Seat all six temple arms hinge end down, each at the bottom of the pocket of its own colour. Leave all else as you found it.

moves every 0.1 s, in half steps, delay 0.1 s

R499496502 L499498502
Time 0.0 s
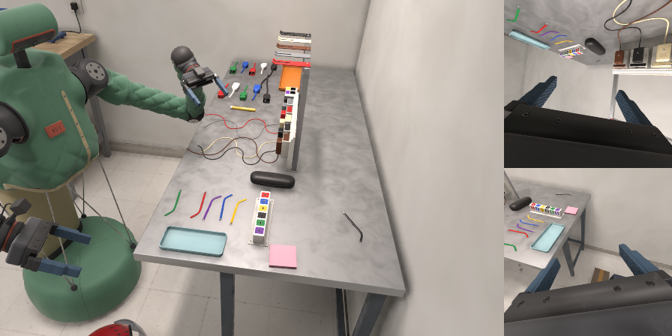C536 R417652378588547509523474406110e293726372 L471642550558544432578491561110e432715665

R499492502 L499494502
R498482503e503486499 L498484503e499490497
R498470503e502472501 L498470503e497476498
R498456503e502460501 L498458503e498464499
R498448503e505452496 L498450503e504456498
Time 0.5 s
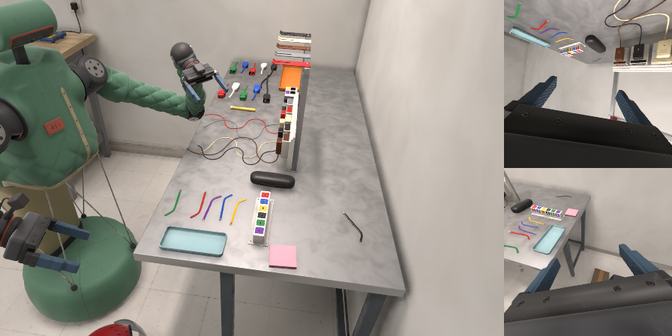C536 R417648378588548509523474406110e293723372 L471638550558544432578491561110e432712665

R499444502e504450493 L501446503e506454494
R499448502e505452496 L501448503e503456495
R499452502e504456498 L498452503e502458497
R499456502e503458499 L498456503e498462499
R498456503e503458499 L498458503e498462499
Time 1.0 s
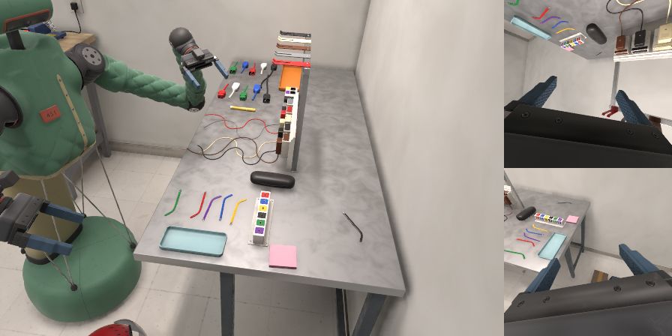C536 R417635377588548509523474406110e293710371 L471624550558544432578491561110e434699665

R498458503e503460499 L499460502e499464497
R498458503e503460499 L499460502e499466497
R499460502e503462499 L498460503e498466496
R499458502e504460500 L498458503e499466497
R500456504e504458500 L498456503e499462497
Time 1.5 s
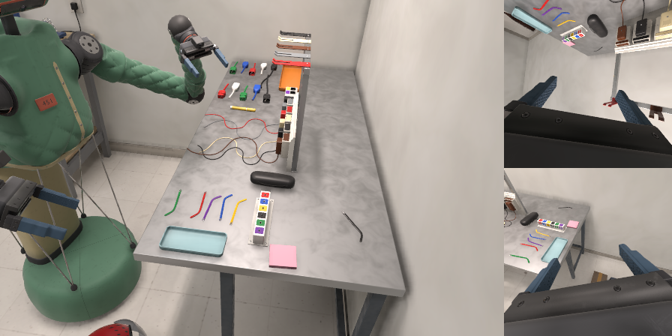C536 R417624377588548509523475406110e293699371 L471613550558544432578491561110e433688665

R498462503e502462504 L498464503e493468500
R498472503e500472507 L498474503e490478501
Le494492498
hold
hold
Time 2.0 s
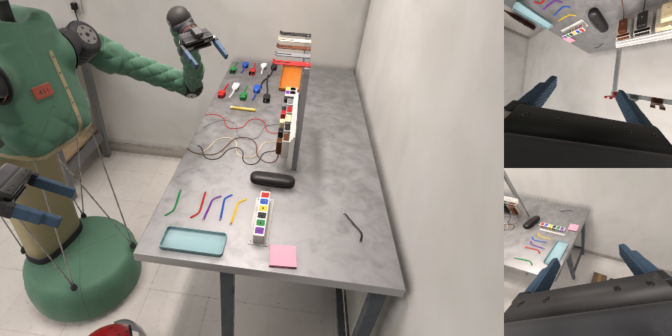C536 R417618378588548509523475406110e293691373 L471607550558544432579491561110e432680665

hold
hold
hold
L503498499
L508502491499500502500e506500490
L516506479498498506500e512498484
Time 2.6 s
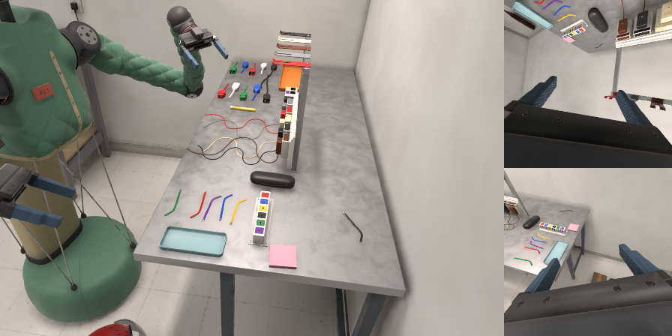C536 R417617378588548509523474406110e293691373 L472607549558544432578491561110e432680665

R499496502 L524508466497498508500e520494477
L532512454496498509500e526492471
L538520441497498512500e531490463
L542524432499496513500e535486456
L545532419499494516500e539480451
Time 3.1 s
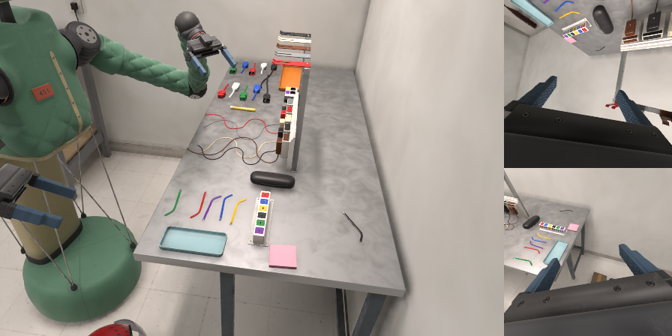C536 R417618377588548509523475406110e293691372 L480611538556548432578499563110e438678659

L546538413500494514500e540478449
L545544408501494513500e542474446
L545552400503492514500e544470443
L545556400507492512500e542464442
L543558404508490510500e542458442
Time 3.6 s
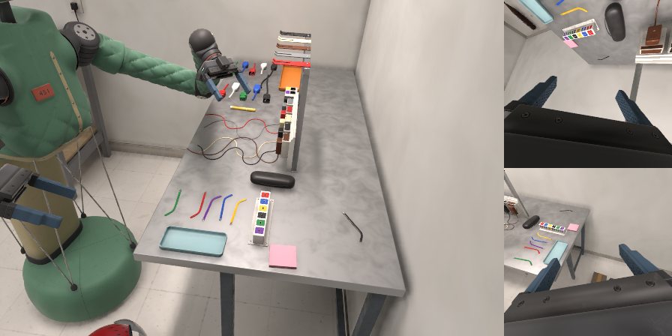C536 R417618377587548509523475406110e293691372 L493623513553556436573509568110e450671645

L538562411507488507500e538460444
L536562418508490503500e535462446
L534558429509490501500e531460448
L531554441509490501500e528460453
L529550452510490499500e525462457
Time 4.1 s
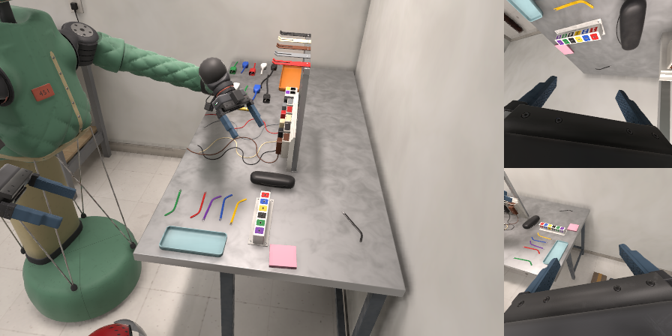C536 R417618377587548509523475406110e293691372 L505641489555564446566507575110e460659631

L525542461508492498500e520468461
L521534471506494499500e515474465
L516524482504494498500e511482476
L511514490e507488481
L505504496501498498500
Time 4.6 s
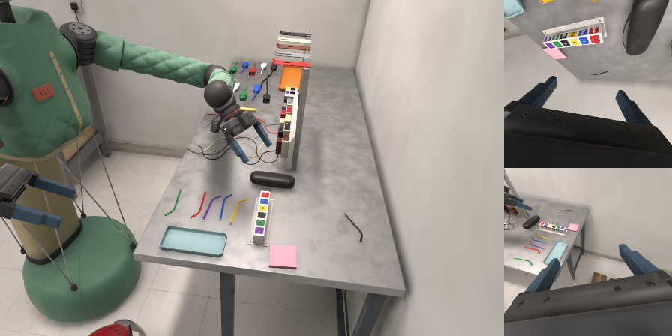C536 R417618377588548509523475406110e293691372 L512653478559567455560501580110e465650623

hold
hold
L498496503
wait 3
L498494503
L497494505
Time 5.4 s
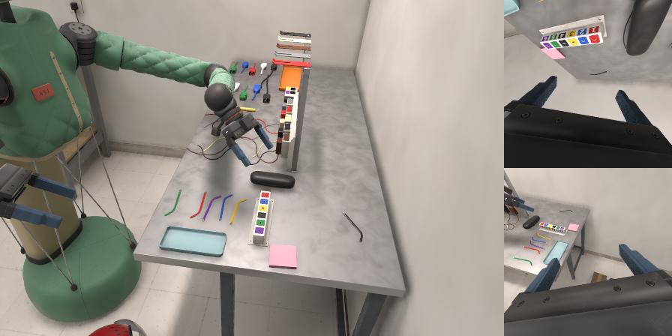C536 R417618377588548509523475406110e293691372 L513653477560567456559500581110e466650623

hold
hold
L501496503
L504496500
L511498498500500500489
L523500494
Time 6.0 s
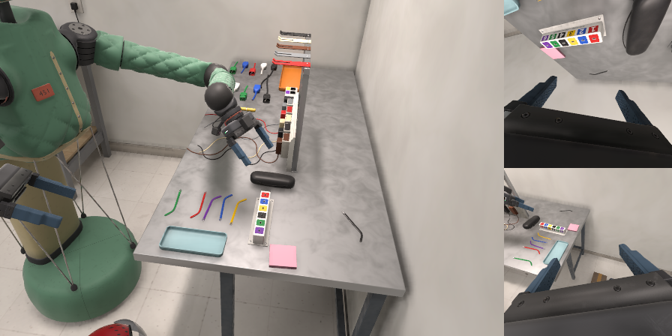C536 R417617377588548509523474406110e293691372 L513653478560567456559500581110e466649623

L538502489500498500477
L552504486
L561508482498498499484
L572512477
L581518474499496497483e506498449
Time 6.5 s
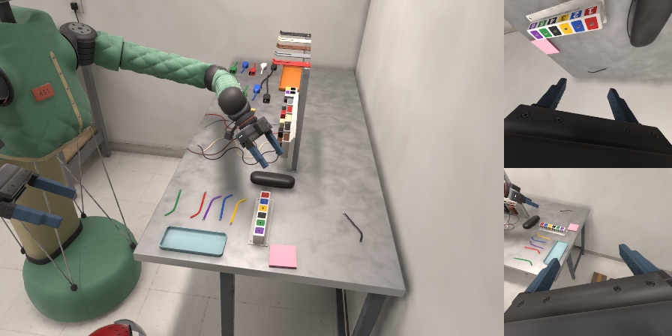C536 R417618377588548509523475406110e293691372 L526655474561567457558500582071e467649617

L588522474e506498447
L588526471498496499483e505500441
L589532472498496499500
L589534472499496497488
L589538472499496497500
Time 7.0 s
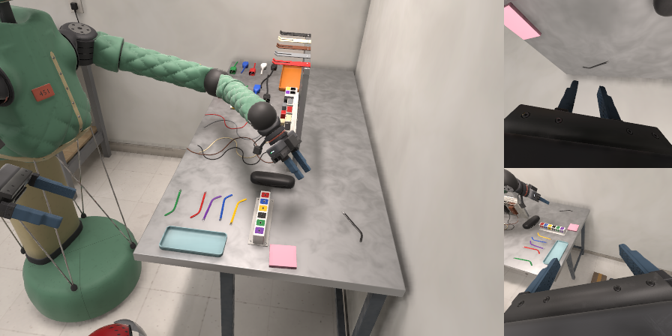C536 R417618377588548509523475406110e293691372 L550663466562566459555500583037e469648604

L585540471499496497500
L582544472497496498500
L582546472497496498500
L573548475499496497500
L562546478499496497497
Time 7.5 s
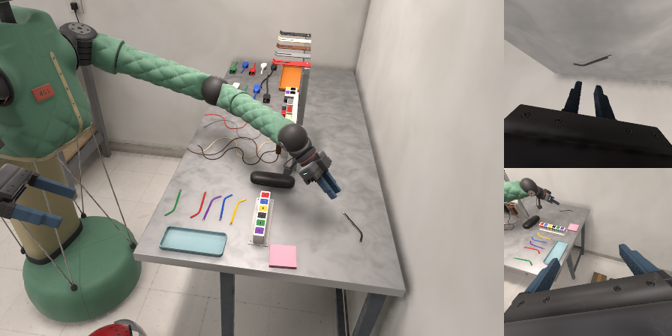C536 R417618377587548509523474406110e293691372 L574675458564565460552501585024e468649585

L547544483499496497500
L531536489
L518522495
L508510498
hold
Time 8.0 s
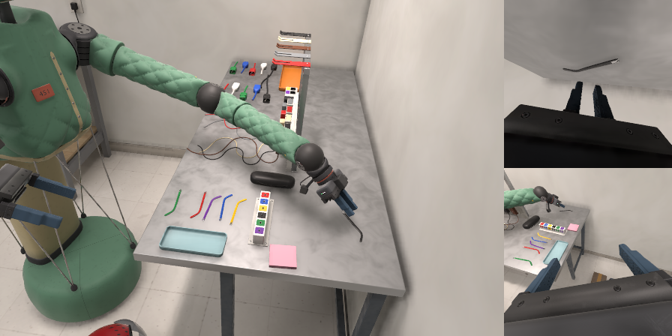C536 R417618377588548509523475406110e293691372 L587687453566565461551500586021e466649570

hold
hold
hold
L500506500
L504516498
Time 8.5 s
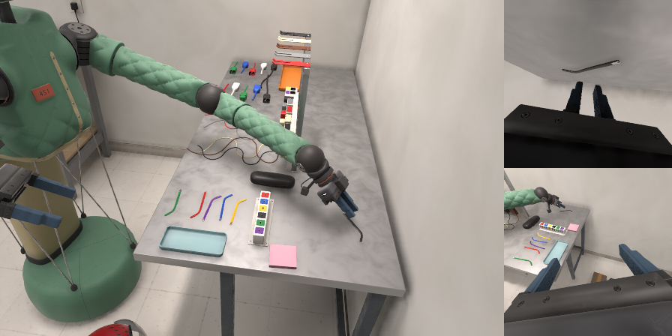C536 R417617377588548509523474406110e293691372 L587688453566564462550500586021e466649569

L505524496
L506528494
L506524499
L502518501
L499510502
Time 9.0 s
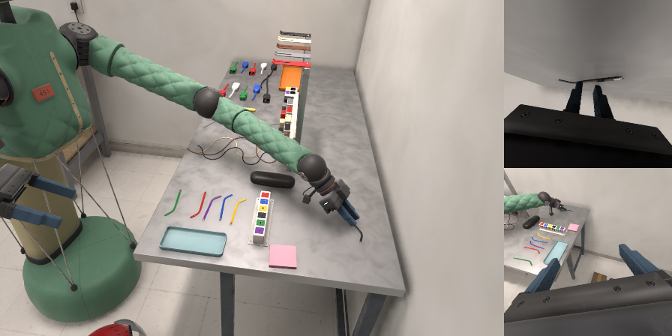C536 R417618377588548509523475406110e293691372 L589695451566565462550500586021e464650563

L496504502498500499479
hold
hold
hold
hold
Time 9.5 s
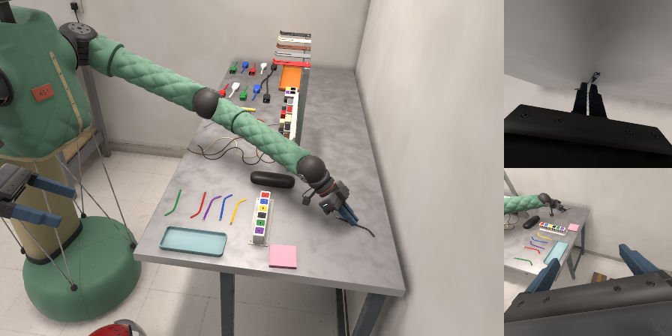C536 R417617377588548509523474406110e293691372 L589696451567564461550500586006e464651563

hold
L496496502
L496488502
L493474503
L490460505
L484452506
L477450509
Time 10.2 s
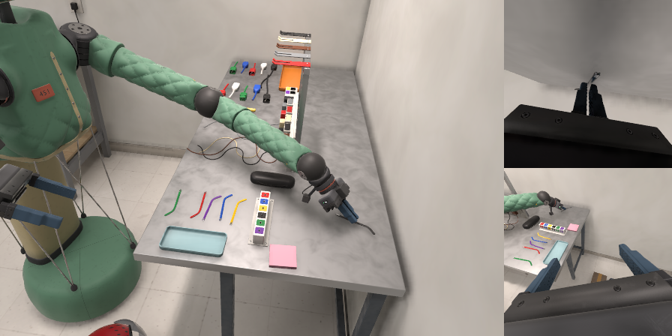C536 R417618377588548509523475406110e293691372 L588692451566564461550500586006e465650565

L466448512
L454448516
L442450524
L427452529
L416458534502508501500
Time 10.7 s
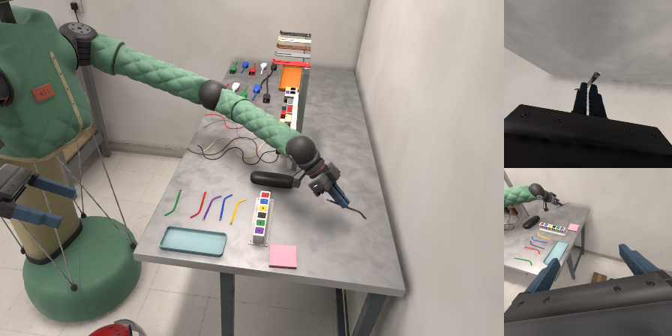C536 R417618377588548509523475406110e293691372 L578679455567564461550500587006e467649580

L406466539501516503500
L401476543499524502500
L401484543499530502500e495510589
L399488547500534500500e494504591
L395492552500536500500
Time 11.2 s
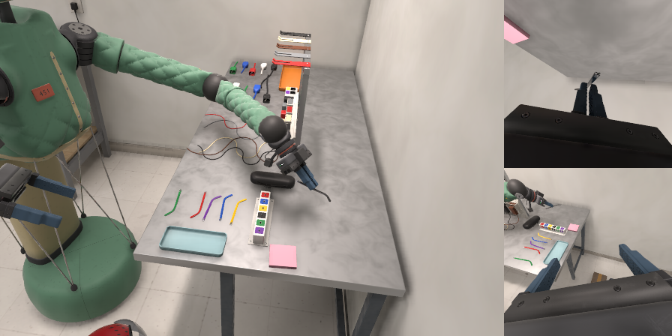C536 R417617378588548509523474406110e293691372 L553671464560564451563500577006e467652605

L400500552501534503500
L402502556501534503500
L401506558499536502500
L403510559499536502500e476500585
L404514564500536500500e475494584
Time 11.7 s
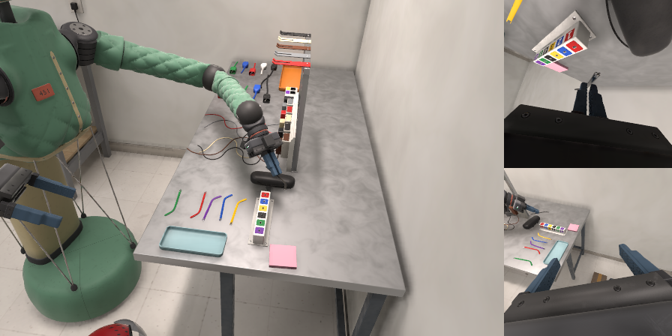C536 R417617378588547509523475406110e293691372 L525671478541564435584500554006e462654632

L406518565500538500500e471496581
L412524562501538503500e471502572
L418528561501536503500e471502564
L424532558499536502500e470502562
L435536553499534502500e473502549
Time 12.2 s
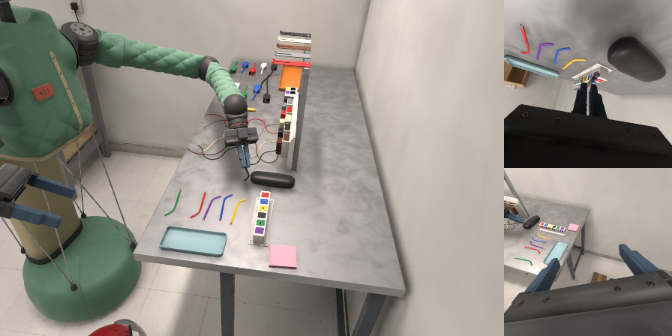C536 R417617378588548509523475406110e293691372 L500676494518565426597499523006e453652655

L447536545499532502500e476508537
L455536537500530500500
L464536529500524500500
L476532523499520502500
L484530518500516500500
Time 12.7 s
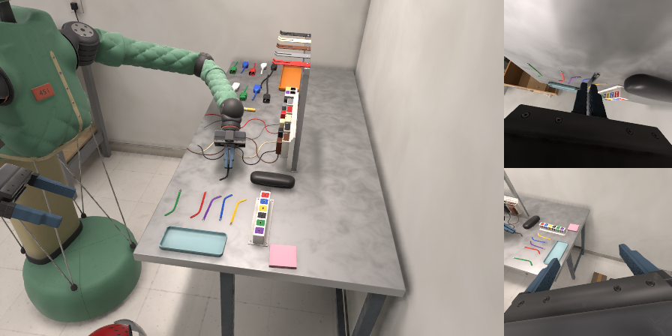C536 R417617378588548509523475406110e293691372 L486687505496564424600500495006e446654666

L488526511500510500500
L492526509500506500500
L495522508
L497514505
L498508503500500500510
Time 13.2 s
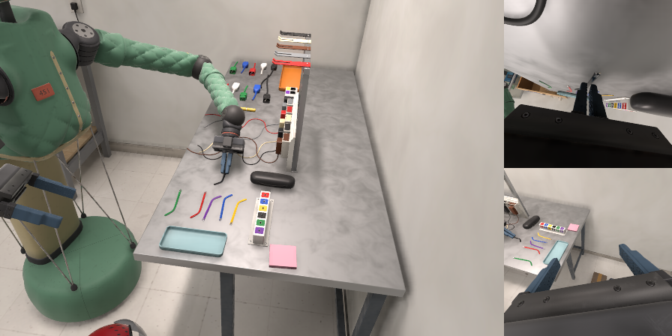C536 R417618377588548509523475406110e293691372 L483695508489564424599500486006e444657668

hold
hold
hold
hold
hold
L497494501
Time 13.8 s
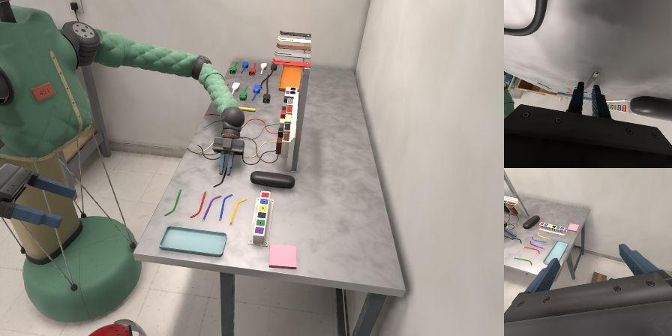C536 R417618377588548509523475406110e293691372 L483696508489564424599500486016e444658668

L497488501
L497480493
L495474482503502499500
L489470465
L485466450506502499500
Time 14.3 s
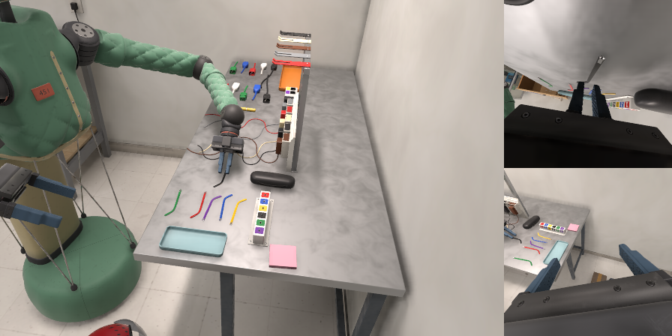C536 R417617378588548509523474406110e293691372 L482692506489565425599500485016e445657666

L480464435507502500500
L479462422508500498500
L475468417508502498500e545488412
L474472414508502498500e543488407
L476484416508502498500e537496405
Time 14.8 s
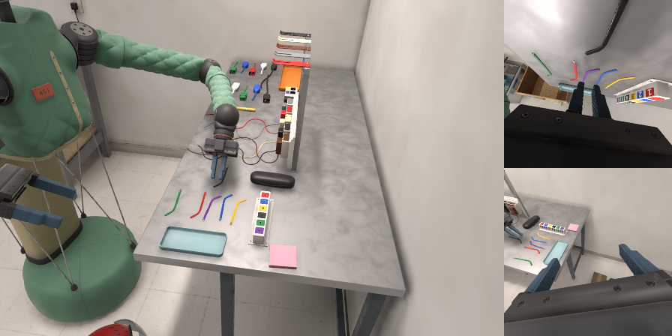C536 R417618377588548509523475406110e293691372 L477683484488570430599500483016e456654648

L479502425507502497500e527504410
L484514440506502499500e518508428
L486522455506502499500
L492520476
L497512491
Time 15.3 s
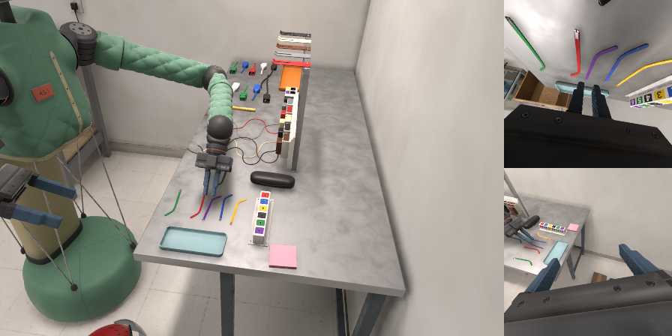C536 R417618377588548509523475406110e293691372 L473686467487575435598500481016e463654628

hold
hold
L499498502
hold
hold
L499496502
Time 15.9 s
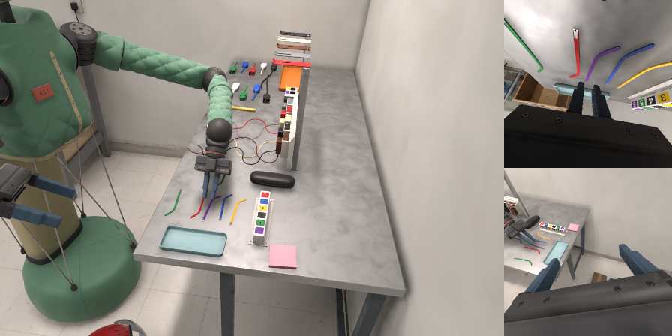C536 R417618377588548509523475406110e293691372 L473688466488575435598500481016e463655626

L497500501500500500497
L497508498
L498520496500502500500
L497528493498504499500
L496526495
L497522498
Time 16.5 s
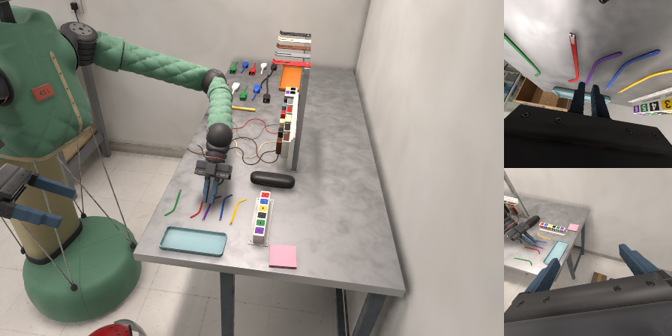C536 R417618377588548509523475406110e293691372 L473692464487575435598500480013e462657625

L498516499500500500500
L497510501
L499502502500500500497
L499498502500500500497
L499498502500500500497
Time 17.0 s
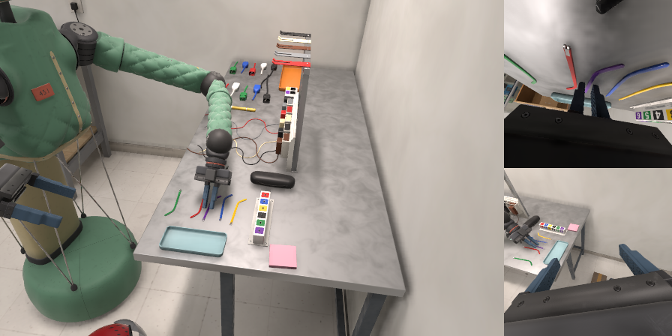C536 R417617378588548509523474406110e293691372 L472696464487575435598500480013e462659624

L499498502500500500497
hold
hold
hold
L499498502500500500497
hold
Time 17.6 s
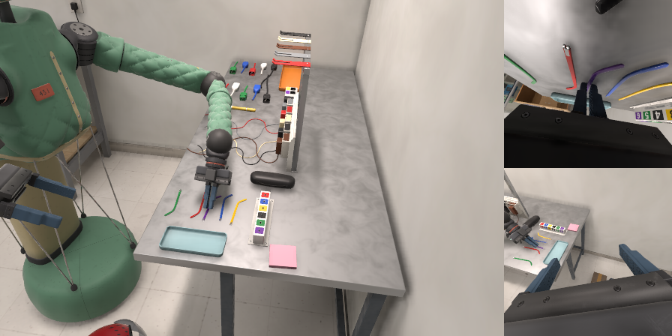C536 R417618377588548509523475406110e293691372 L473696464487575435598500480006e462660624

hold
L499494502501500498506
L499486502502502497500
L500476500504506493500
L501468498506510490500
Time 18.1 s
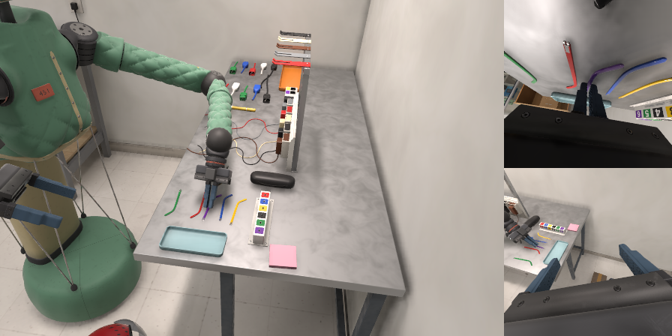C536 R417618377588548509523475406110e293691372 L473695463487576436598498479006e462659624

L504464498511514483500
L507464497513518480500
L508464495513522475500
L512466493515522474500
L513468491516522472500
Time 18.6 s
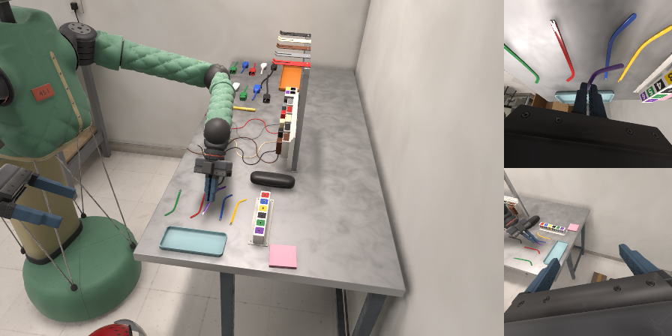C536 R417618377588548509523475406110e293691372 L475686462492584447591484462006e467648618

L514472490516522475500
L516472486516520475500
L517472485516522472500
L517474485516522472500
L518476483515522474500
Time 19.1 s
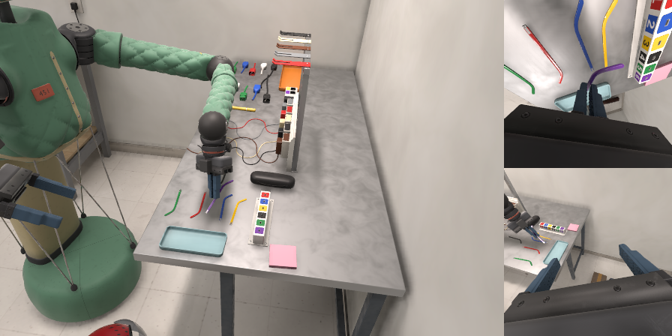C536 R417618377588548509523475406110e293691372 L479679458505592461575471441006e471635607

L519476481515520474500
L522476481515522474500
L523480479516522475500
L524480477515522474500
L523482479515520474500
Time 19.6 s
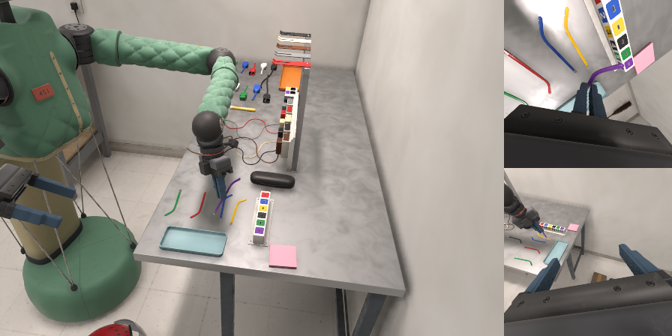C536 R417618377588548509523474406110e293691372 L486674452520594472553466422006e473623595

L523482479515520474500e499460447
L524484477515522474500
L523486479515522474500
L525488480515522474500
L527486480515522474500
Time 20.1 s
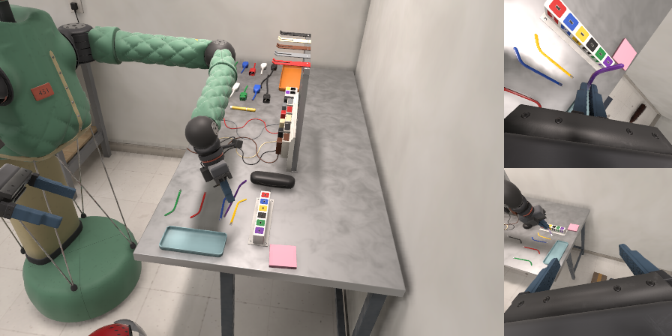C536 R417618377588548509523475406110e292691373 L493671445538590480527468409006e473612584

L526488478516522472500
L526490478516520472500
L526492481515522474500
L525496483515522474500
L527496484515522474500
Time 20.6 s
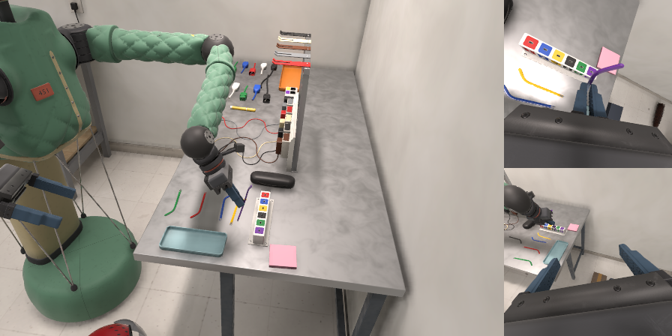C536 R417618377588548509523475406110e293691373 L501669439556581483500480402006e472604575

L524496485515522474500
L528500487515522474500
L526504488513520475500
L525506490510516480500
L523508494506510487500
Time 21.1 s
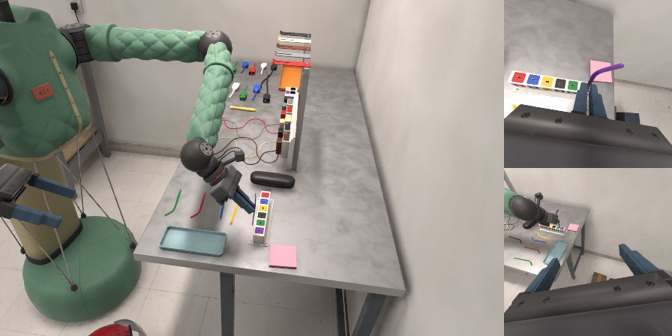C536 R417618377588548509523475406110e293690372 L508670435570568481478496403006e471599568

L517508496504506493500
L510506499
hold
hold
hold
hold
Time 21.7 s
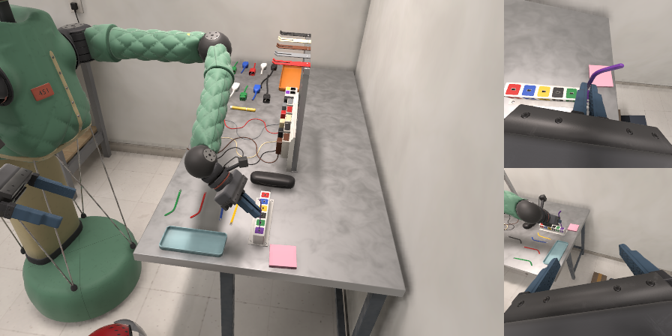C536 R417617377588548509523474406110e293690372 L512672434573566480474500403006e470600566

L499500502
L500504500
L499506502
L499506502
L499510502
L499514502
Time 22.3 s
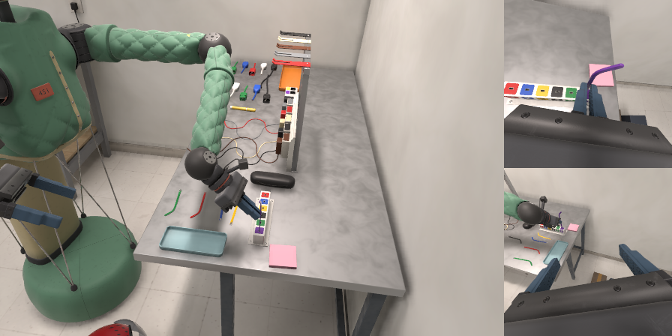C536 R417618377588548509523475406110e293691372 L512674433573566481474500403006e470601566

L498520503
L498526503
L499526502
L499522502
L498512503
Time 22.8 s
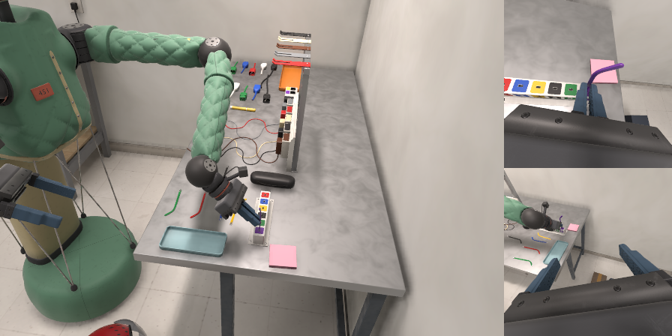C536 R417618377588548509523475406110e293690372 L512681433573566480474500403006e470605565

L498506503
hold
hold
hold
L501502503502500501510
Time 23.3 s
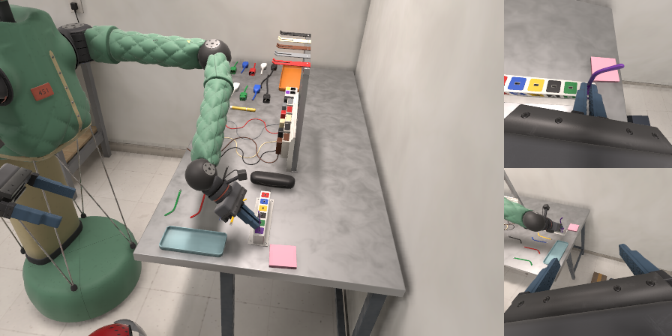C536 R417617378588548509523474406110e293691373 L512683433573565480474500403006e470606565

hold
hold
hold
L498494503
L492492505
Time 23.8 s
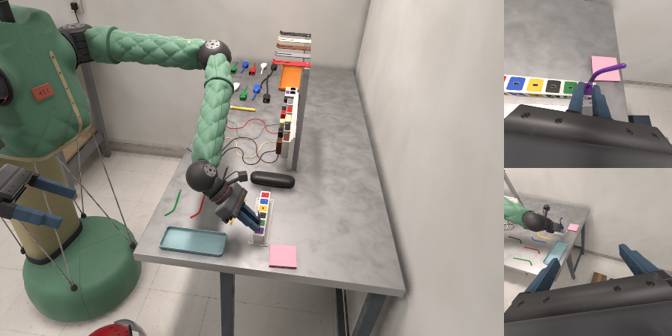C536 R417618377588548509523475406110e293691372 L512684433573566481474501403016e470606564

L487492506497498501500
L478490505495496504500
L471488508495492508500
L467484510492488516500
L470486514489482521500
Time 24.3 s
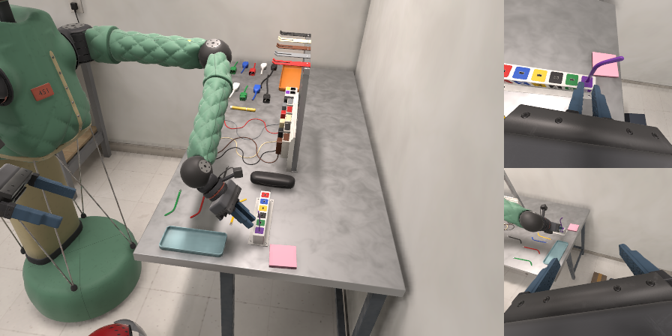C536 R417618377588548509523475406110e293690372 L507682434570569482478496402016e470606566

L473488516485480524500
L476490518484478525500
L480490520484478525500
L480490520484478525500
L482490524485478526500
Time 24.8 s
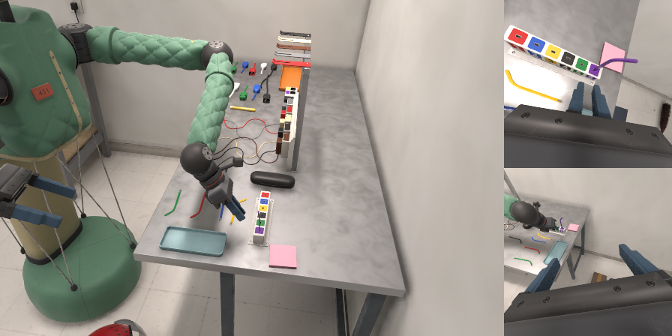C536 R417617377588548509523474406110e293690372 L500679438557581483501479402016e472609571

L485492526484478528500
L487494527483478527500
L490494527484480525500
L491494530485480526500
L492496531485478526500
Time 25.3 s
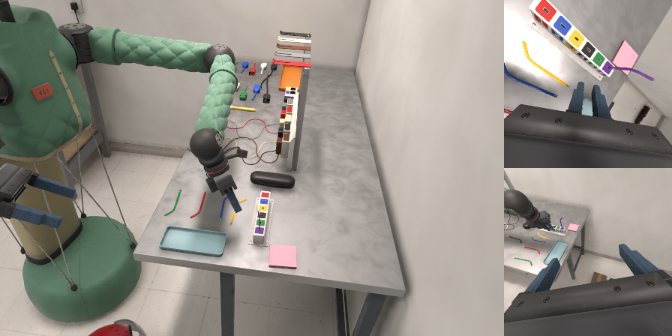C536 R417617377588548509523474406110e293691373 L497678445539590480527468409016e473615581

L493496529484478525500
L493498529484478525500
L496496528484478525500
L498498529484480525500
L498500529484478525500
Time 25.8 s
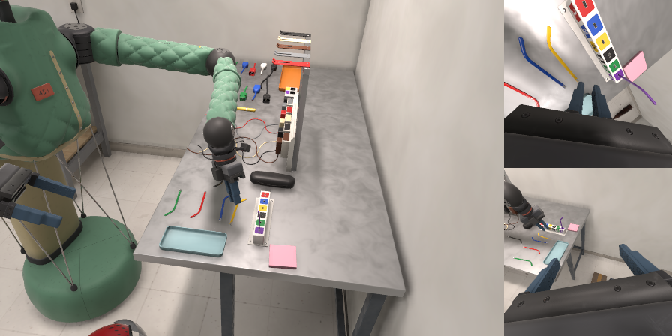C536 R417617377588548509523475406110e292691373 L495678452522593472553464423016e473623593

L497500527485478526500
L498500525485480526500
L498502525484480525500
L498504525484478525500
L498504522483478527500
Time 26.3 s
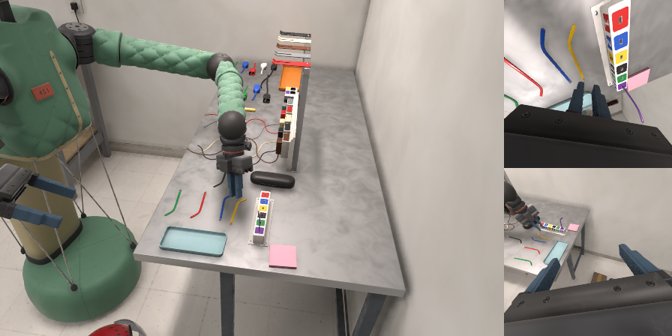C536 R417618377588548509523475406110e292691373 L495679459506592461575470441016e472632605

L500504519484478525500
L499506516484478525500
L501506513484480525500
L500510512484478525500
L497512508484478525500
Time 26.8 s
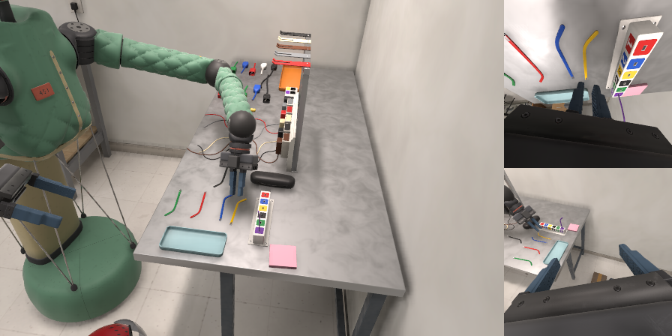C536 R417618377588548509523475406110e292691373 L495681463494584447591483463016e469642615

L498512503484480525500
L498516499486482522500
L498518496489484517500
L498516496492490512500
L497510498496496507500
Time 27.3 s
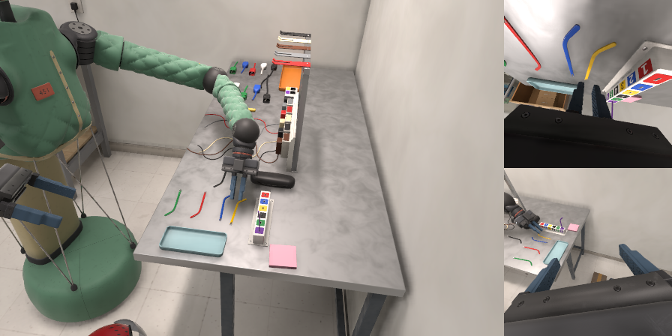C536 R417618377588548509523475406110e292691373 L495686463488575435598499481016e465652620

L496504500
hold
L499496502
hold
L499498502
L498506499
L495514497
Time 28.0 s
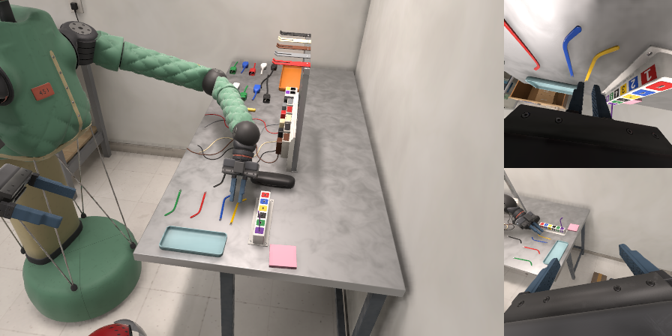C536 R417618377588548509523475406110e292691373 L495688462487574434598500482016e464654620

L494522494
L495528492
L497526493
L498520499
L499512502
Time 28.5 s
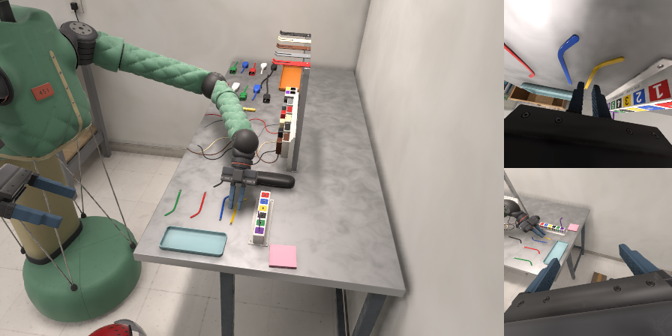C536 R417618377588548509523475406110e292691373 L494694460487574434598500482016e464658618

L499506502498498499496
hold
L498498503500500500496
L498498503502500501497
L499498502
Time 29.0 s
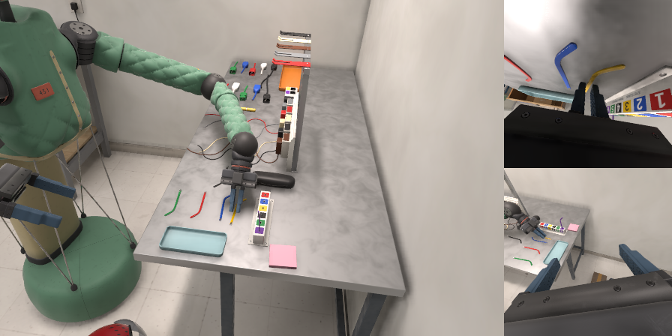C536 R417617378588548509523474406110e292691373 L494696460488574433598500482011e463659618

L499498502500500500497
hold
hold
hold
L499492502501502498500
L499486502502504497506
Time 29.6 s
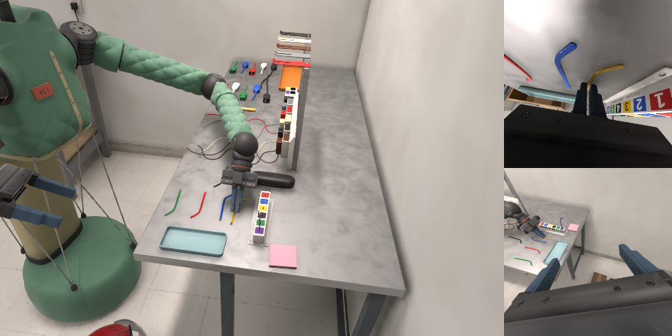C536 R417618377588548509523475406110e292691373 L494696460488574434598500482006e463659618

L499476502503506492500
L500468504505508489500
L501462506511514483500
L502462504514518478500
L502466504515520476500
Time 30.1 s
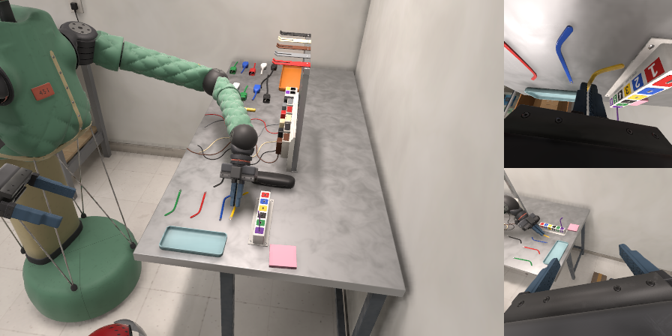C536 R417617378588548509523474406110e292691373 L494689460491579440596491473006e466653616

L502468504516522475500
L503468502516522475500
L503468502516522475500
L504472505516522475500
L505474503516522475500
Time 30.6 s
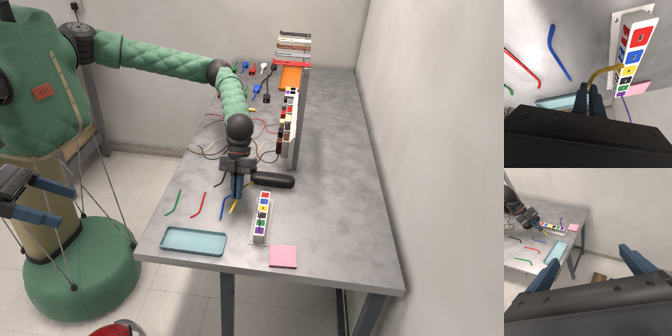C536 R417618377588548509523475406110e292691373 L496682461500589454584475451006e470640610

L505476503516522475500
L506474502515522474500
L506476502515522474500
L506478502516522475500
L509480501517522473500
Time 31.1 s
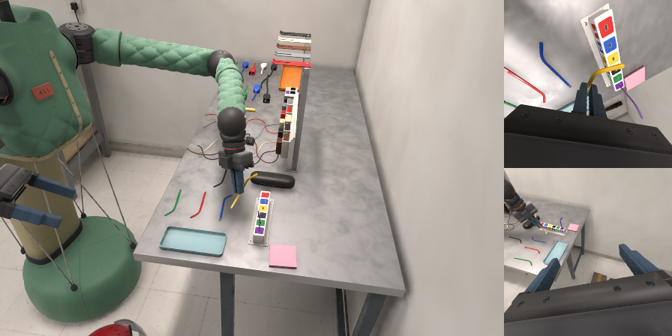C536 R417618377588548509523474406110e292691373 L498676461514593467564466431006e472629605

L509482501516522475500
L509480501516522475500
L511482502515522474500
L512484500515522474500e502466471
L510486499516522475500
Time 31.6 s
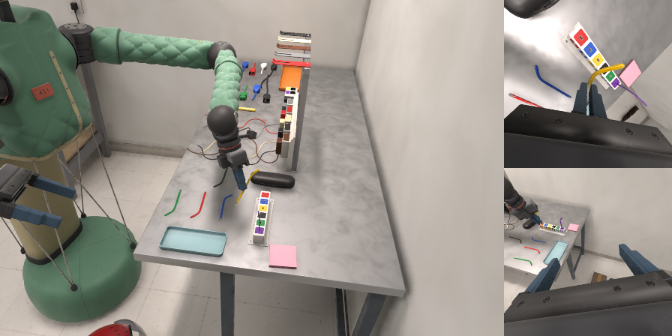C536 R417618377588548509523475406110e292691373 L501672461530592477539466414006e474619600

L510486499517522473500
L513488499516522472500
L514490500515522474500
L514490500515522476500
L514492500516522475500
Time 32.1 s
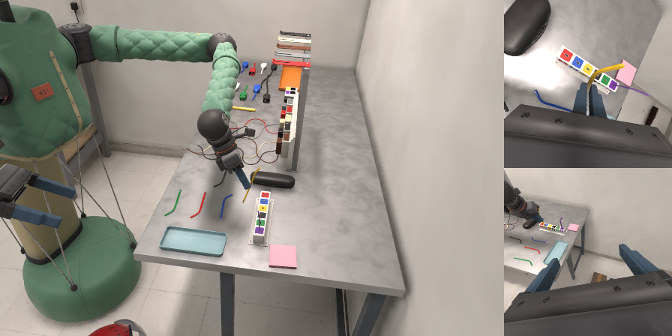C536 R417618377588548509523475406110e292691373 L505669460548586483511474404006e474609596

L516494498515522474500
L517496496515522474500
L518498497515522474500
L518500497515522474500
L520504499515520476500
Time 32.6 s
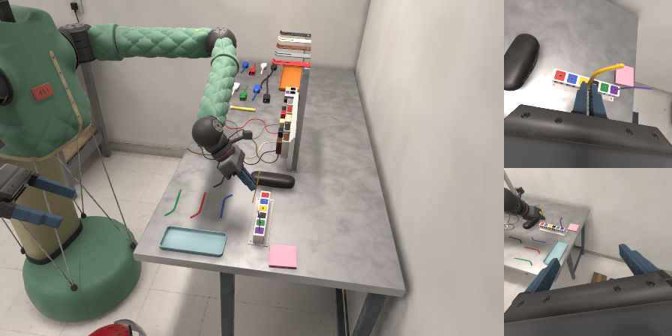C536 R417618377588548509523475406110e292691373 L510669458564575483486489402006e474603593

L520508499513516480500
L520508499509512487500
L516508498505508492500
L510504499
L504502500498500499500
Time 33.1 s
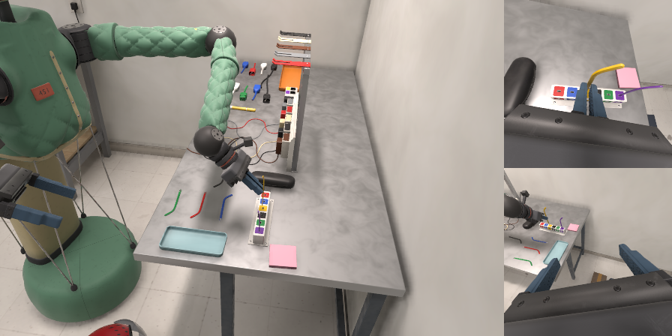C536 R417618377588548509523475406110e292691373 L515672457572567482474502403006e474602590

L501498503
hold
hold
L499500502
L499502502
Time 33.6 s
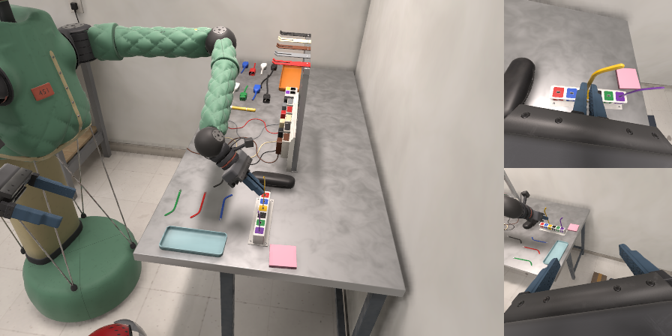C536 R417617377588548509523474406110e292691373 L515672457572567481474501403006e474602590

L499506502
L499508502
L498512503
L498516503
L498522503
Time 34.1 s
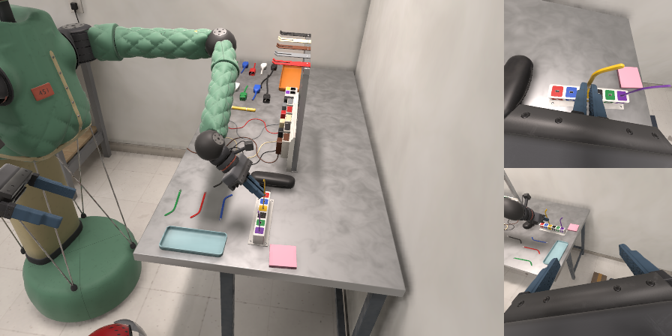C536 R417618377588548509523475406110e292691373 L515675457572567481474501403006e474604590

L499526502
L499526502
L499520502
L498514503
L498508503
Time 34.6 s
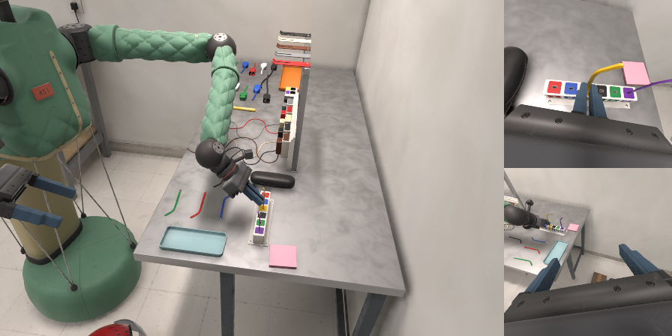C536 R417618377588548509523475406110e292691373 L515683457572567481474501403006e474608589

hold
hold
hold
L499500502499500502510
hold
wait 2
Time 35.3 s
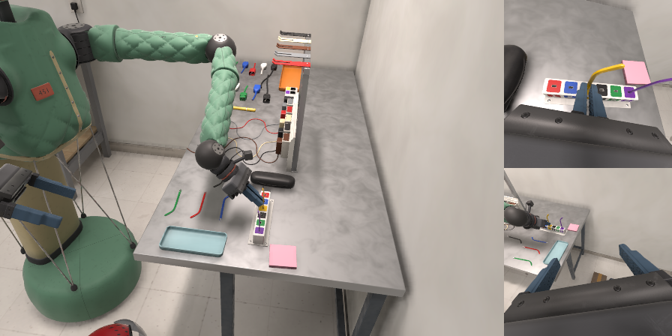C536 R417618377588548509523475406110e292691373 L515683457572567481474500403014e474609589

L496494502
L491492503
L481490507499498502500
L473488509496494507500
L469486508491488511500
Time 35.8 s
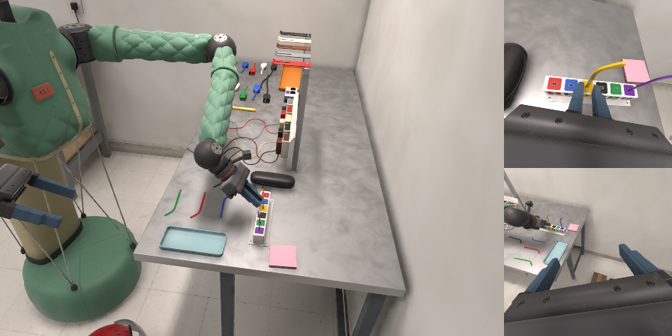C536 R417618377588548509523475406110e292691373 L513683458572567481475500403016e474608589

L469486508486482517500
L467488510483478522500
L472488510483476522500
L472488510483476522500
L474490512482476524500
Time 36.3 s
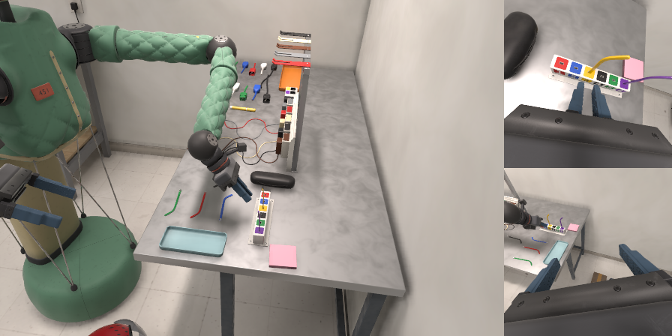C536 R417617377588548509523475406110e292691373 L505680459563576483493484402016e474611592

L475492513480476523500
L476492511480476523500
L476492511482476524500
L478492512483476522500
L478494512482476524500
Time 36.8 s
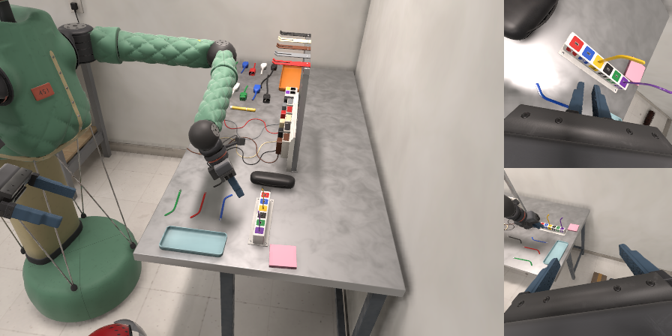C536 R417617378588548509523474406110e292691373 L498678462549585482521468407016e474617598

L480496513480478523500
L480494513480476523500
L482496512482476524500
L482498510482476524500
L484500511482478524500
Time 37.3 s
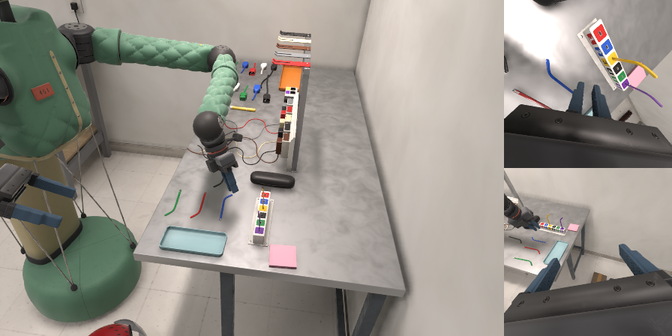C536 R417617378588548509523474406110e292691373 L493678465534591475549461422016e473625605

L484498511480476523500
L484498511481476521500
L484500511482476524500
L487502509482478524500
L487502509480476523500
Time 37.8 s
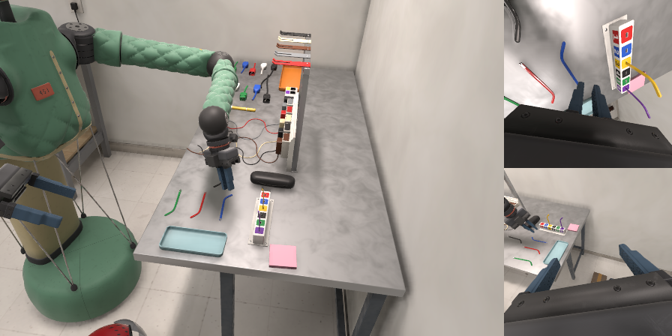C536 R417617377588548509523474406110e292691373 L489678467520592465573462443016e471633612

L487502506480476523500
L488504507482476524500
L488506504482476524500
L490506501480476523500
L490508501480476523500e489536514
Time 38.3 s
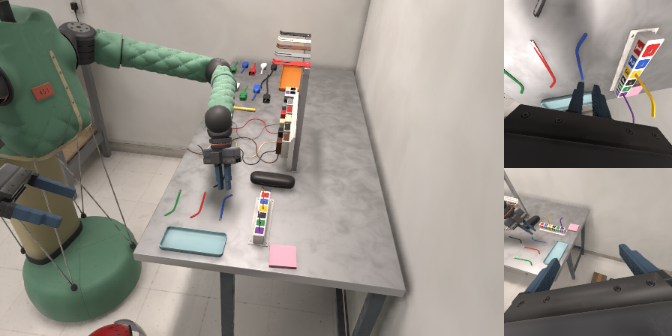C536 R417617377588548509523475406110e292691373 L486680468510588453591473468016e468643619

L493510500480476523500
L492510497480476523500
L493512496483478522500
L495514492484480521500
L495518492486482517500
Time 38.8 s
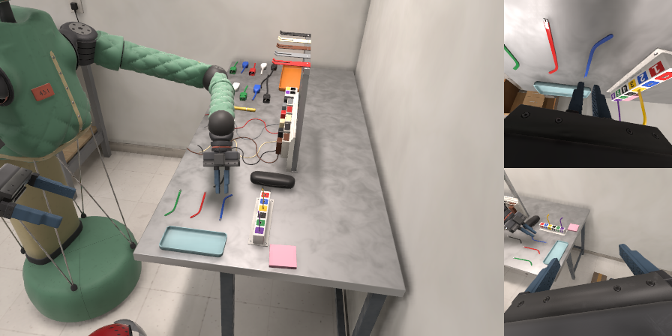C536 R417617378588548509523474406110e293691372 L484683467504579439599490493016e464653625

L497520493490488512500
L499514494494494506500
hold
hold
hold
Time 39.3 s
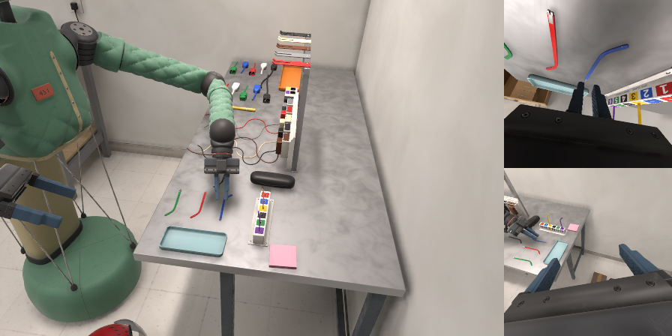C536 R417618377588548509523475406110e293691372 L484688465502575434600500503016e461660625

L501504503499506502500
L501512503497512501500
L501522503498514499500
L501528503500510500500
L500526500500506500500
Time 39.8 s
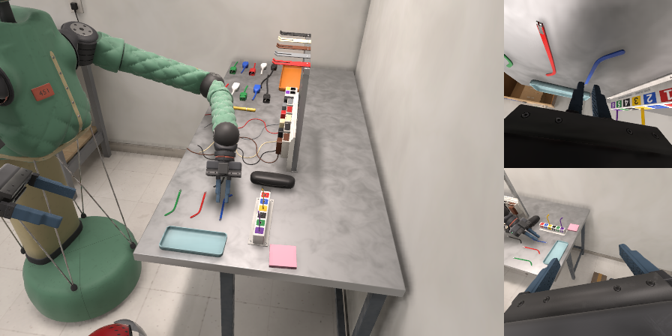C536 R417618377588548509523475406110e293691372 L484692465497574433600500495016e461661625

L498522499
L498514499
L499506502500500500496
hold
L497498501500500500497
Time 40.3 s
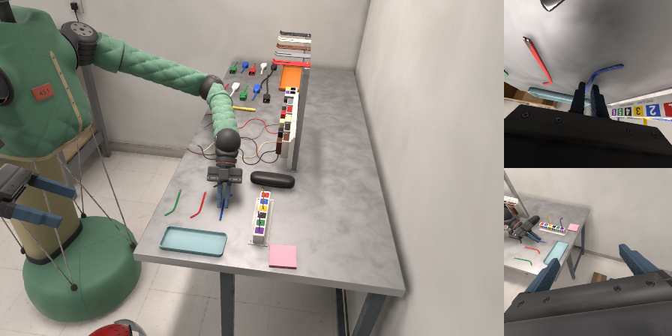C536 R417617377588548509523474406110e293691372 L484696464496574433600500494012e460663625

hold
L497498501500500500497
hold
hold
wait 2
L499492502501502498506
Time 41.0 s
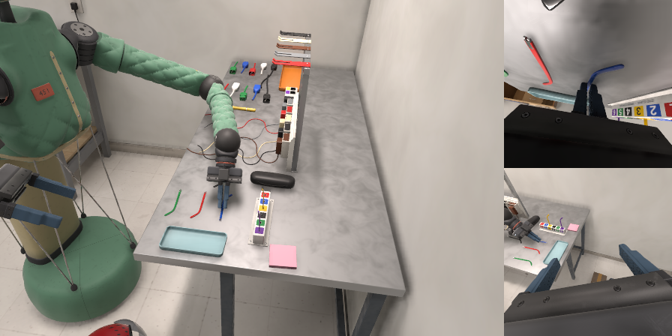C536 R417618377588548509523475406110e293691372 L484696464496574433600500494006e460663624

L499486502502502497500
L501474503504506493500
L501466506508510488500
L503464507512516484500
L504464505516520479500
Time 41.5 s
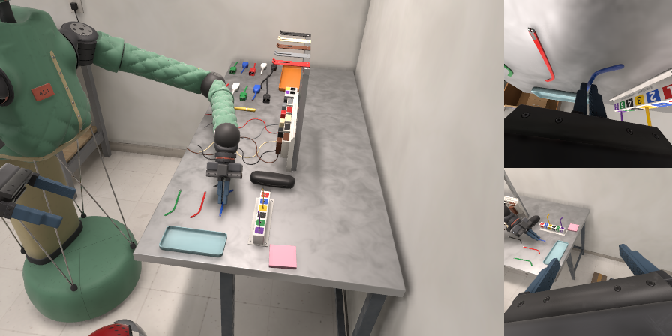C536 R417617377588548509523474406110e293691372 L484691465497578437599494487006e462659623

L507464504516522475500
L508468505516522475500
L510468506518524476500
L510472506518524476500
L511472505518524476500
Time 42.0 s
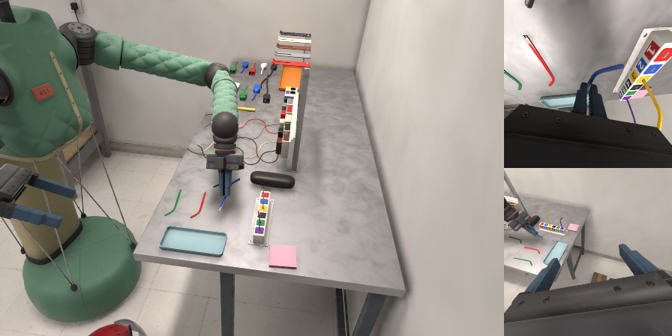C536 R417618377588548509523474406110e293691372 L487683466503587451590476464006e467647618

L511472505518522476500
L512474503516522475500
L514476504516524475500
L516478505518524476500
L516478505516522475500
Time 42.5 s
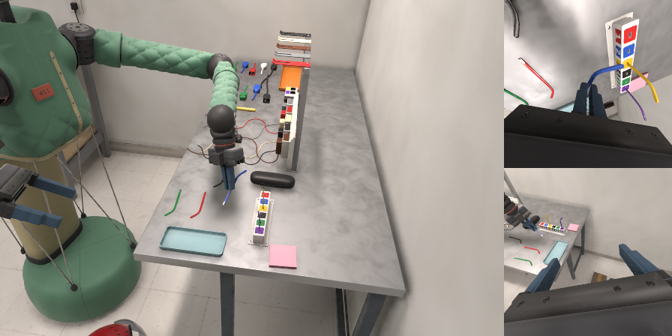C536 R417618377588548509523475406110e293691372 L491677466515592464572465441006e471635613

L517480504517522473500
L517480504518524476500
L517480504518524476500
L517484504516522475500
L519484503516522475500
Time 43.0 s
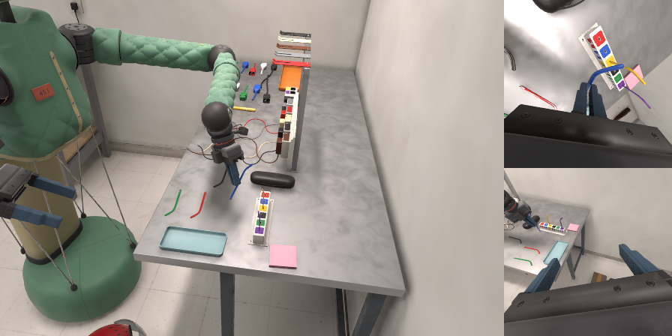C536 R417618377588548509523475406110e293691372 L496672467530592475548463421006e473624608

L521486501516522475500e504464479
L521486501516522475500e503466473
L521486501518524476500
L519488503518524476500
L519494503516524475500
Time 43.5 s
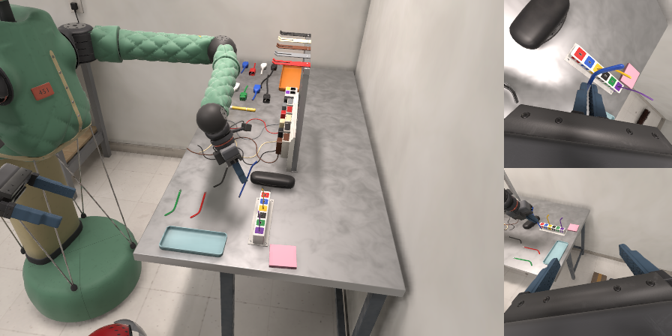C536 R417617377588548509523475406110e292690373 L502669467546587482520469407006e474614604

L522494500516522475500
L522494500516522475500
L522494500516522475500
L523498501516524475500
L523500501516524475500
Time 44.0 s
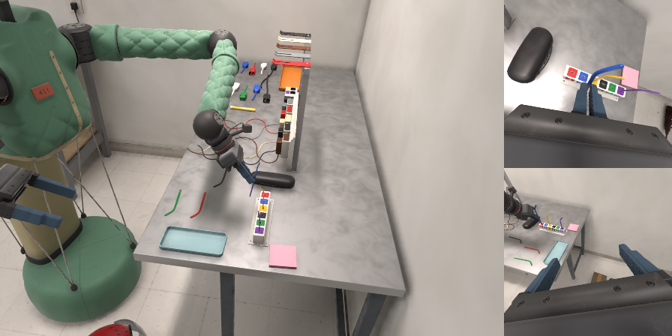C536 R417618377588548509523475406110e292691373 L508669466562577483493484402006e474608601

L523504501515522476500
L523506498513518480500
L523508498510514485500
L520508499506508490500
L514506500
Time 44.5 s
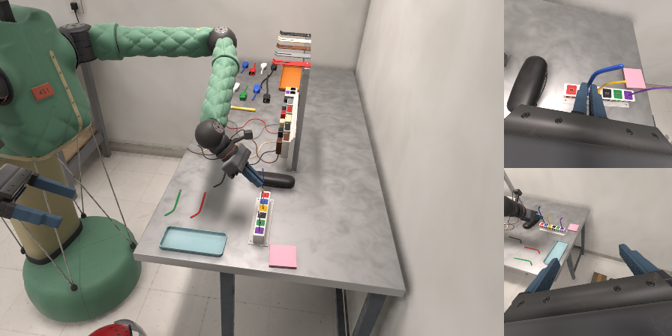C536 R417618377588548509523474406110e292691373 L514671466571567481475498403006e474605600

hold
L499498502500500500500
hold
hold
L498500503
L499504502
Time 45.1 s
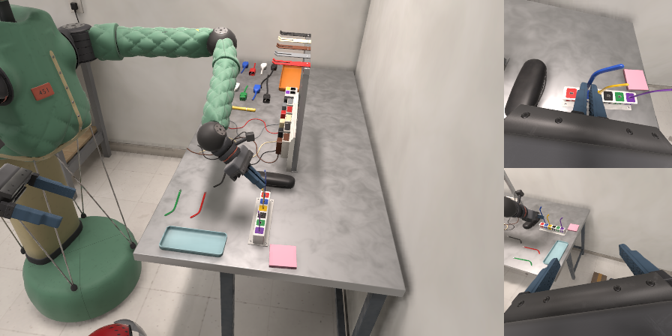C536 R417617377588548509523474406110e292691373 L516672465572566481474500403006e474605599

L499508502
L499508502
L499510502
L498514503
L498522503
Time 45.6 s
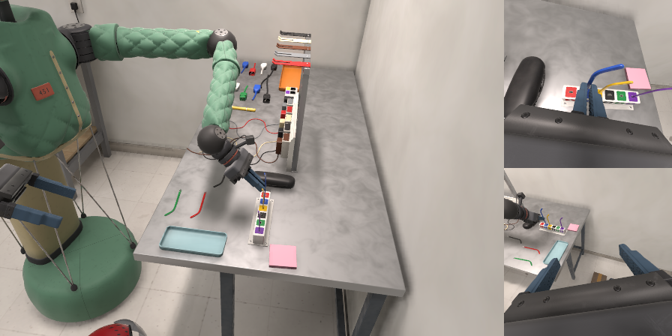C536 R417618377588548509523475406110e292691373 L516675465572566481474500403006e474607598

L499528502
L499526502
L500522504
L500514504
L499508502
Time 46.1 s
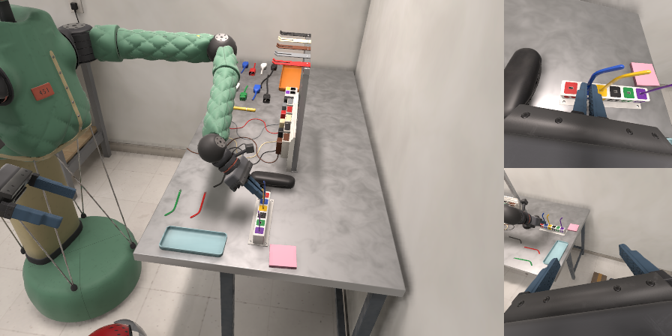C536 R417618377588548509523475406110e292691373 L516683465572566481474500403006e474611598

hold
hold
hold
L500504504502500501510
hold
hold
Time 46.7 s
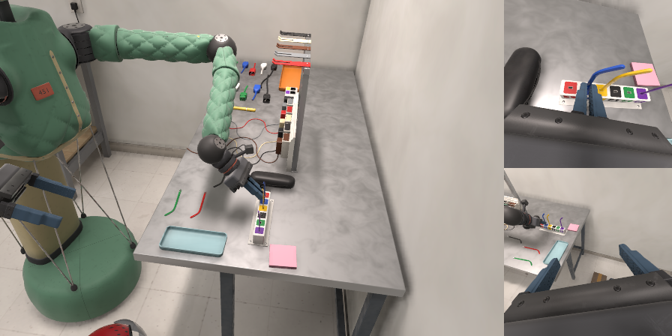C536 R417618377588548509523475406110e292691373 L516683465573566481474500403006e474611597

L499500502
L494494501
L490492505
L480488506
L469480508
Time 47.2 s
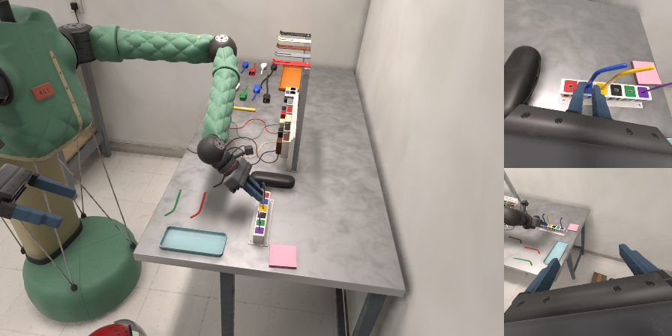C536 R417618377588548509523475406110e292691373 L515684465572566481474501403016e474611597

L456470512
L448460519
L444450531500500500540
L448446552500500500540
L461454575500500500540
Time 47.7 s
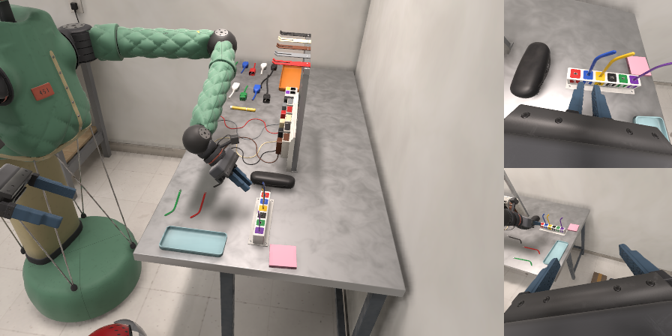C536 R417618377588548509523475406110e292691373 L504675469573566481474501403016e474606602

L480464594499500502540
L500480604499500502540
L512490607500500500540
L521498608500500500532
L525502609
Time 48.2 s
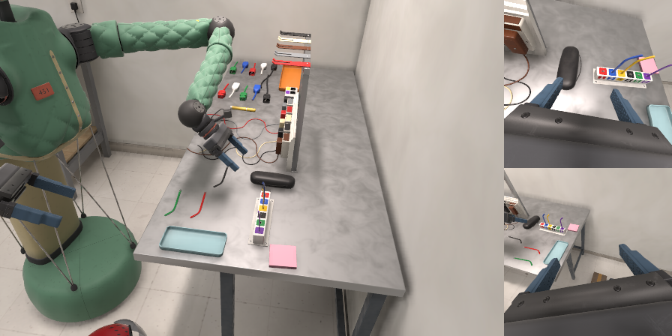C536 R417617378588548509523474406110e292691373 L499668494572566480474500403098e470602627

L527506606e470502595
L530508605e466502590
L531510600e463510590
L531510596e463512581
L530510590e463508572
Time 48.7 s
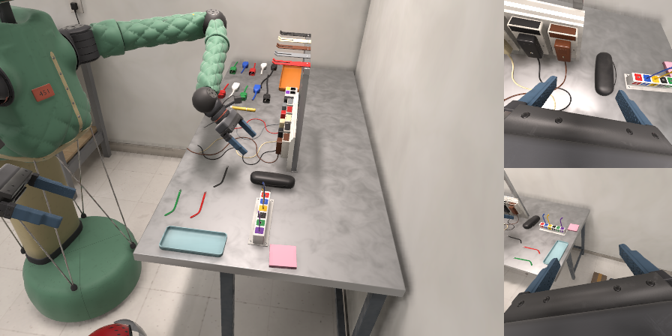C536 R417618378588548509523475406110e293691372 L507670522572566480474500404110e460603656

L528512587e464508563
L526510578
L525510573
L523510565
L522508559
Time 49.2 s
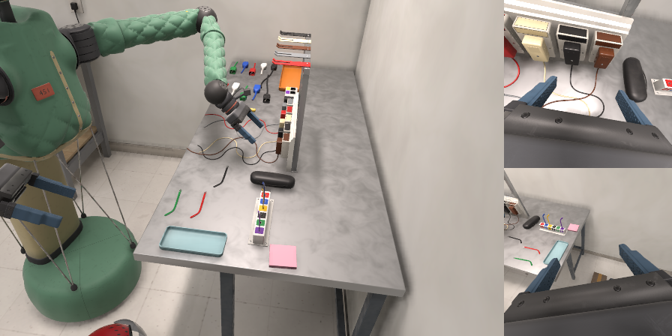C536 R417617378588547509523475406110e292691373 L514673545572566480474500403110e449604675

L516506549
L509504534
L504500519
hold
hold
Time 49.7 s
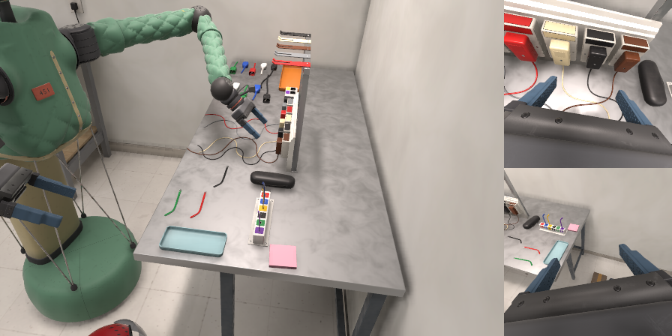C536 R417617378588548509523474406110e292691372 L518675556572566480474500403110e442606683

hold
L499498502
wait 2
L498498499
hold
L499498502
hold
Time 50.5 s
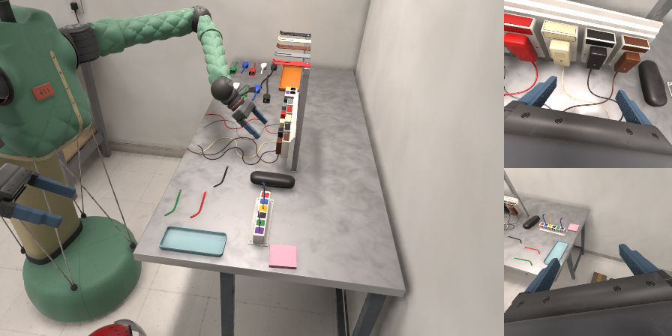C536 R417617378588548509523474406110e292691372 L518676556572566481474500403110e443606683

hold
R500498504
R506500509500496500500
R516504515499494502500
R524508522501490503500e524498496
R530512531501486503500e533500497
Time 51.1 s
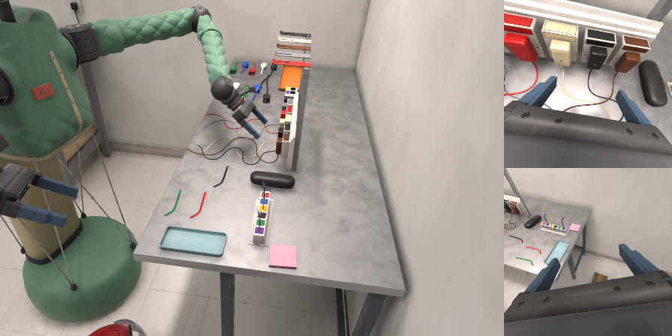C536 R419618379587548511525474407110e293691372 L518676556572566481474500403110e442606683

R539516539501484503500e535498497
R546518546500482504500e539494494
R550522556501478506500
R554524561501476506500
R557526567500474504500
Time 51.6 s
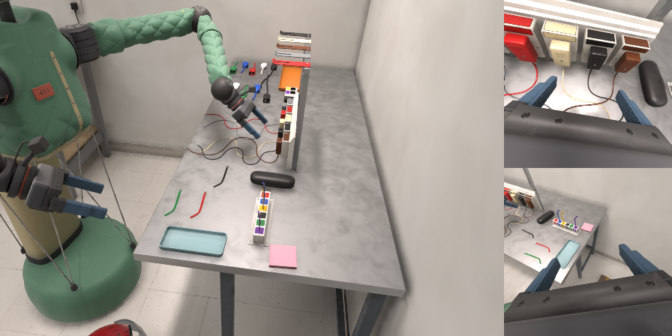C536 R430624390582552525542476412110e302690371 L518676556572566481474500403110e442606683

R560528577498472506500e558488495
R557530582500472507500e556484494
R557534589500470507500e563484495
R556536591500468507500e566484497 Le509496489
R552536593497468508500e568478498
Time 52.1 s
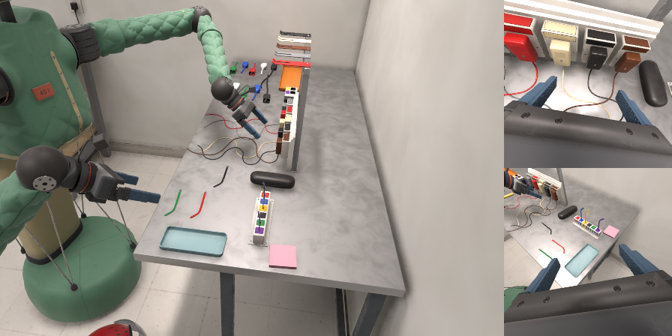C536 R447633412569557545565480426110e317686370 L518676556572566481474500403110e442606683

R548538592497468508500e568476498
R542542594497468508500e567476500 L497498501
R537544590496470509500e565472499
R531542584496472509500e564468501
R526544581496472509500e561468501
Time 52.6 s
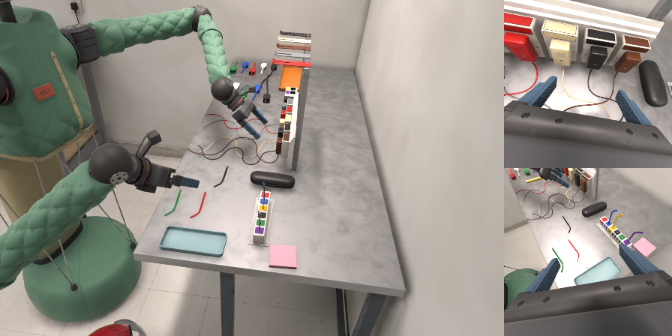C536 R460645437548564561585484450110e334678369 L518676556572566481474500403110e443605683

R522546576496474509500e558468502
R517546570496476509500e556468502
R513546561495478508500e551468502
R510544551495478508500e548468503
R505542544495480508500e546468503
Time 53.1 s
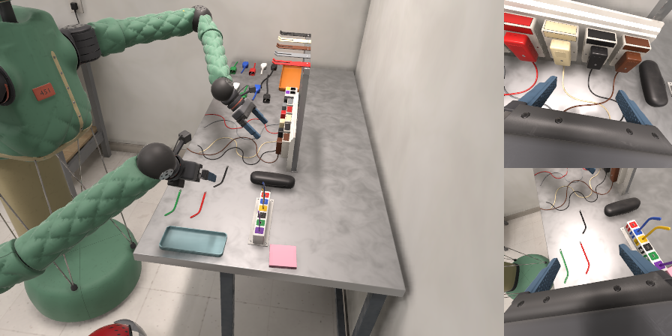C536 R466659458526570567596491472110e347669368 L518676556572566481474500403110e442605683

R503538535496484507500e538472503
R502534530496488507500e536474504
R501530524496490507500e533476504
R498526518497490505500e527480506
R497522512497492505500e523484505
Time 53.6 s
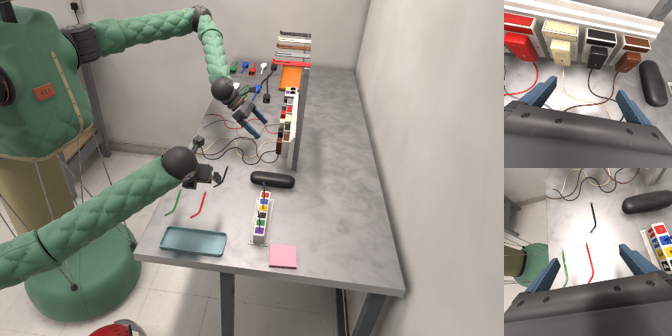C536 R467670467511574566599497487110e356660368 L518676556572566481474500403110e442605683

R497516508498494503500e520488506
R497510505499496502500e516496505
R498504503e511498505
hold
hold
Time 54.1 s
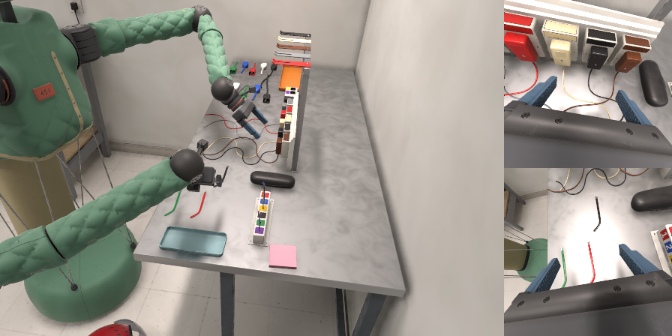C536 R467675470505576565600500492110e359656368 L518676556572566480474500403110e442605683

R497498498
hold
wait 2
R497496498
R497494498
hold
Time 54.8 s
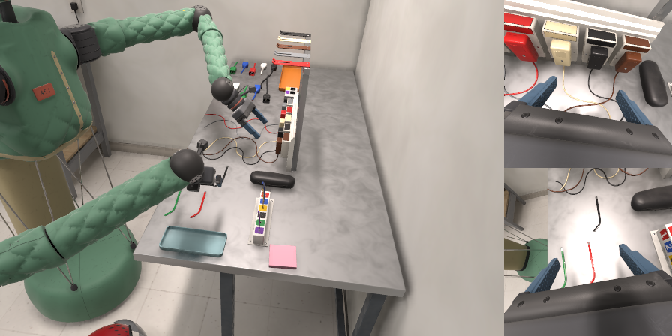C536 R467675470505576565600500492110e359656368 L518676556572566480474500403110e442605683

hold
hold
R497508498500500500460
R495522497500500500460
R497544498500500500460
R498558499500500500460
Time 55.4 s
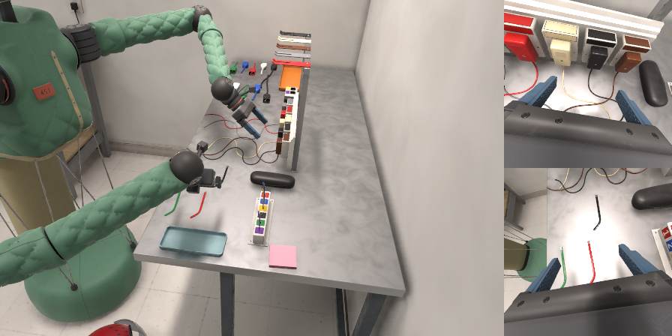C536 R467677470505576565600500492098e358657368 L518676556572566480474500403110e442605683

R497550501500500500460
R497530501500502500460
R497512501500502500475
hold
hold
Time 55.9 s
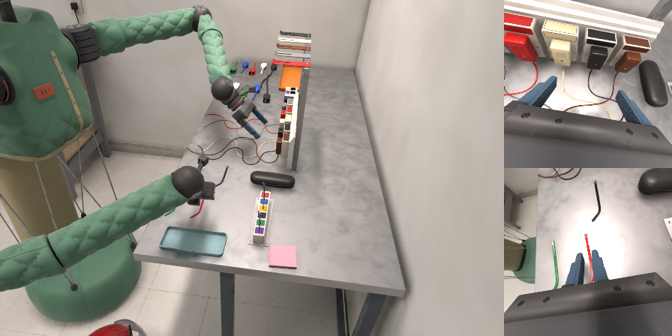C536 R467688470505576565600501491016e356662369 L518676556572566480474500403110e442605683

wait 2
R499506502
R498514506
R498524511
R497528512498502499500
R496526509
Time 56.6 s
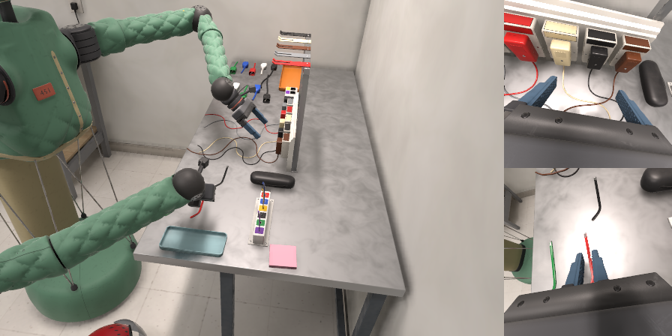C536 R467691471505576565600500491016e357663370 L518676556572566480474500403110e442605683

R497522505
R499514502
R498506499501500498496
R498500499
R498500499500500500496
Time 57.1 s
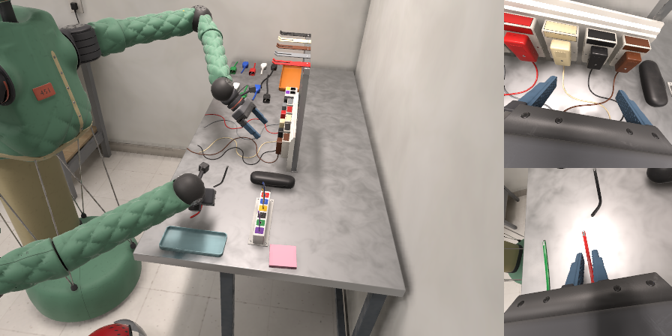C536 R467697473507576565600500490015e356666371 L518676556572566480474500403110e442605683

R498498499500500500497
hold
R498498499500500500497
hold
hold
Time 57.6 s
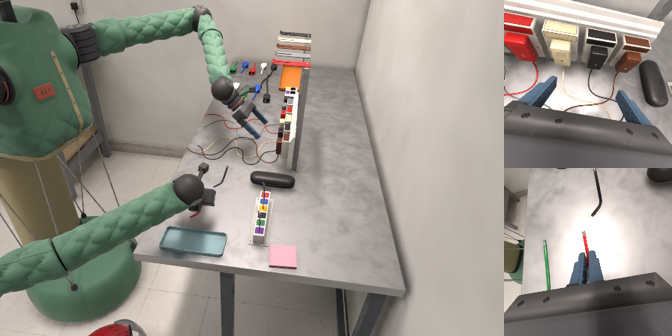C536 R467697473506576565600500490006e356666371 L518676556572566480474500403110e442605683

hold
R500494500498500499500
R500488500497498498506
R500476500493494496500
R501466498489492491500
R504462498484486488500
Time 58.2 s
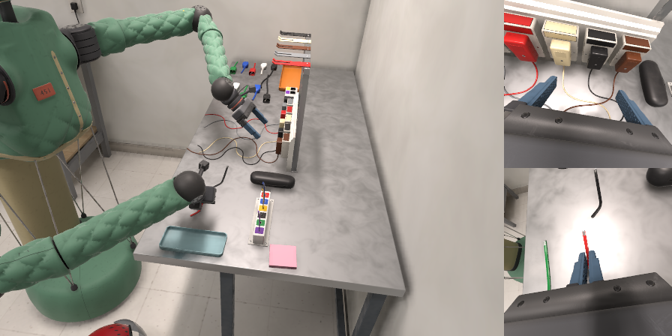C536 R467694473506578563600498492006e357664371 L518676556572566480474500403110e442605683

R508462498478482486500
R513464499475482484500
R517466496473480483500
R518468497473480483500
R520468499473480483500
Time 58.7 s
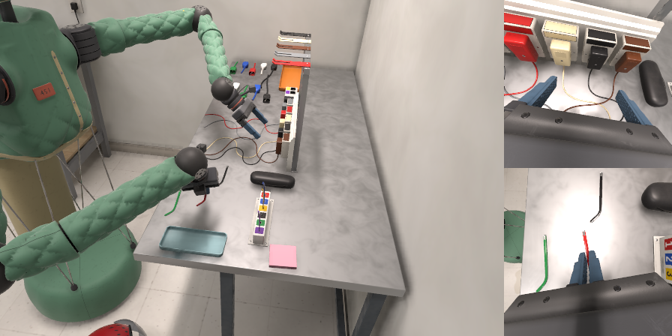C536 R470685472509588547598484510006e365656371 L518676556572566480474500403110e442605683

R523470498473480483500
R525472497474480481500
R527474498474480481500
R528476501473480483500
R531478501473480483500
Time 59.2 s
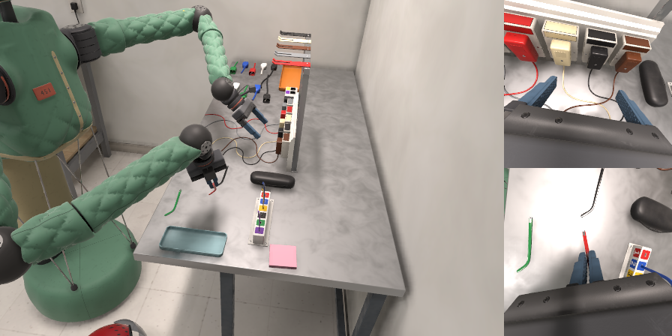C536 R478678472518595527590473534006e375647374 L518676556572566480474500403110e442605683

R533478500474480481500
R533478500474480481500
R532480499473480483500
R535480501473480483500
R535486501474480481500
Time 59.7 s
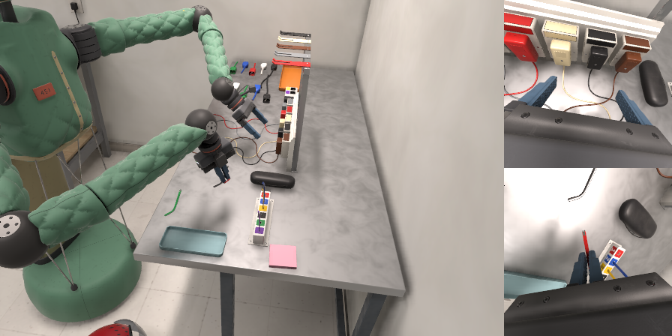C536 R487673473531595508576470558006e384639378 L518676556572566480474500403110e442605683

R536486499474480481500
R536486499474480481500
R536486499474480481500
R535490501474480481500
R536492499472480480500
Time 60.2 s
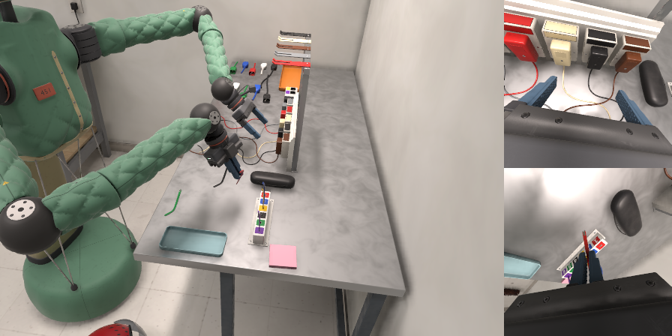C536 R498670473547588493558475577006e390633382 L518676556572566480474500403110e442605683

R536492499473480483500
R533496500473480483500
R533498500474480481500
R533500497476480482500
R533504497476480482500
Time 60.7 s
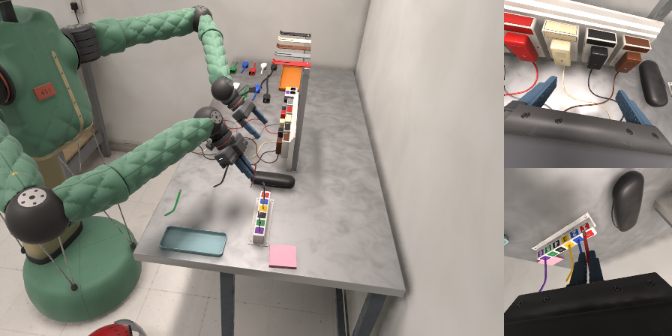C536 R508670473564575483538488592006e394629385 L518676556572566480474500403110e442605683

R528508497481486485500
R525508497487490491500
R517506499493494496500
R510504499
hold
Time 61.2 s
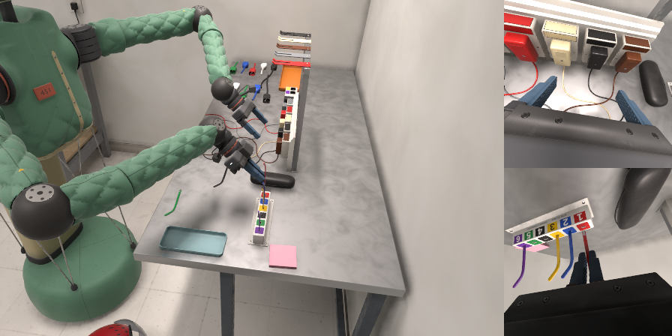C536 R516672473573565480526500597007e396628387 L518676556572566480474500403110e442605683

hold
hold
R498500499
R498504499
R498508499
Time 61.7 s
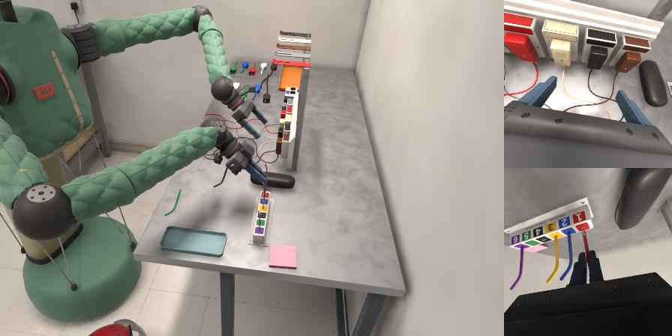C536 R517673473574565481526500597007e396629387 L518676556572566480474500403110e442605683

R498508499
R498512499
R498516499
R497520498
R497524498
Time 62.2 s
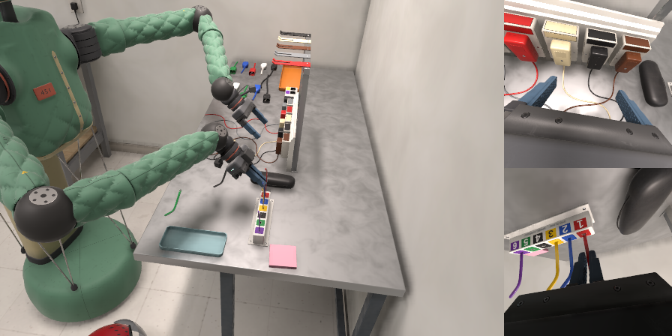C536 R518677473573565481526500597007e396631387 L518676556572566480474500403110e442605683

R498526499
R497522501
R497516501
R498506499
R497502498
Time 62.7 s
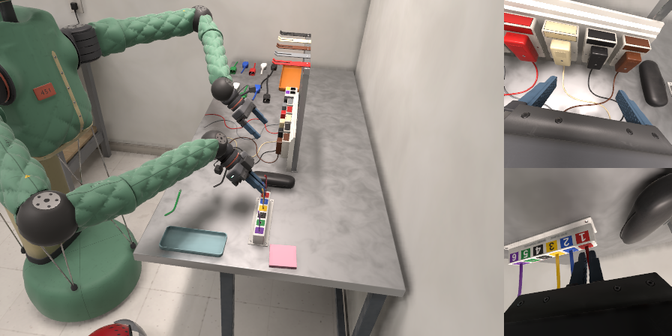C536 R518683473574565480526500597007e395634388 L518676556572566480474500403110e442605683

R497502498500500500500
hold
hold
R498502499499500502510
hold
hold
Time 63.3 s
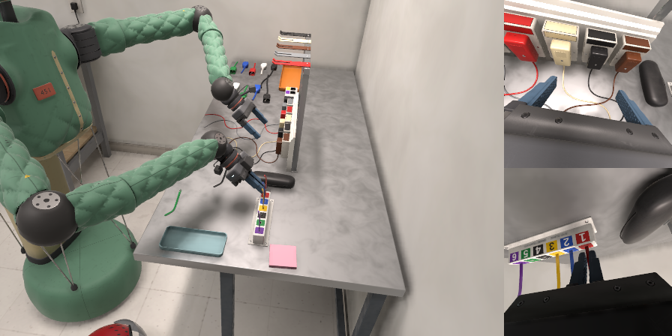C536 R517683473574564480526500597007e395634388 L518676556572566480474500403110e443605683

R498500499502500501500
R494494498
R488492500
R480490501502502501500
R469488504507506504500
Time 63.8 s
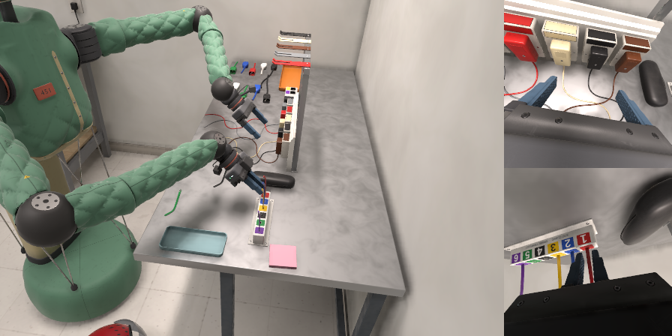C536 R516684473574565480526500597017e395634387 L518676556572566480474500403110e442605683

R460486503513510509500
R456486502520516513500
R454486501524518518500
R453486499526520519500
R449490498526520519500
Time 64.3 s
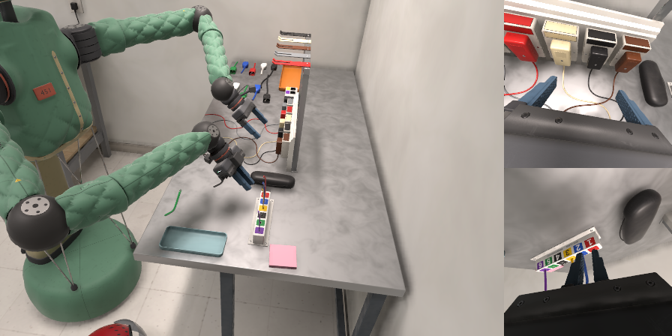C536 R505681474563576483539488591017e392634385 L518676556572566480474500403110e442605683

R447492497528520520500
R446492496527520517500
R442492494527522517500
R443492492526522519500
R442494494528520520500
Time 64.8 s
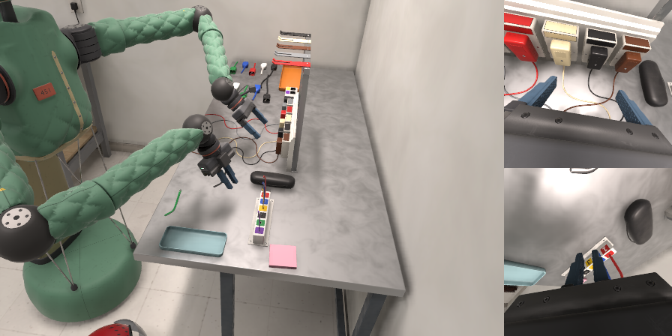C536 R491679472546589493560475576017e386637380 L518676556572566480474500403110e442605683

R442496494526520519500
R441496493526520519500
R442498491528520520500
R442500491529520518500
R443498492527520517500
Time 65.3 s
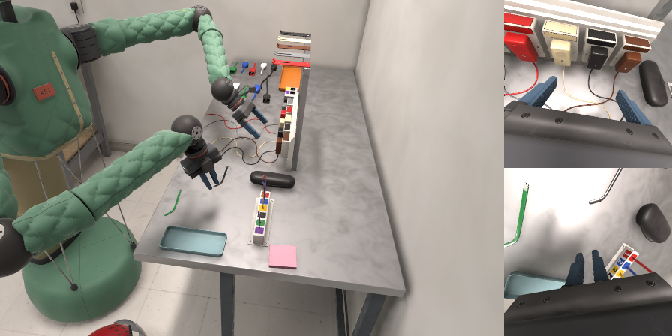C536 R475678470529595509578471556017e376641373 L518676556572566480474500403110e442605683

R442500494526520519500
R447500494526520519500
R447504494528520520500
R450504496527520517500
R453506496527520517500
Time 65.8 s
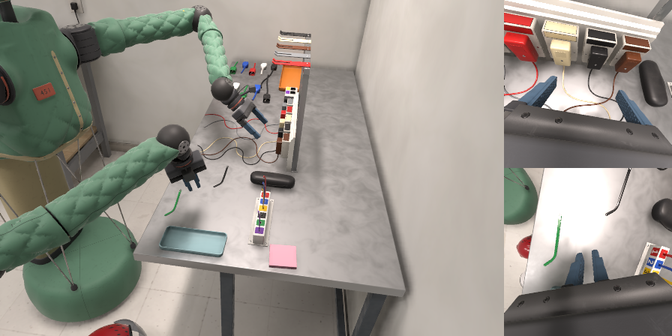C536 R460679469515595529591475533017e364646367 L518676556572566480474500403110e442605683

R458506499526520519500
R461508501528520520500
R463510505529520518500
R467512503527520517500
R472514506524520518500
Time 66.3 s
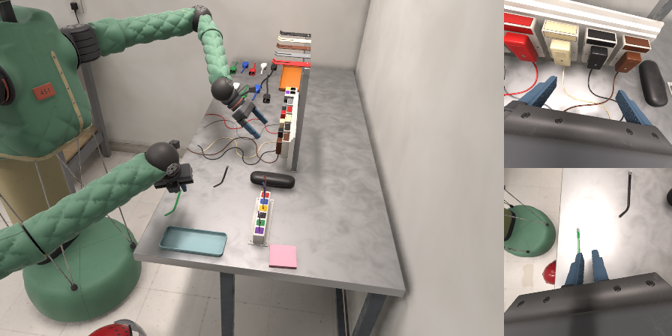C536 R450682469507586550599487509017e351652363 L518676556572566480474500403110e442605683

R479518510522518517500
R485518512520514513500
R488518511513510509500
R493514507507506504500e498510503
hold
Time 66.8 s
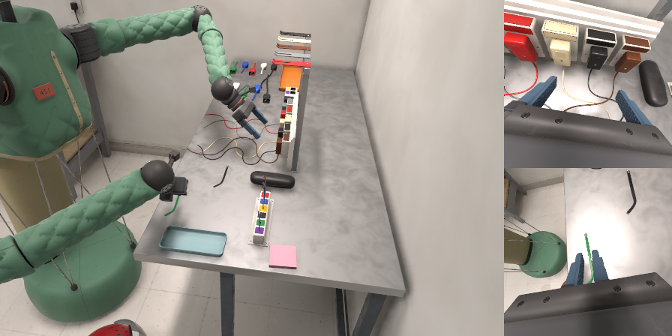C536 R446687472504578563600500494017e343658362 L518676556572566480474500403110e442605683

R497498501
hold
hold
R498506503
R498516506
R499526509
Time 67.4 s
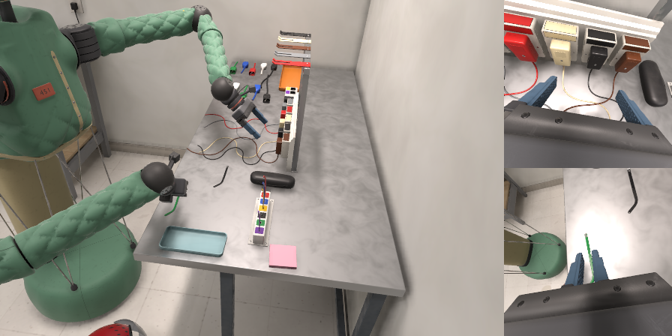C536 R446689472504577563600500494017e343658362 L518676556572566480474500403110e442605683

R500530512
R499526509
R498520506
R498514503
R497508501500500500496
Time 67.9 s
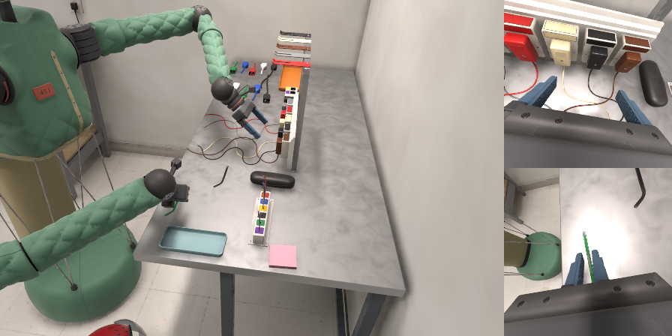C536 R446696475504577563600500494017e343662363 L518676556572566480474500403110e442605683

hold
R498500499
R498500499500500500496
hold
R499500497500500500497
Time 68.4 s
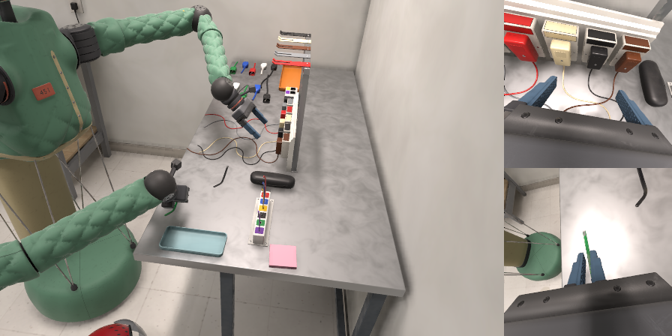C536 R446697475504577564600500494011e343662364 L518676556572566480474500403110e443605683

hold
R498500499500500500497
hold
hold
R498494499498500499506
R499488497497498498500
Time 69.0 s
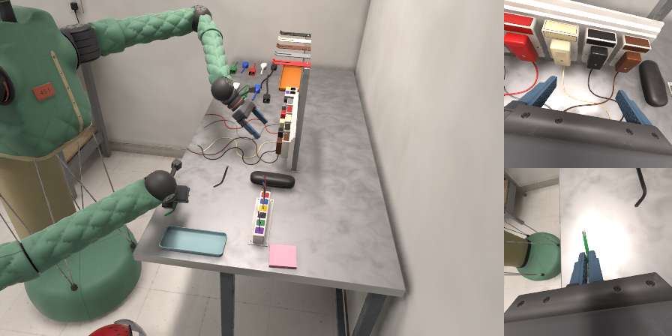C536 R446697475504577564600500494006e343662364 L518676556572566480474500403110e443605683

R500476496493496496500
R503468495488492492500
R510462492483486486500
R515462488479484484500
R520464484475482484500
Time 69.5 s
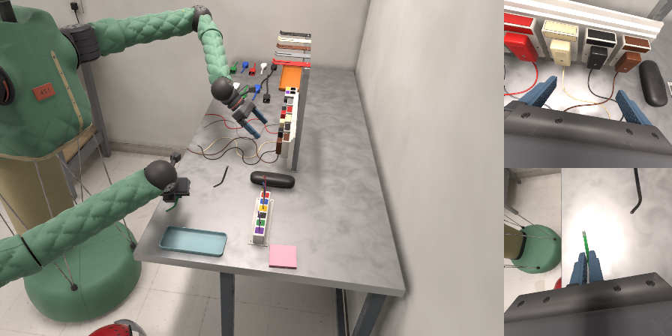C536 R447691473505582557600494501006e347658363 L518676556572566480474500403110e442605683

R521466482475480484500
R526466481474480481500
R530470479474480481500
R535472475473480483500
R538472474473480483500
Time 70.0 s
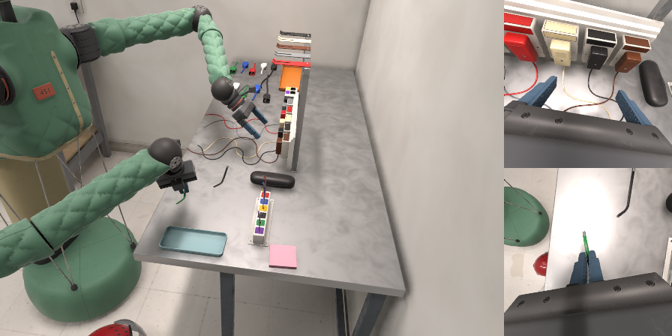C536 R455682469511592538595479522006e356650364 L518676556572566480474500403110e442605683

R541474474474480481500
R542476472474482481500
R543476470472482480500e532472509
R544478472474480481500e529470507
R547480471474480481500e526476507
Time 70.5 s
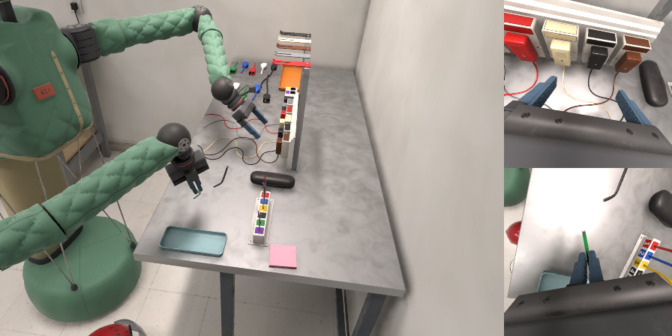C536 R467676461522596518585472545006e364642366 L518676556572566480474500403110e442605683

R549480472474480481500e525482509
R550484470474480481500
R550484470474480481500
R549486472474480481500
R549484472474482481500
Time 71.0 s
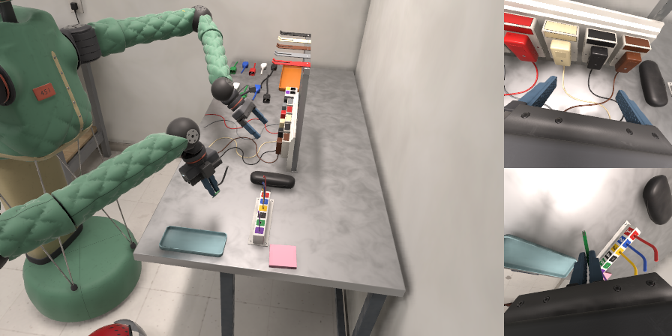C536 R481672454537593500568472568006e369636367 L518676556572566480474500403110e442605683

R548488474472482480500
R550490475472480480500
R547492475474480481500
R546494477474480481500
R542496479474480481500
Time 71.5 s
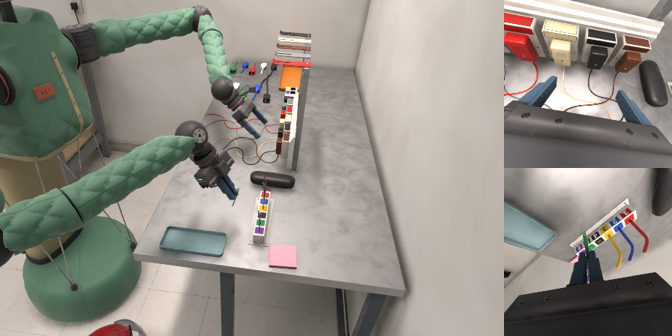C536 R495670447555583487549481585006e373632369 L518676556572566480474500403110e442605683

R541498481474480481500
R540502483476482482500
R537504486478482483500
R534508488481486485500
R527510491488490490500
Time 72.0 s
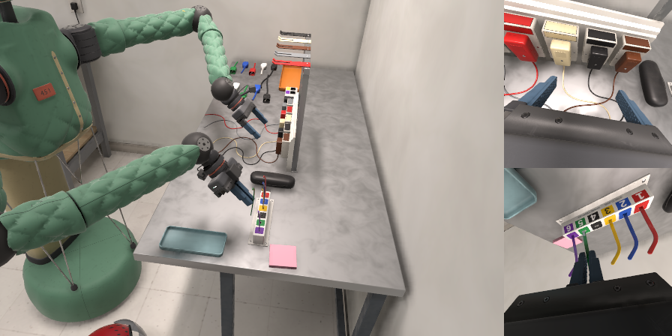C536 R508670443571568481530496595006e374632369 L518676556572566480474500403110e442605683

R519508496
R509504497
R504500498
R498498499498500499500
hold
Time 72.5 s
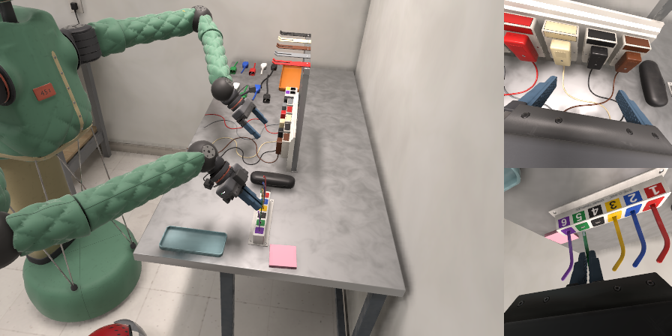C536 R513673441574564480526499597006e375633371 L518676556572566480474500403110e442605683

hold
R498500499
R498504499
R498508499
R497510498
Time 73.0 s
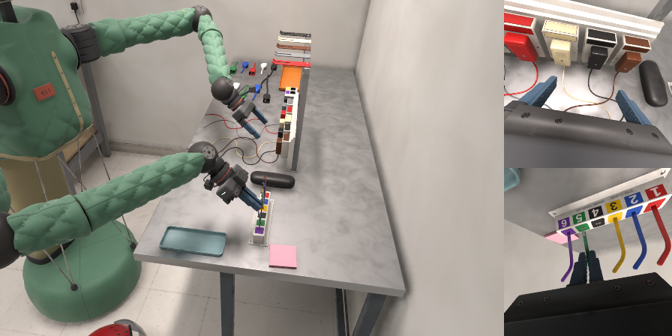C536 R513674441575563480526500597006e375633371 L518676556572566480474500403110e442605683

R497512498
R498514499
R498518499
R497524498
R497528498
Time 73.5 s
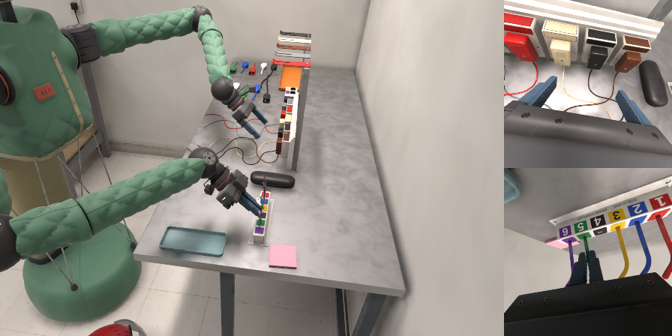C536 R513679441575563480526500597006e375636371 L518676556572566480474500403110e442605683

R498524499
R498516499
R498508499
hold
R498502499502500501500
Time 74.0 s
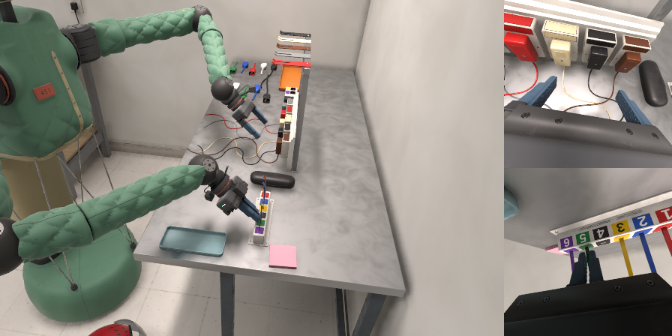C536 R513684441575563480526500597006e375638372 L518676556572566480474500403110e442605683

R498502499
hold
R497502498500500500510
hold
hold
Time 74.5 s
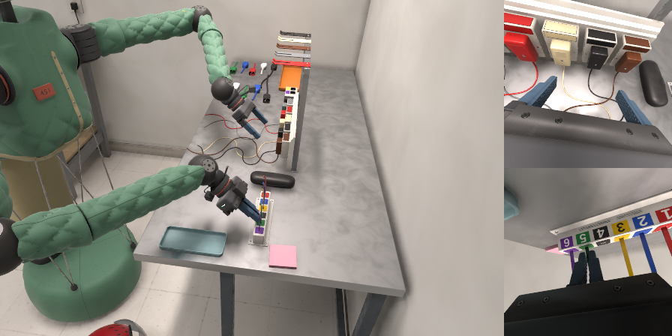C536 R513684441575563480526500597006e375639372 L518676556572566480474500403110e442605683

hold
R497496501
R492494502
R484492502502500501500
R475490503505504503500
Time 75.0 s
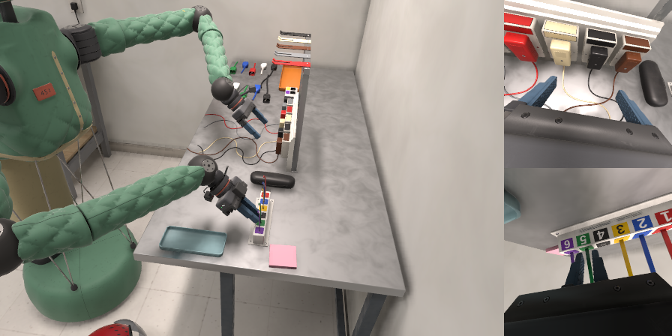C536 R512684441575563480526500597016e374639371 L518676556572566480474500403110e442605683

R468486506510508506500
R464486512517512511500
R464486515524516515500
R466488519525520516500
R469488523527522517500
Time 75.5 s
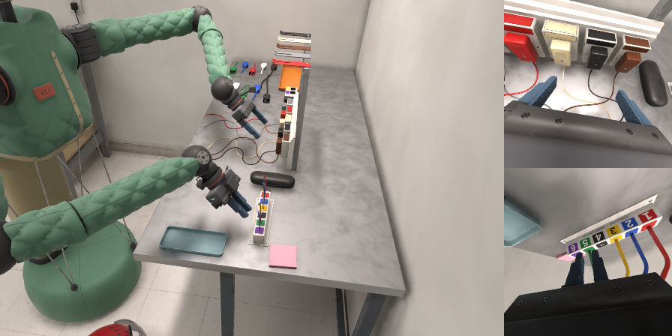C536 R504681444566573482537489592016e373638370 L518676556572566480474500403110e442605683

R471490531527520517500
R471490534528520516500
R472492537527520517500
R475492539527520517500
R477494543527522517500
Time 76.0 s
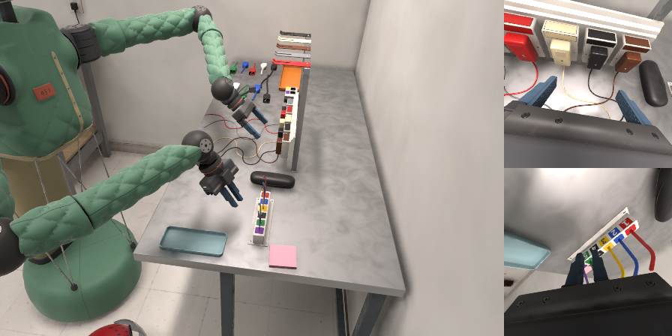C536 R496679453550586491557475578016e375639372 L518676556572566480474500403110e442605683

R475496546527522517500
R477494547528520516500
R480494549528520516500
R481496552527520517500
R481498552527520517500
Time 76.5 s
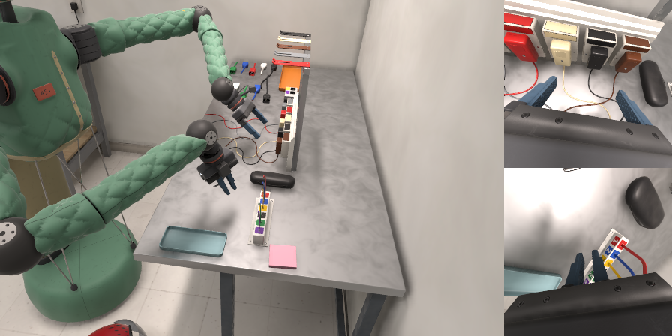C536 R490679467535594506576468557016e380643377 L518676556572566480474500403110e442605683

R483498553527520517500
R483500556527520517500
R484500554528520516500
R485500552528520516500
R485502552530520517500
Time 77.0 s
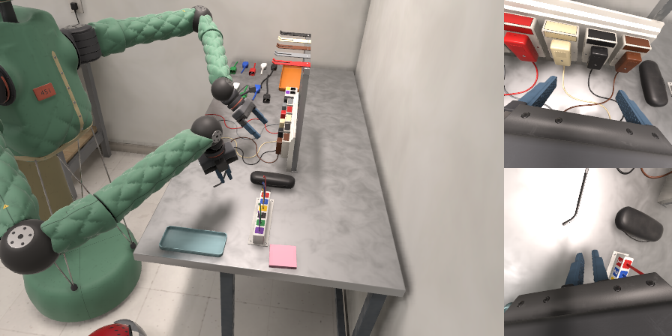C536 R486679481522594524590470533016e384650382 L518676556572566480474500403110e442605683

R488504552530520517500
R489504550527520517500
R490504548527520517500
R491506547528520516500
R492510542528520516500
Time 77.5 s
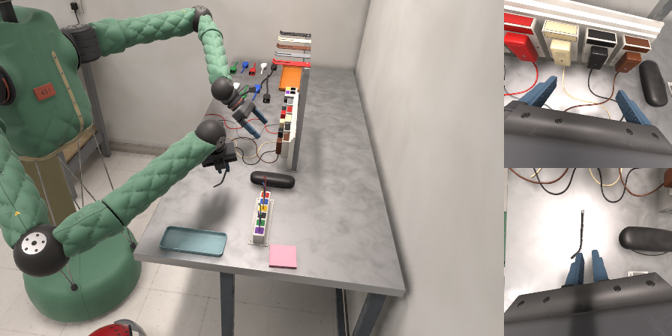C536 R483681496513588545598482508016e385660388 L518676556572566480474500403110e442605683

R494512539528522516500
R495514537527520517500
R497516531522516514500
R497518527520514510500
R497514519513510506500
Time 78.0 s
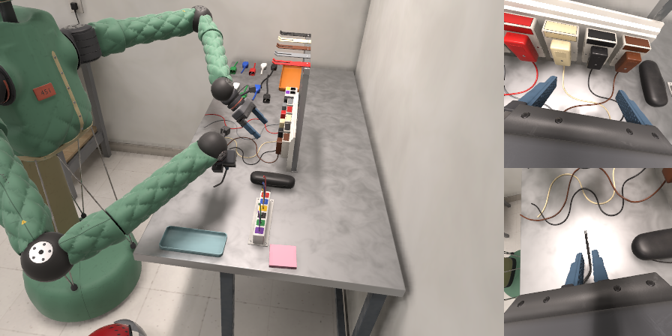C536 R483685506510578562599497487016e383671393 L518676556572566480474500403110e442605683

R497510512505504503500
R498504506
hold
hold
hold
R499504502
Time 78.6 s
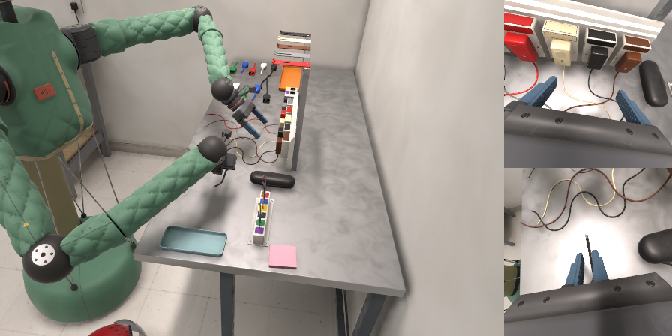C536 R482688508510575565599500484016e382675394 L518676556572566480474500403110e442605683

R500514504
R501524510
R501530510
R500528507
R498520503
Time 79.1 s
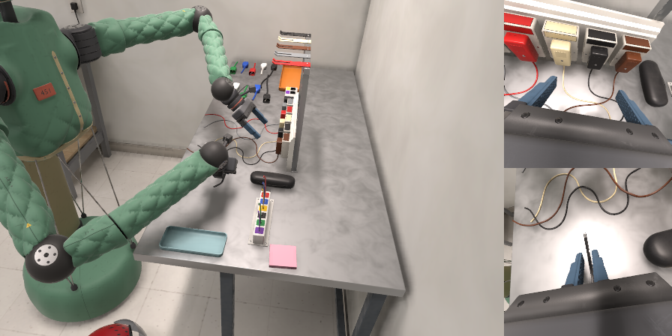C536 R483694510510575565599500484016e382677396 L518676556572566480474500403110e442605683

R498512503
R497504501501500498496
hold
R497500501500500500500
R498500499500500500497
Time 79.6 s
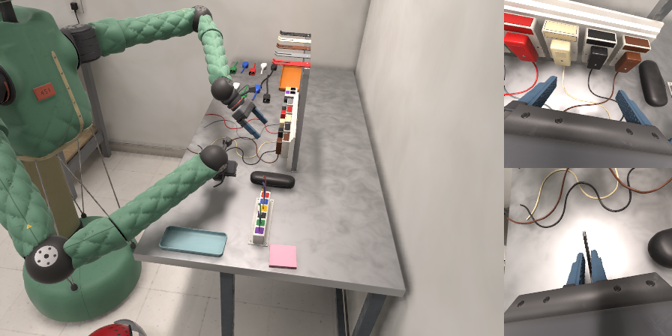C536 R483697511510575565599500484012e381679397 L518676556572566480474500403110e443605683

R498500499500500500500
R500500500500500500497
hold
hold
hold
R498494499498500499497
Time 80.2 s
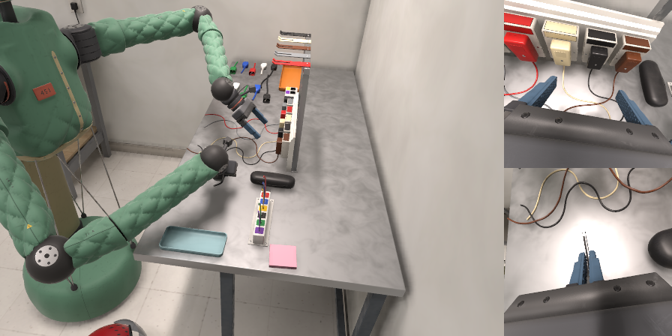C536 R483697511510575566599500485007e381679397 L518676556572566480474500403110e443605683

R497488498497498498500
R494474494493494496500
R495464490488492492506
R494458484481486488500
R491460480478482486500
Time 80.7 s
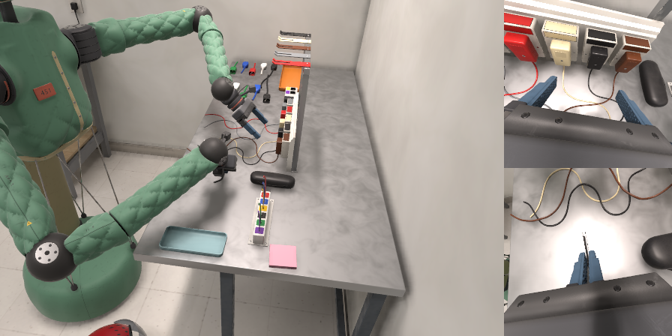C536 R483691509510579560599495490006e383675396 L518676556572566480474500403110e442605683

R491462473475480484500
R492462469472480484500
R492464464472480484500
R492466464475478484500
R494468458473478483500
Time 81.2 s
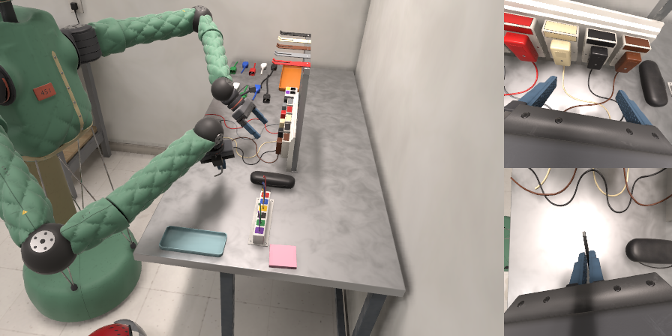C536 R481682501514590542597479512007e387662391 L518676556572566480474500403110e442605683

R496470455472480484500
R498472451473480483500
R501474451475480484500
R503476447472478484500
R507478448472478484500
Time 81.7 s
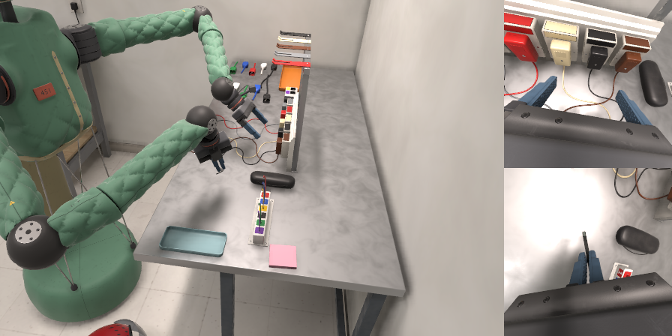C536 R481675488523595522588470538007e387649385 L518676556572566480474500403110e442605683

R510480447473480483500
R511482445473480483500
R515484443473478483500
R519486448473480483500
R523488446473480483500
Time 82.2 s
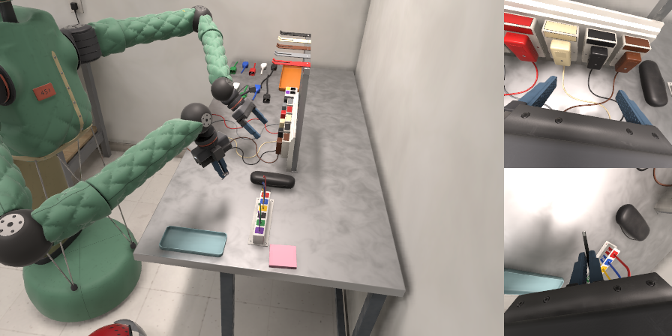C536 R486671474536593504572470562007e384640379 L518676556572566480474500403110e442605683

R526490448473478483500
R528492449473478483500
R530494450473480483500
R534494455473480483500
R536496459473480483500
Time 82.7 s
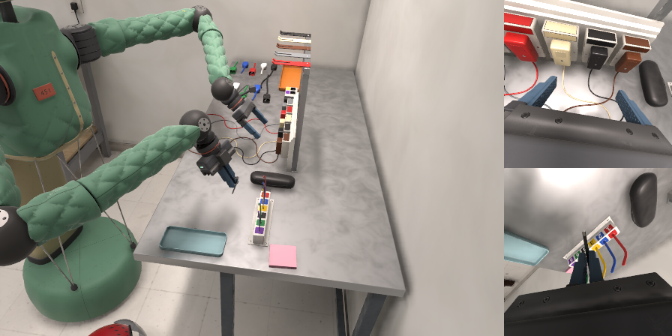C536 R495669460551585490553478582007e380633374 L518676556572566480474500403110e442605683

R535500463473480483500
R538500467474480481500
R540502471474480481500
R540504475475480484500
R537508483480484487500
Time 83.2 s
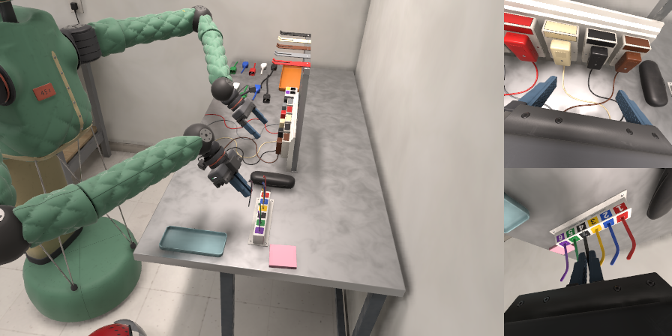C536 R506670451567572481533493594007e379631373 L518676556572566480474500403110e442605683

R534508488487490491500
R526506493492494495500
R517502496
hold
hold
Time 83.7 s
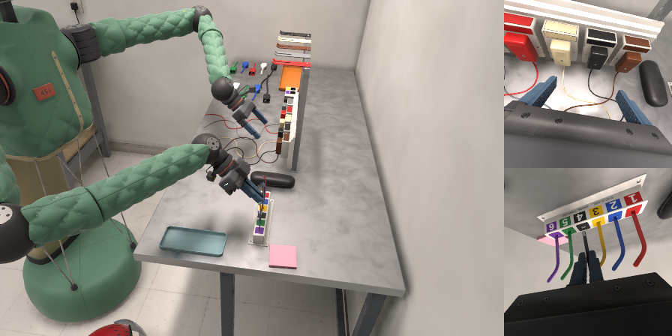C536 R514673449573566480526500596007e381631374 L518676556572566480474500403110e442605683

hold
R498502499
R498504499
R497506501
R497508501
R498512499
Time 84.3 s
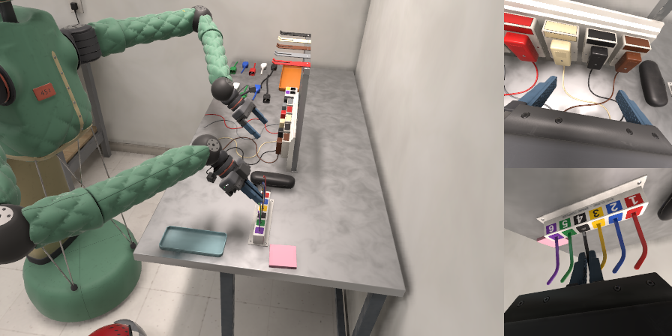C536 R514674449573566480526500596007e381632374 L518676556572566480474500403110e442605683

R498514499
R497520501
R498526499501500498500
R498530499
R497526498
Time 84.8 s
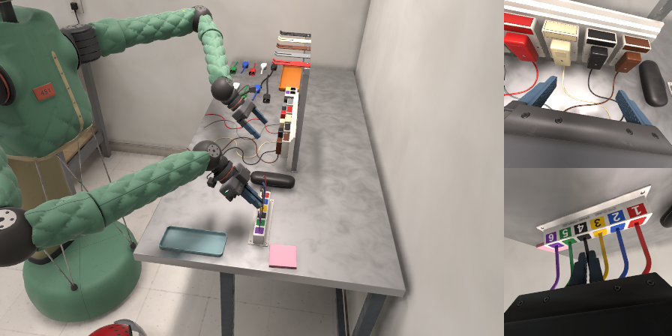C536 R514680450573565480526500597007e381635375 L518676556572566480474500403110e442605683

R497514501
R497506501
hold
hold
hold
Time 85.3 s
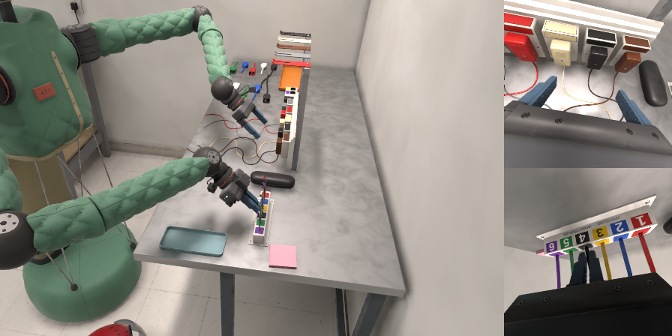C536 R514684449574565480526500596007e380637375 L518676556572566480474500403110e442605683

R498502499501500503510
hold
hold
hold
R496496500
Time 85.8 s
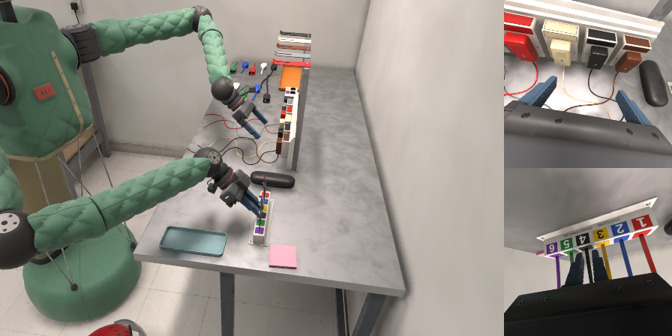C536 R514684449573566480526500596017e381637375 L518676556572566480474500403110e442605683

R490494501
R484492502
R475486503
R465478503
R449466505
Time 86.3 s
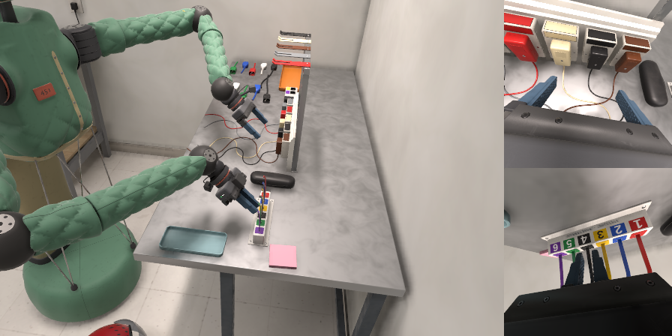C536 R510683450573566480526500597017e379637374 L518676556572566480474500403110e442605683

R438454508500500500540
R427444510500500500540
R424436511500500500540
R430440509500500500540
R438444508500500500540
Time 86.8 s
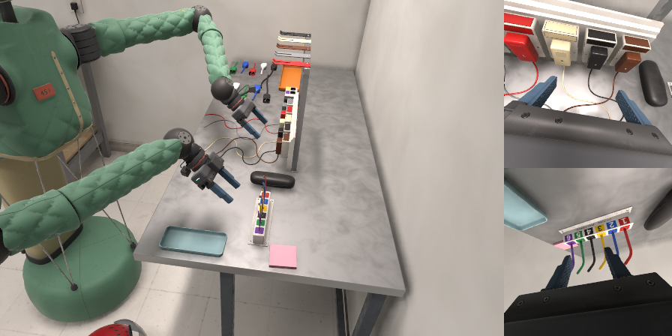C536 R492669453573566480526500597070e371632368 L518676556572566480474500403110e442605683

R458460506500500500530
R475476503
R487490501
hold
hold
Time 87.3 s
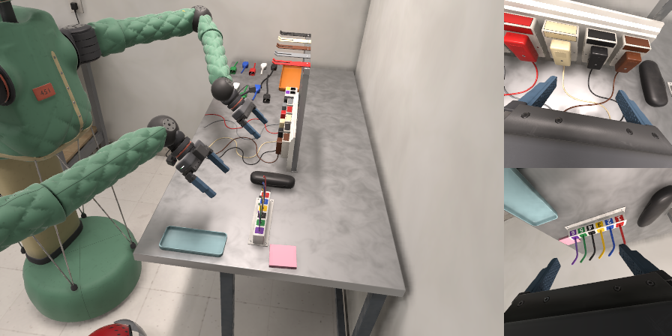C536 R484662454573566480526500597110e367628365 L518676556572566480474500403110e442605683

R498496499
hold
hold
hold
hold
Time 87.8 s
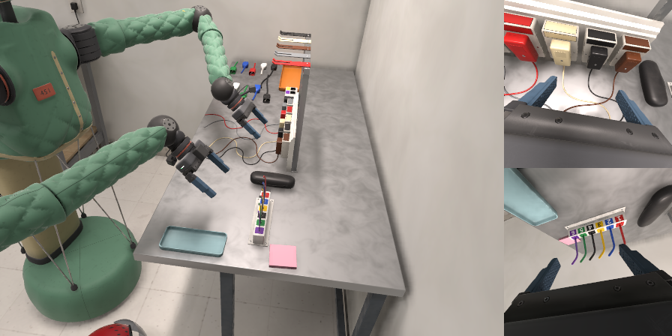C536 R484662454573566480526500597110e367627365 L518676556572566480474500403110e442605683

hold
hold
hold
hold
hold
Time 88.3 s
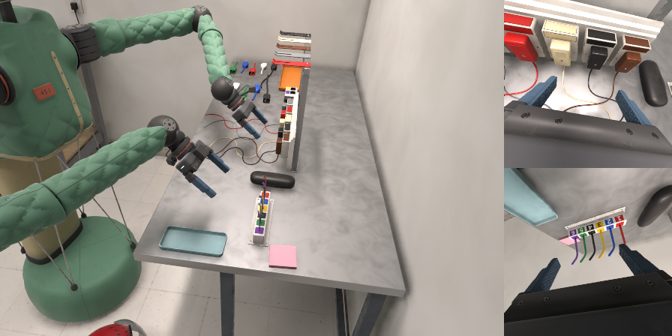C536 R484662454573566480526500597110e367627365 L518676556572566480474500403110e442605683

done
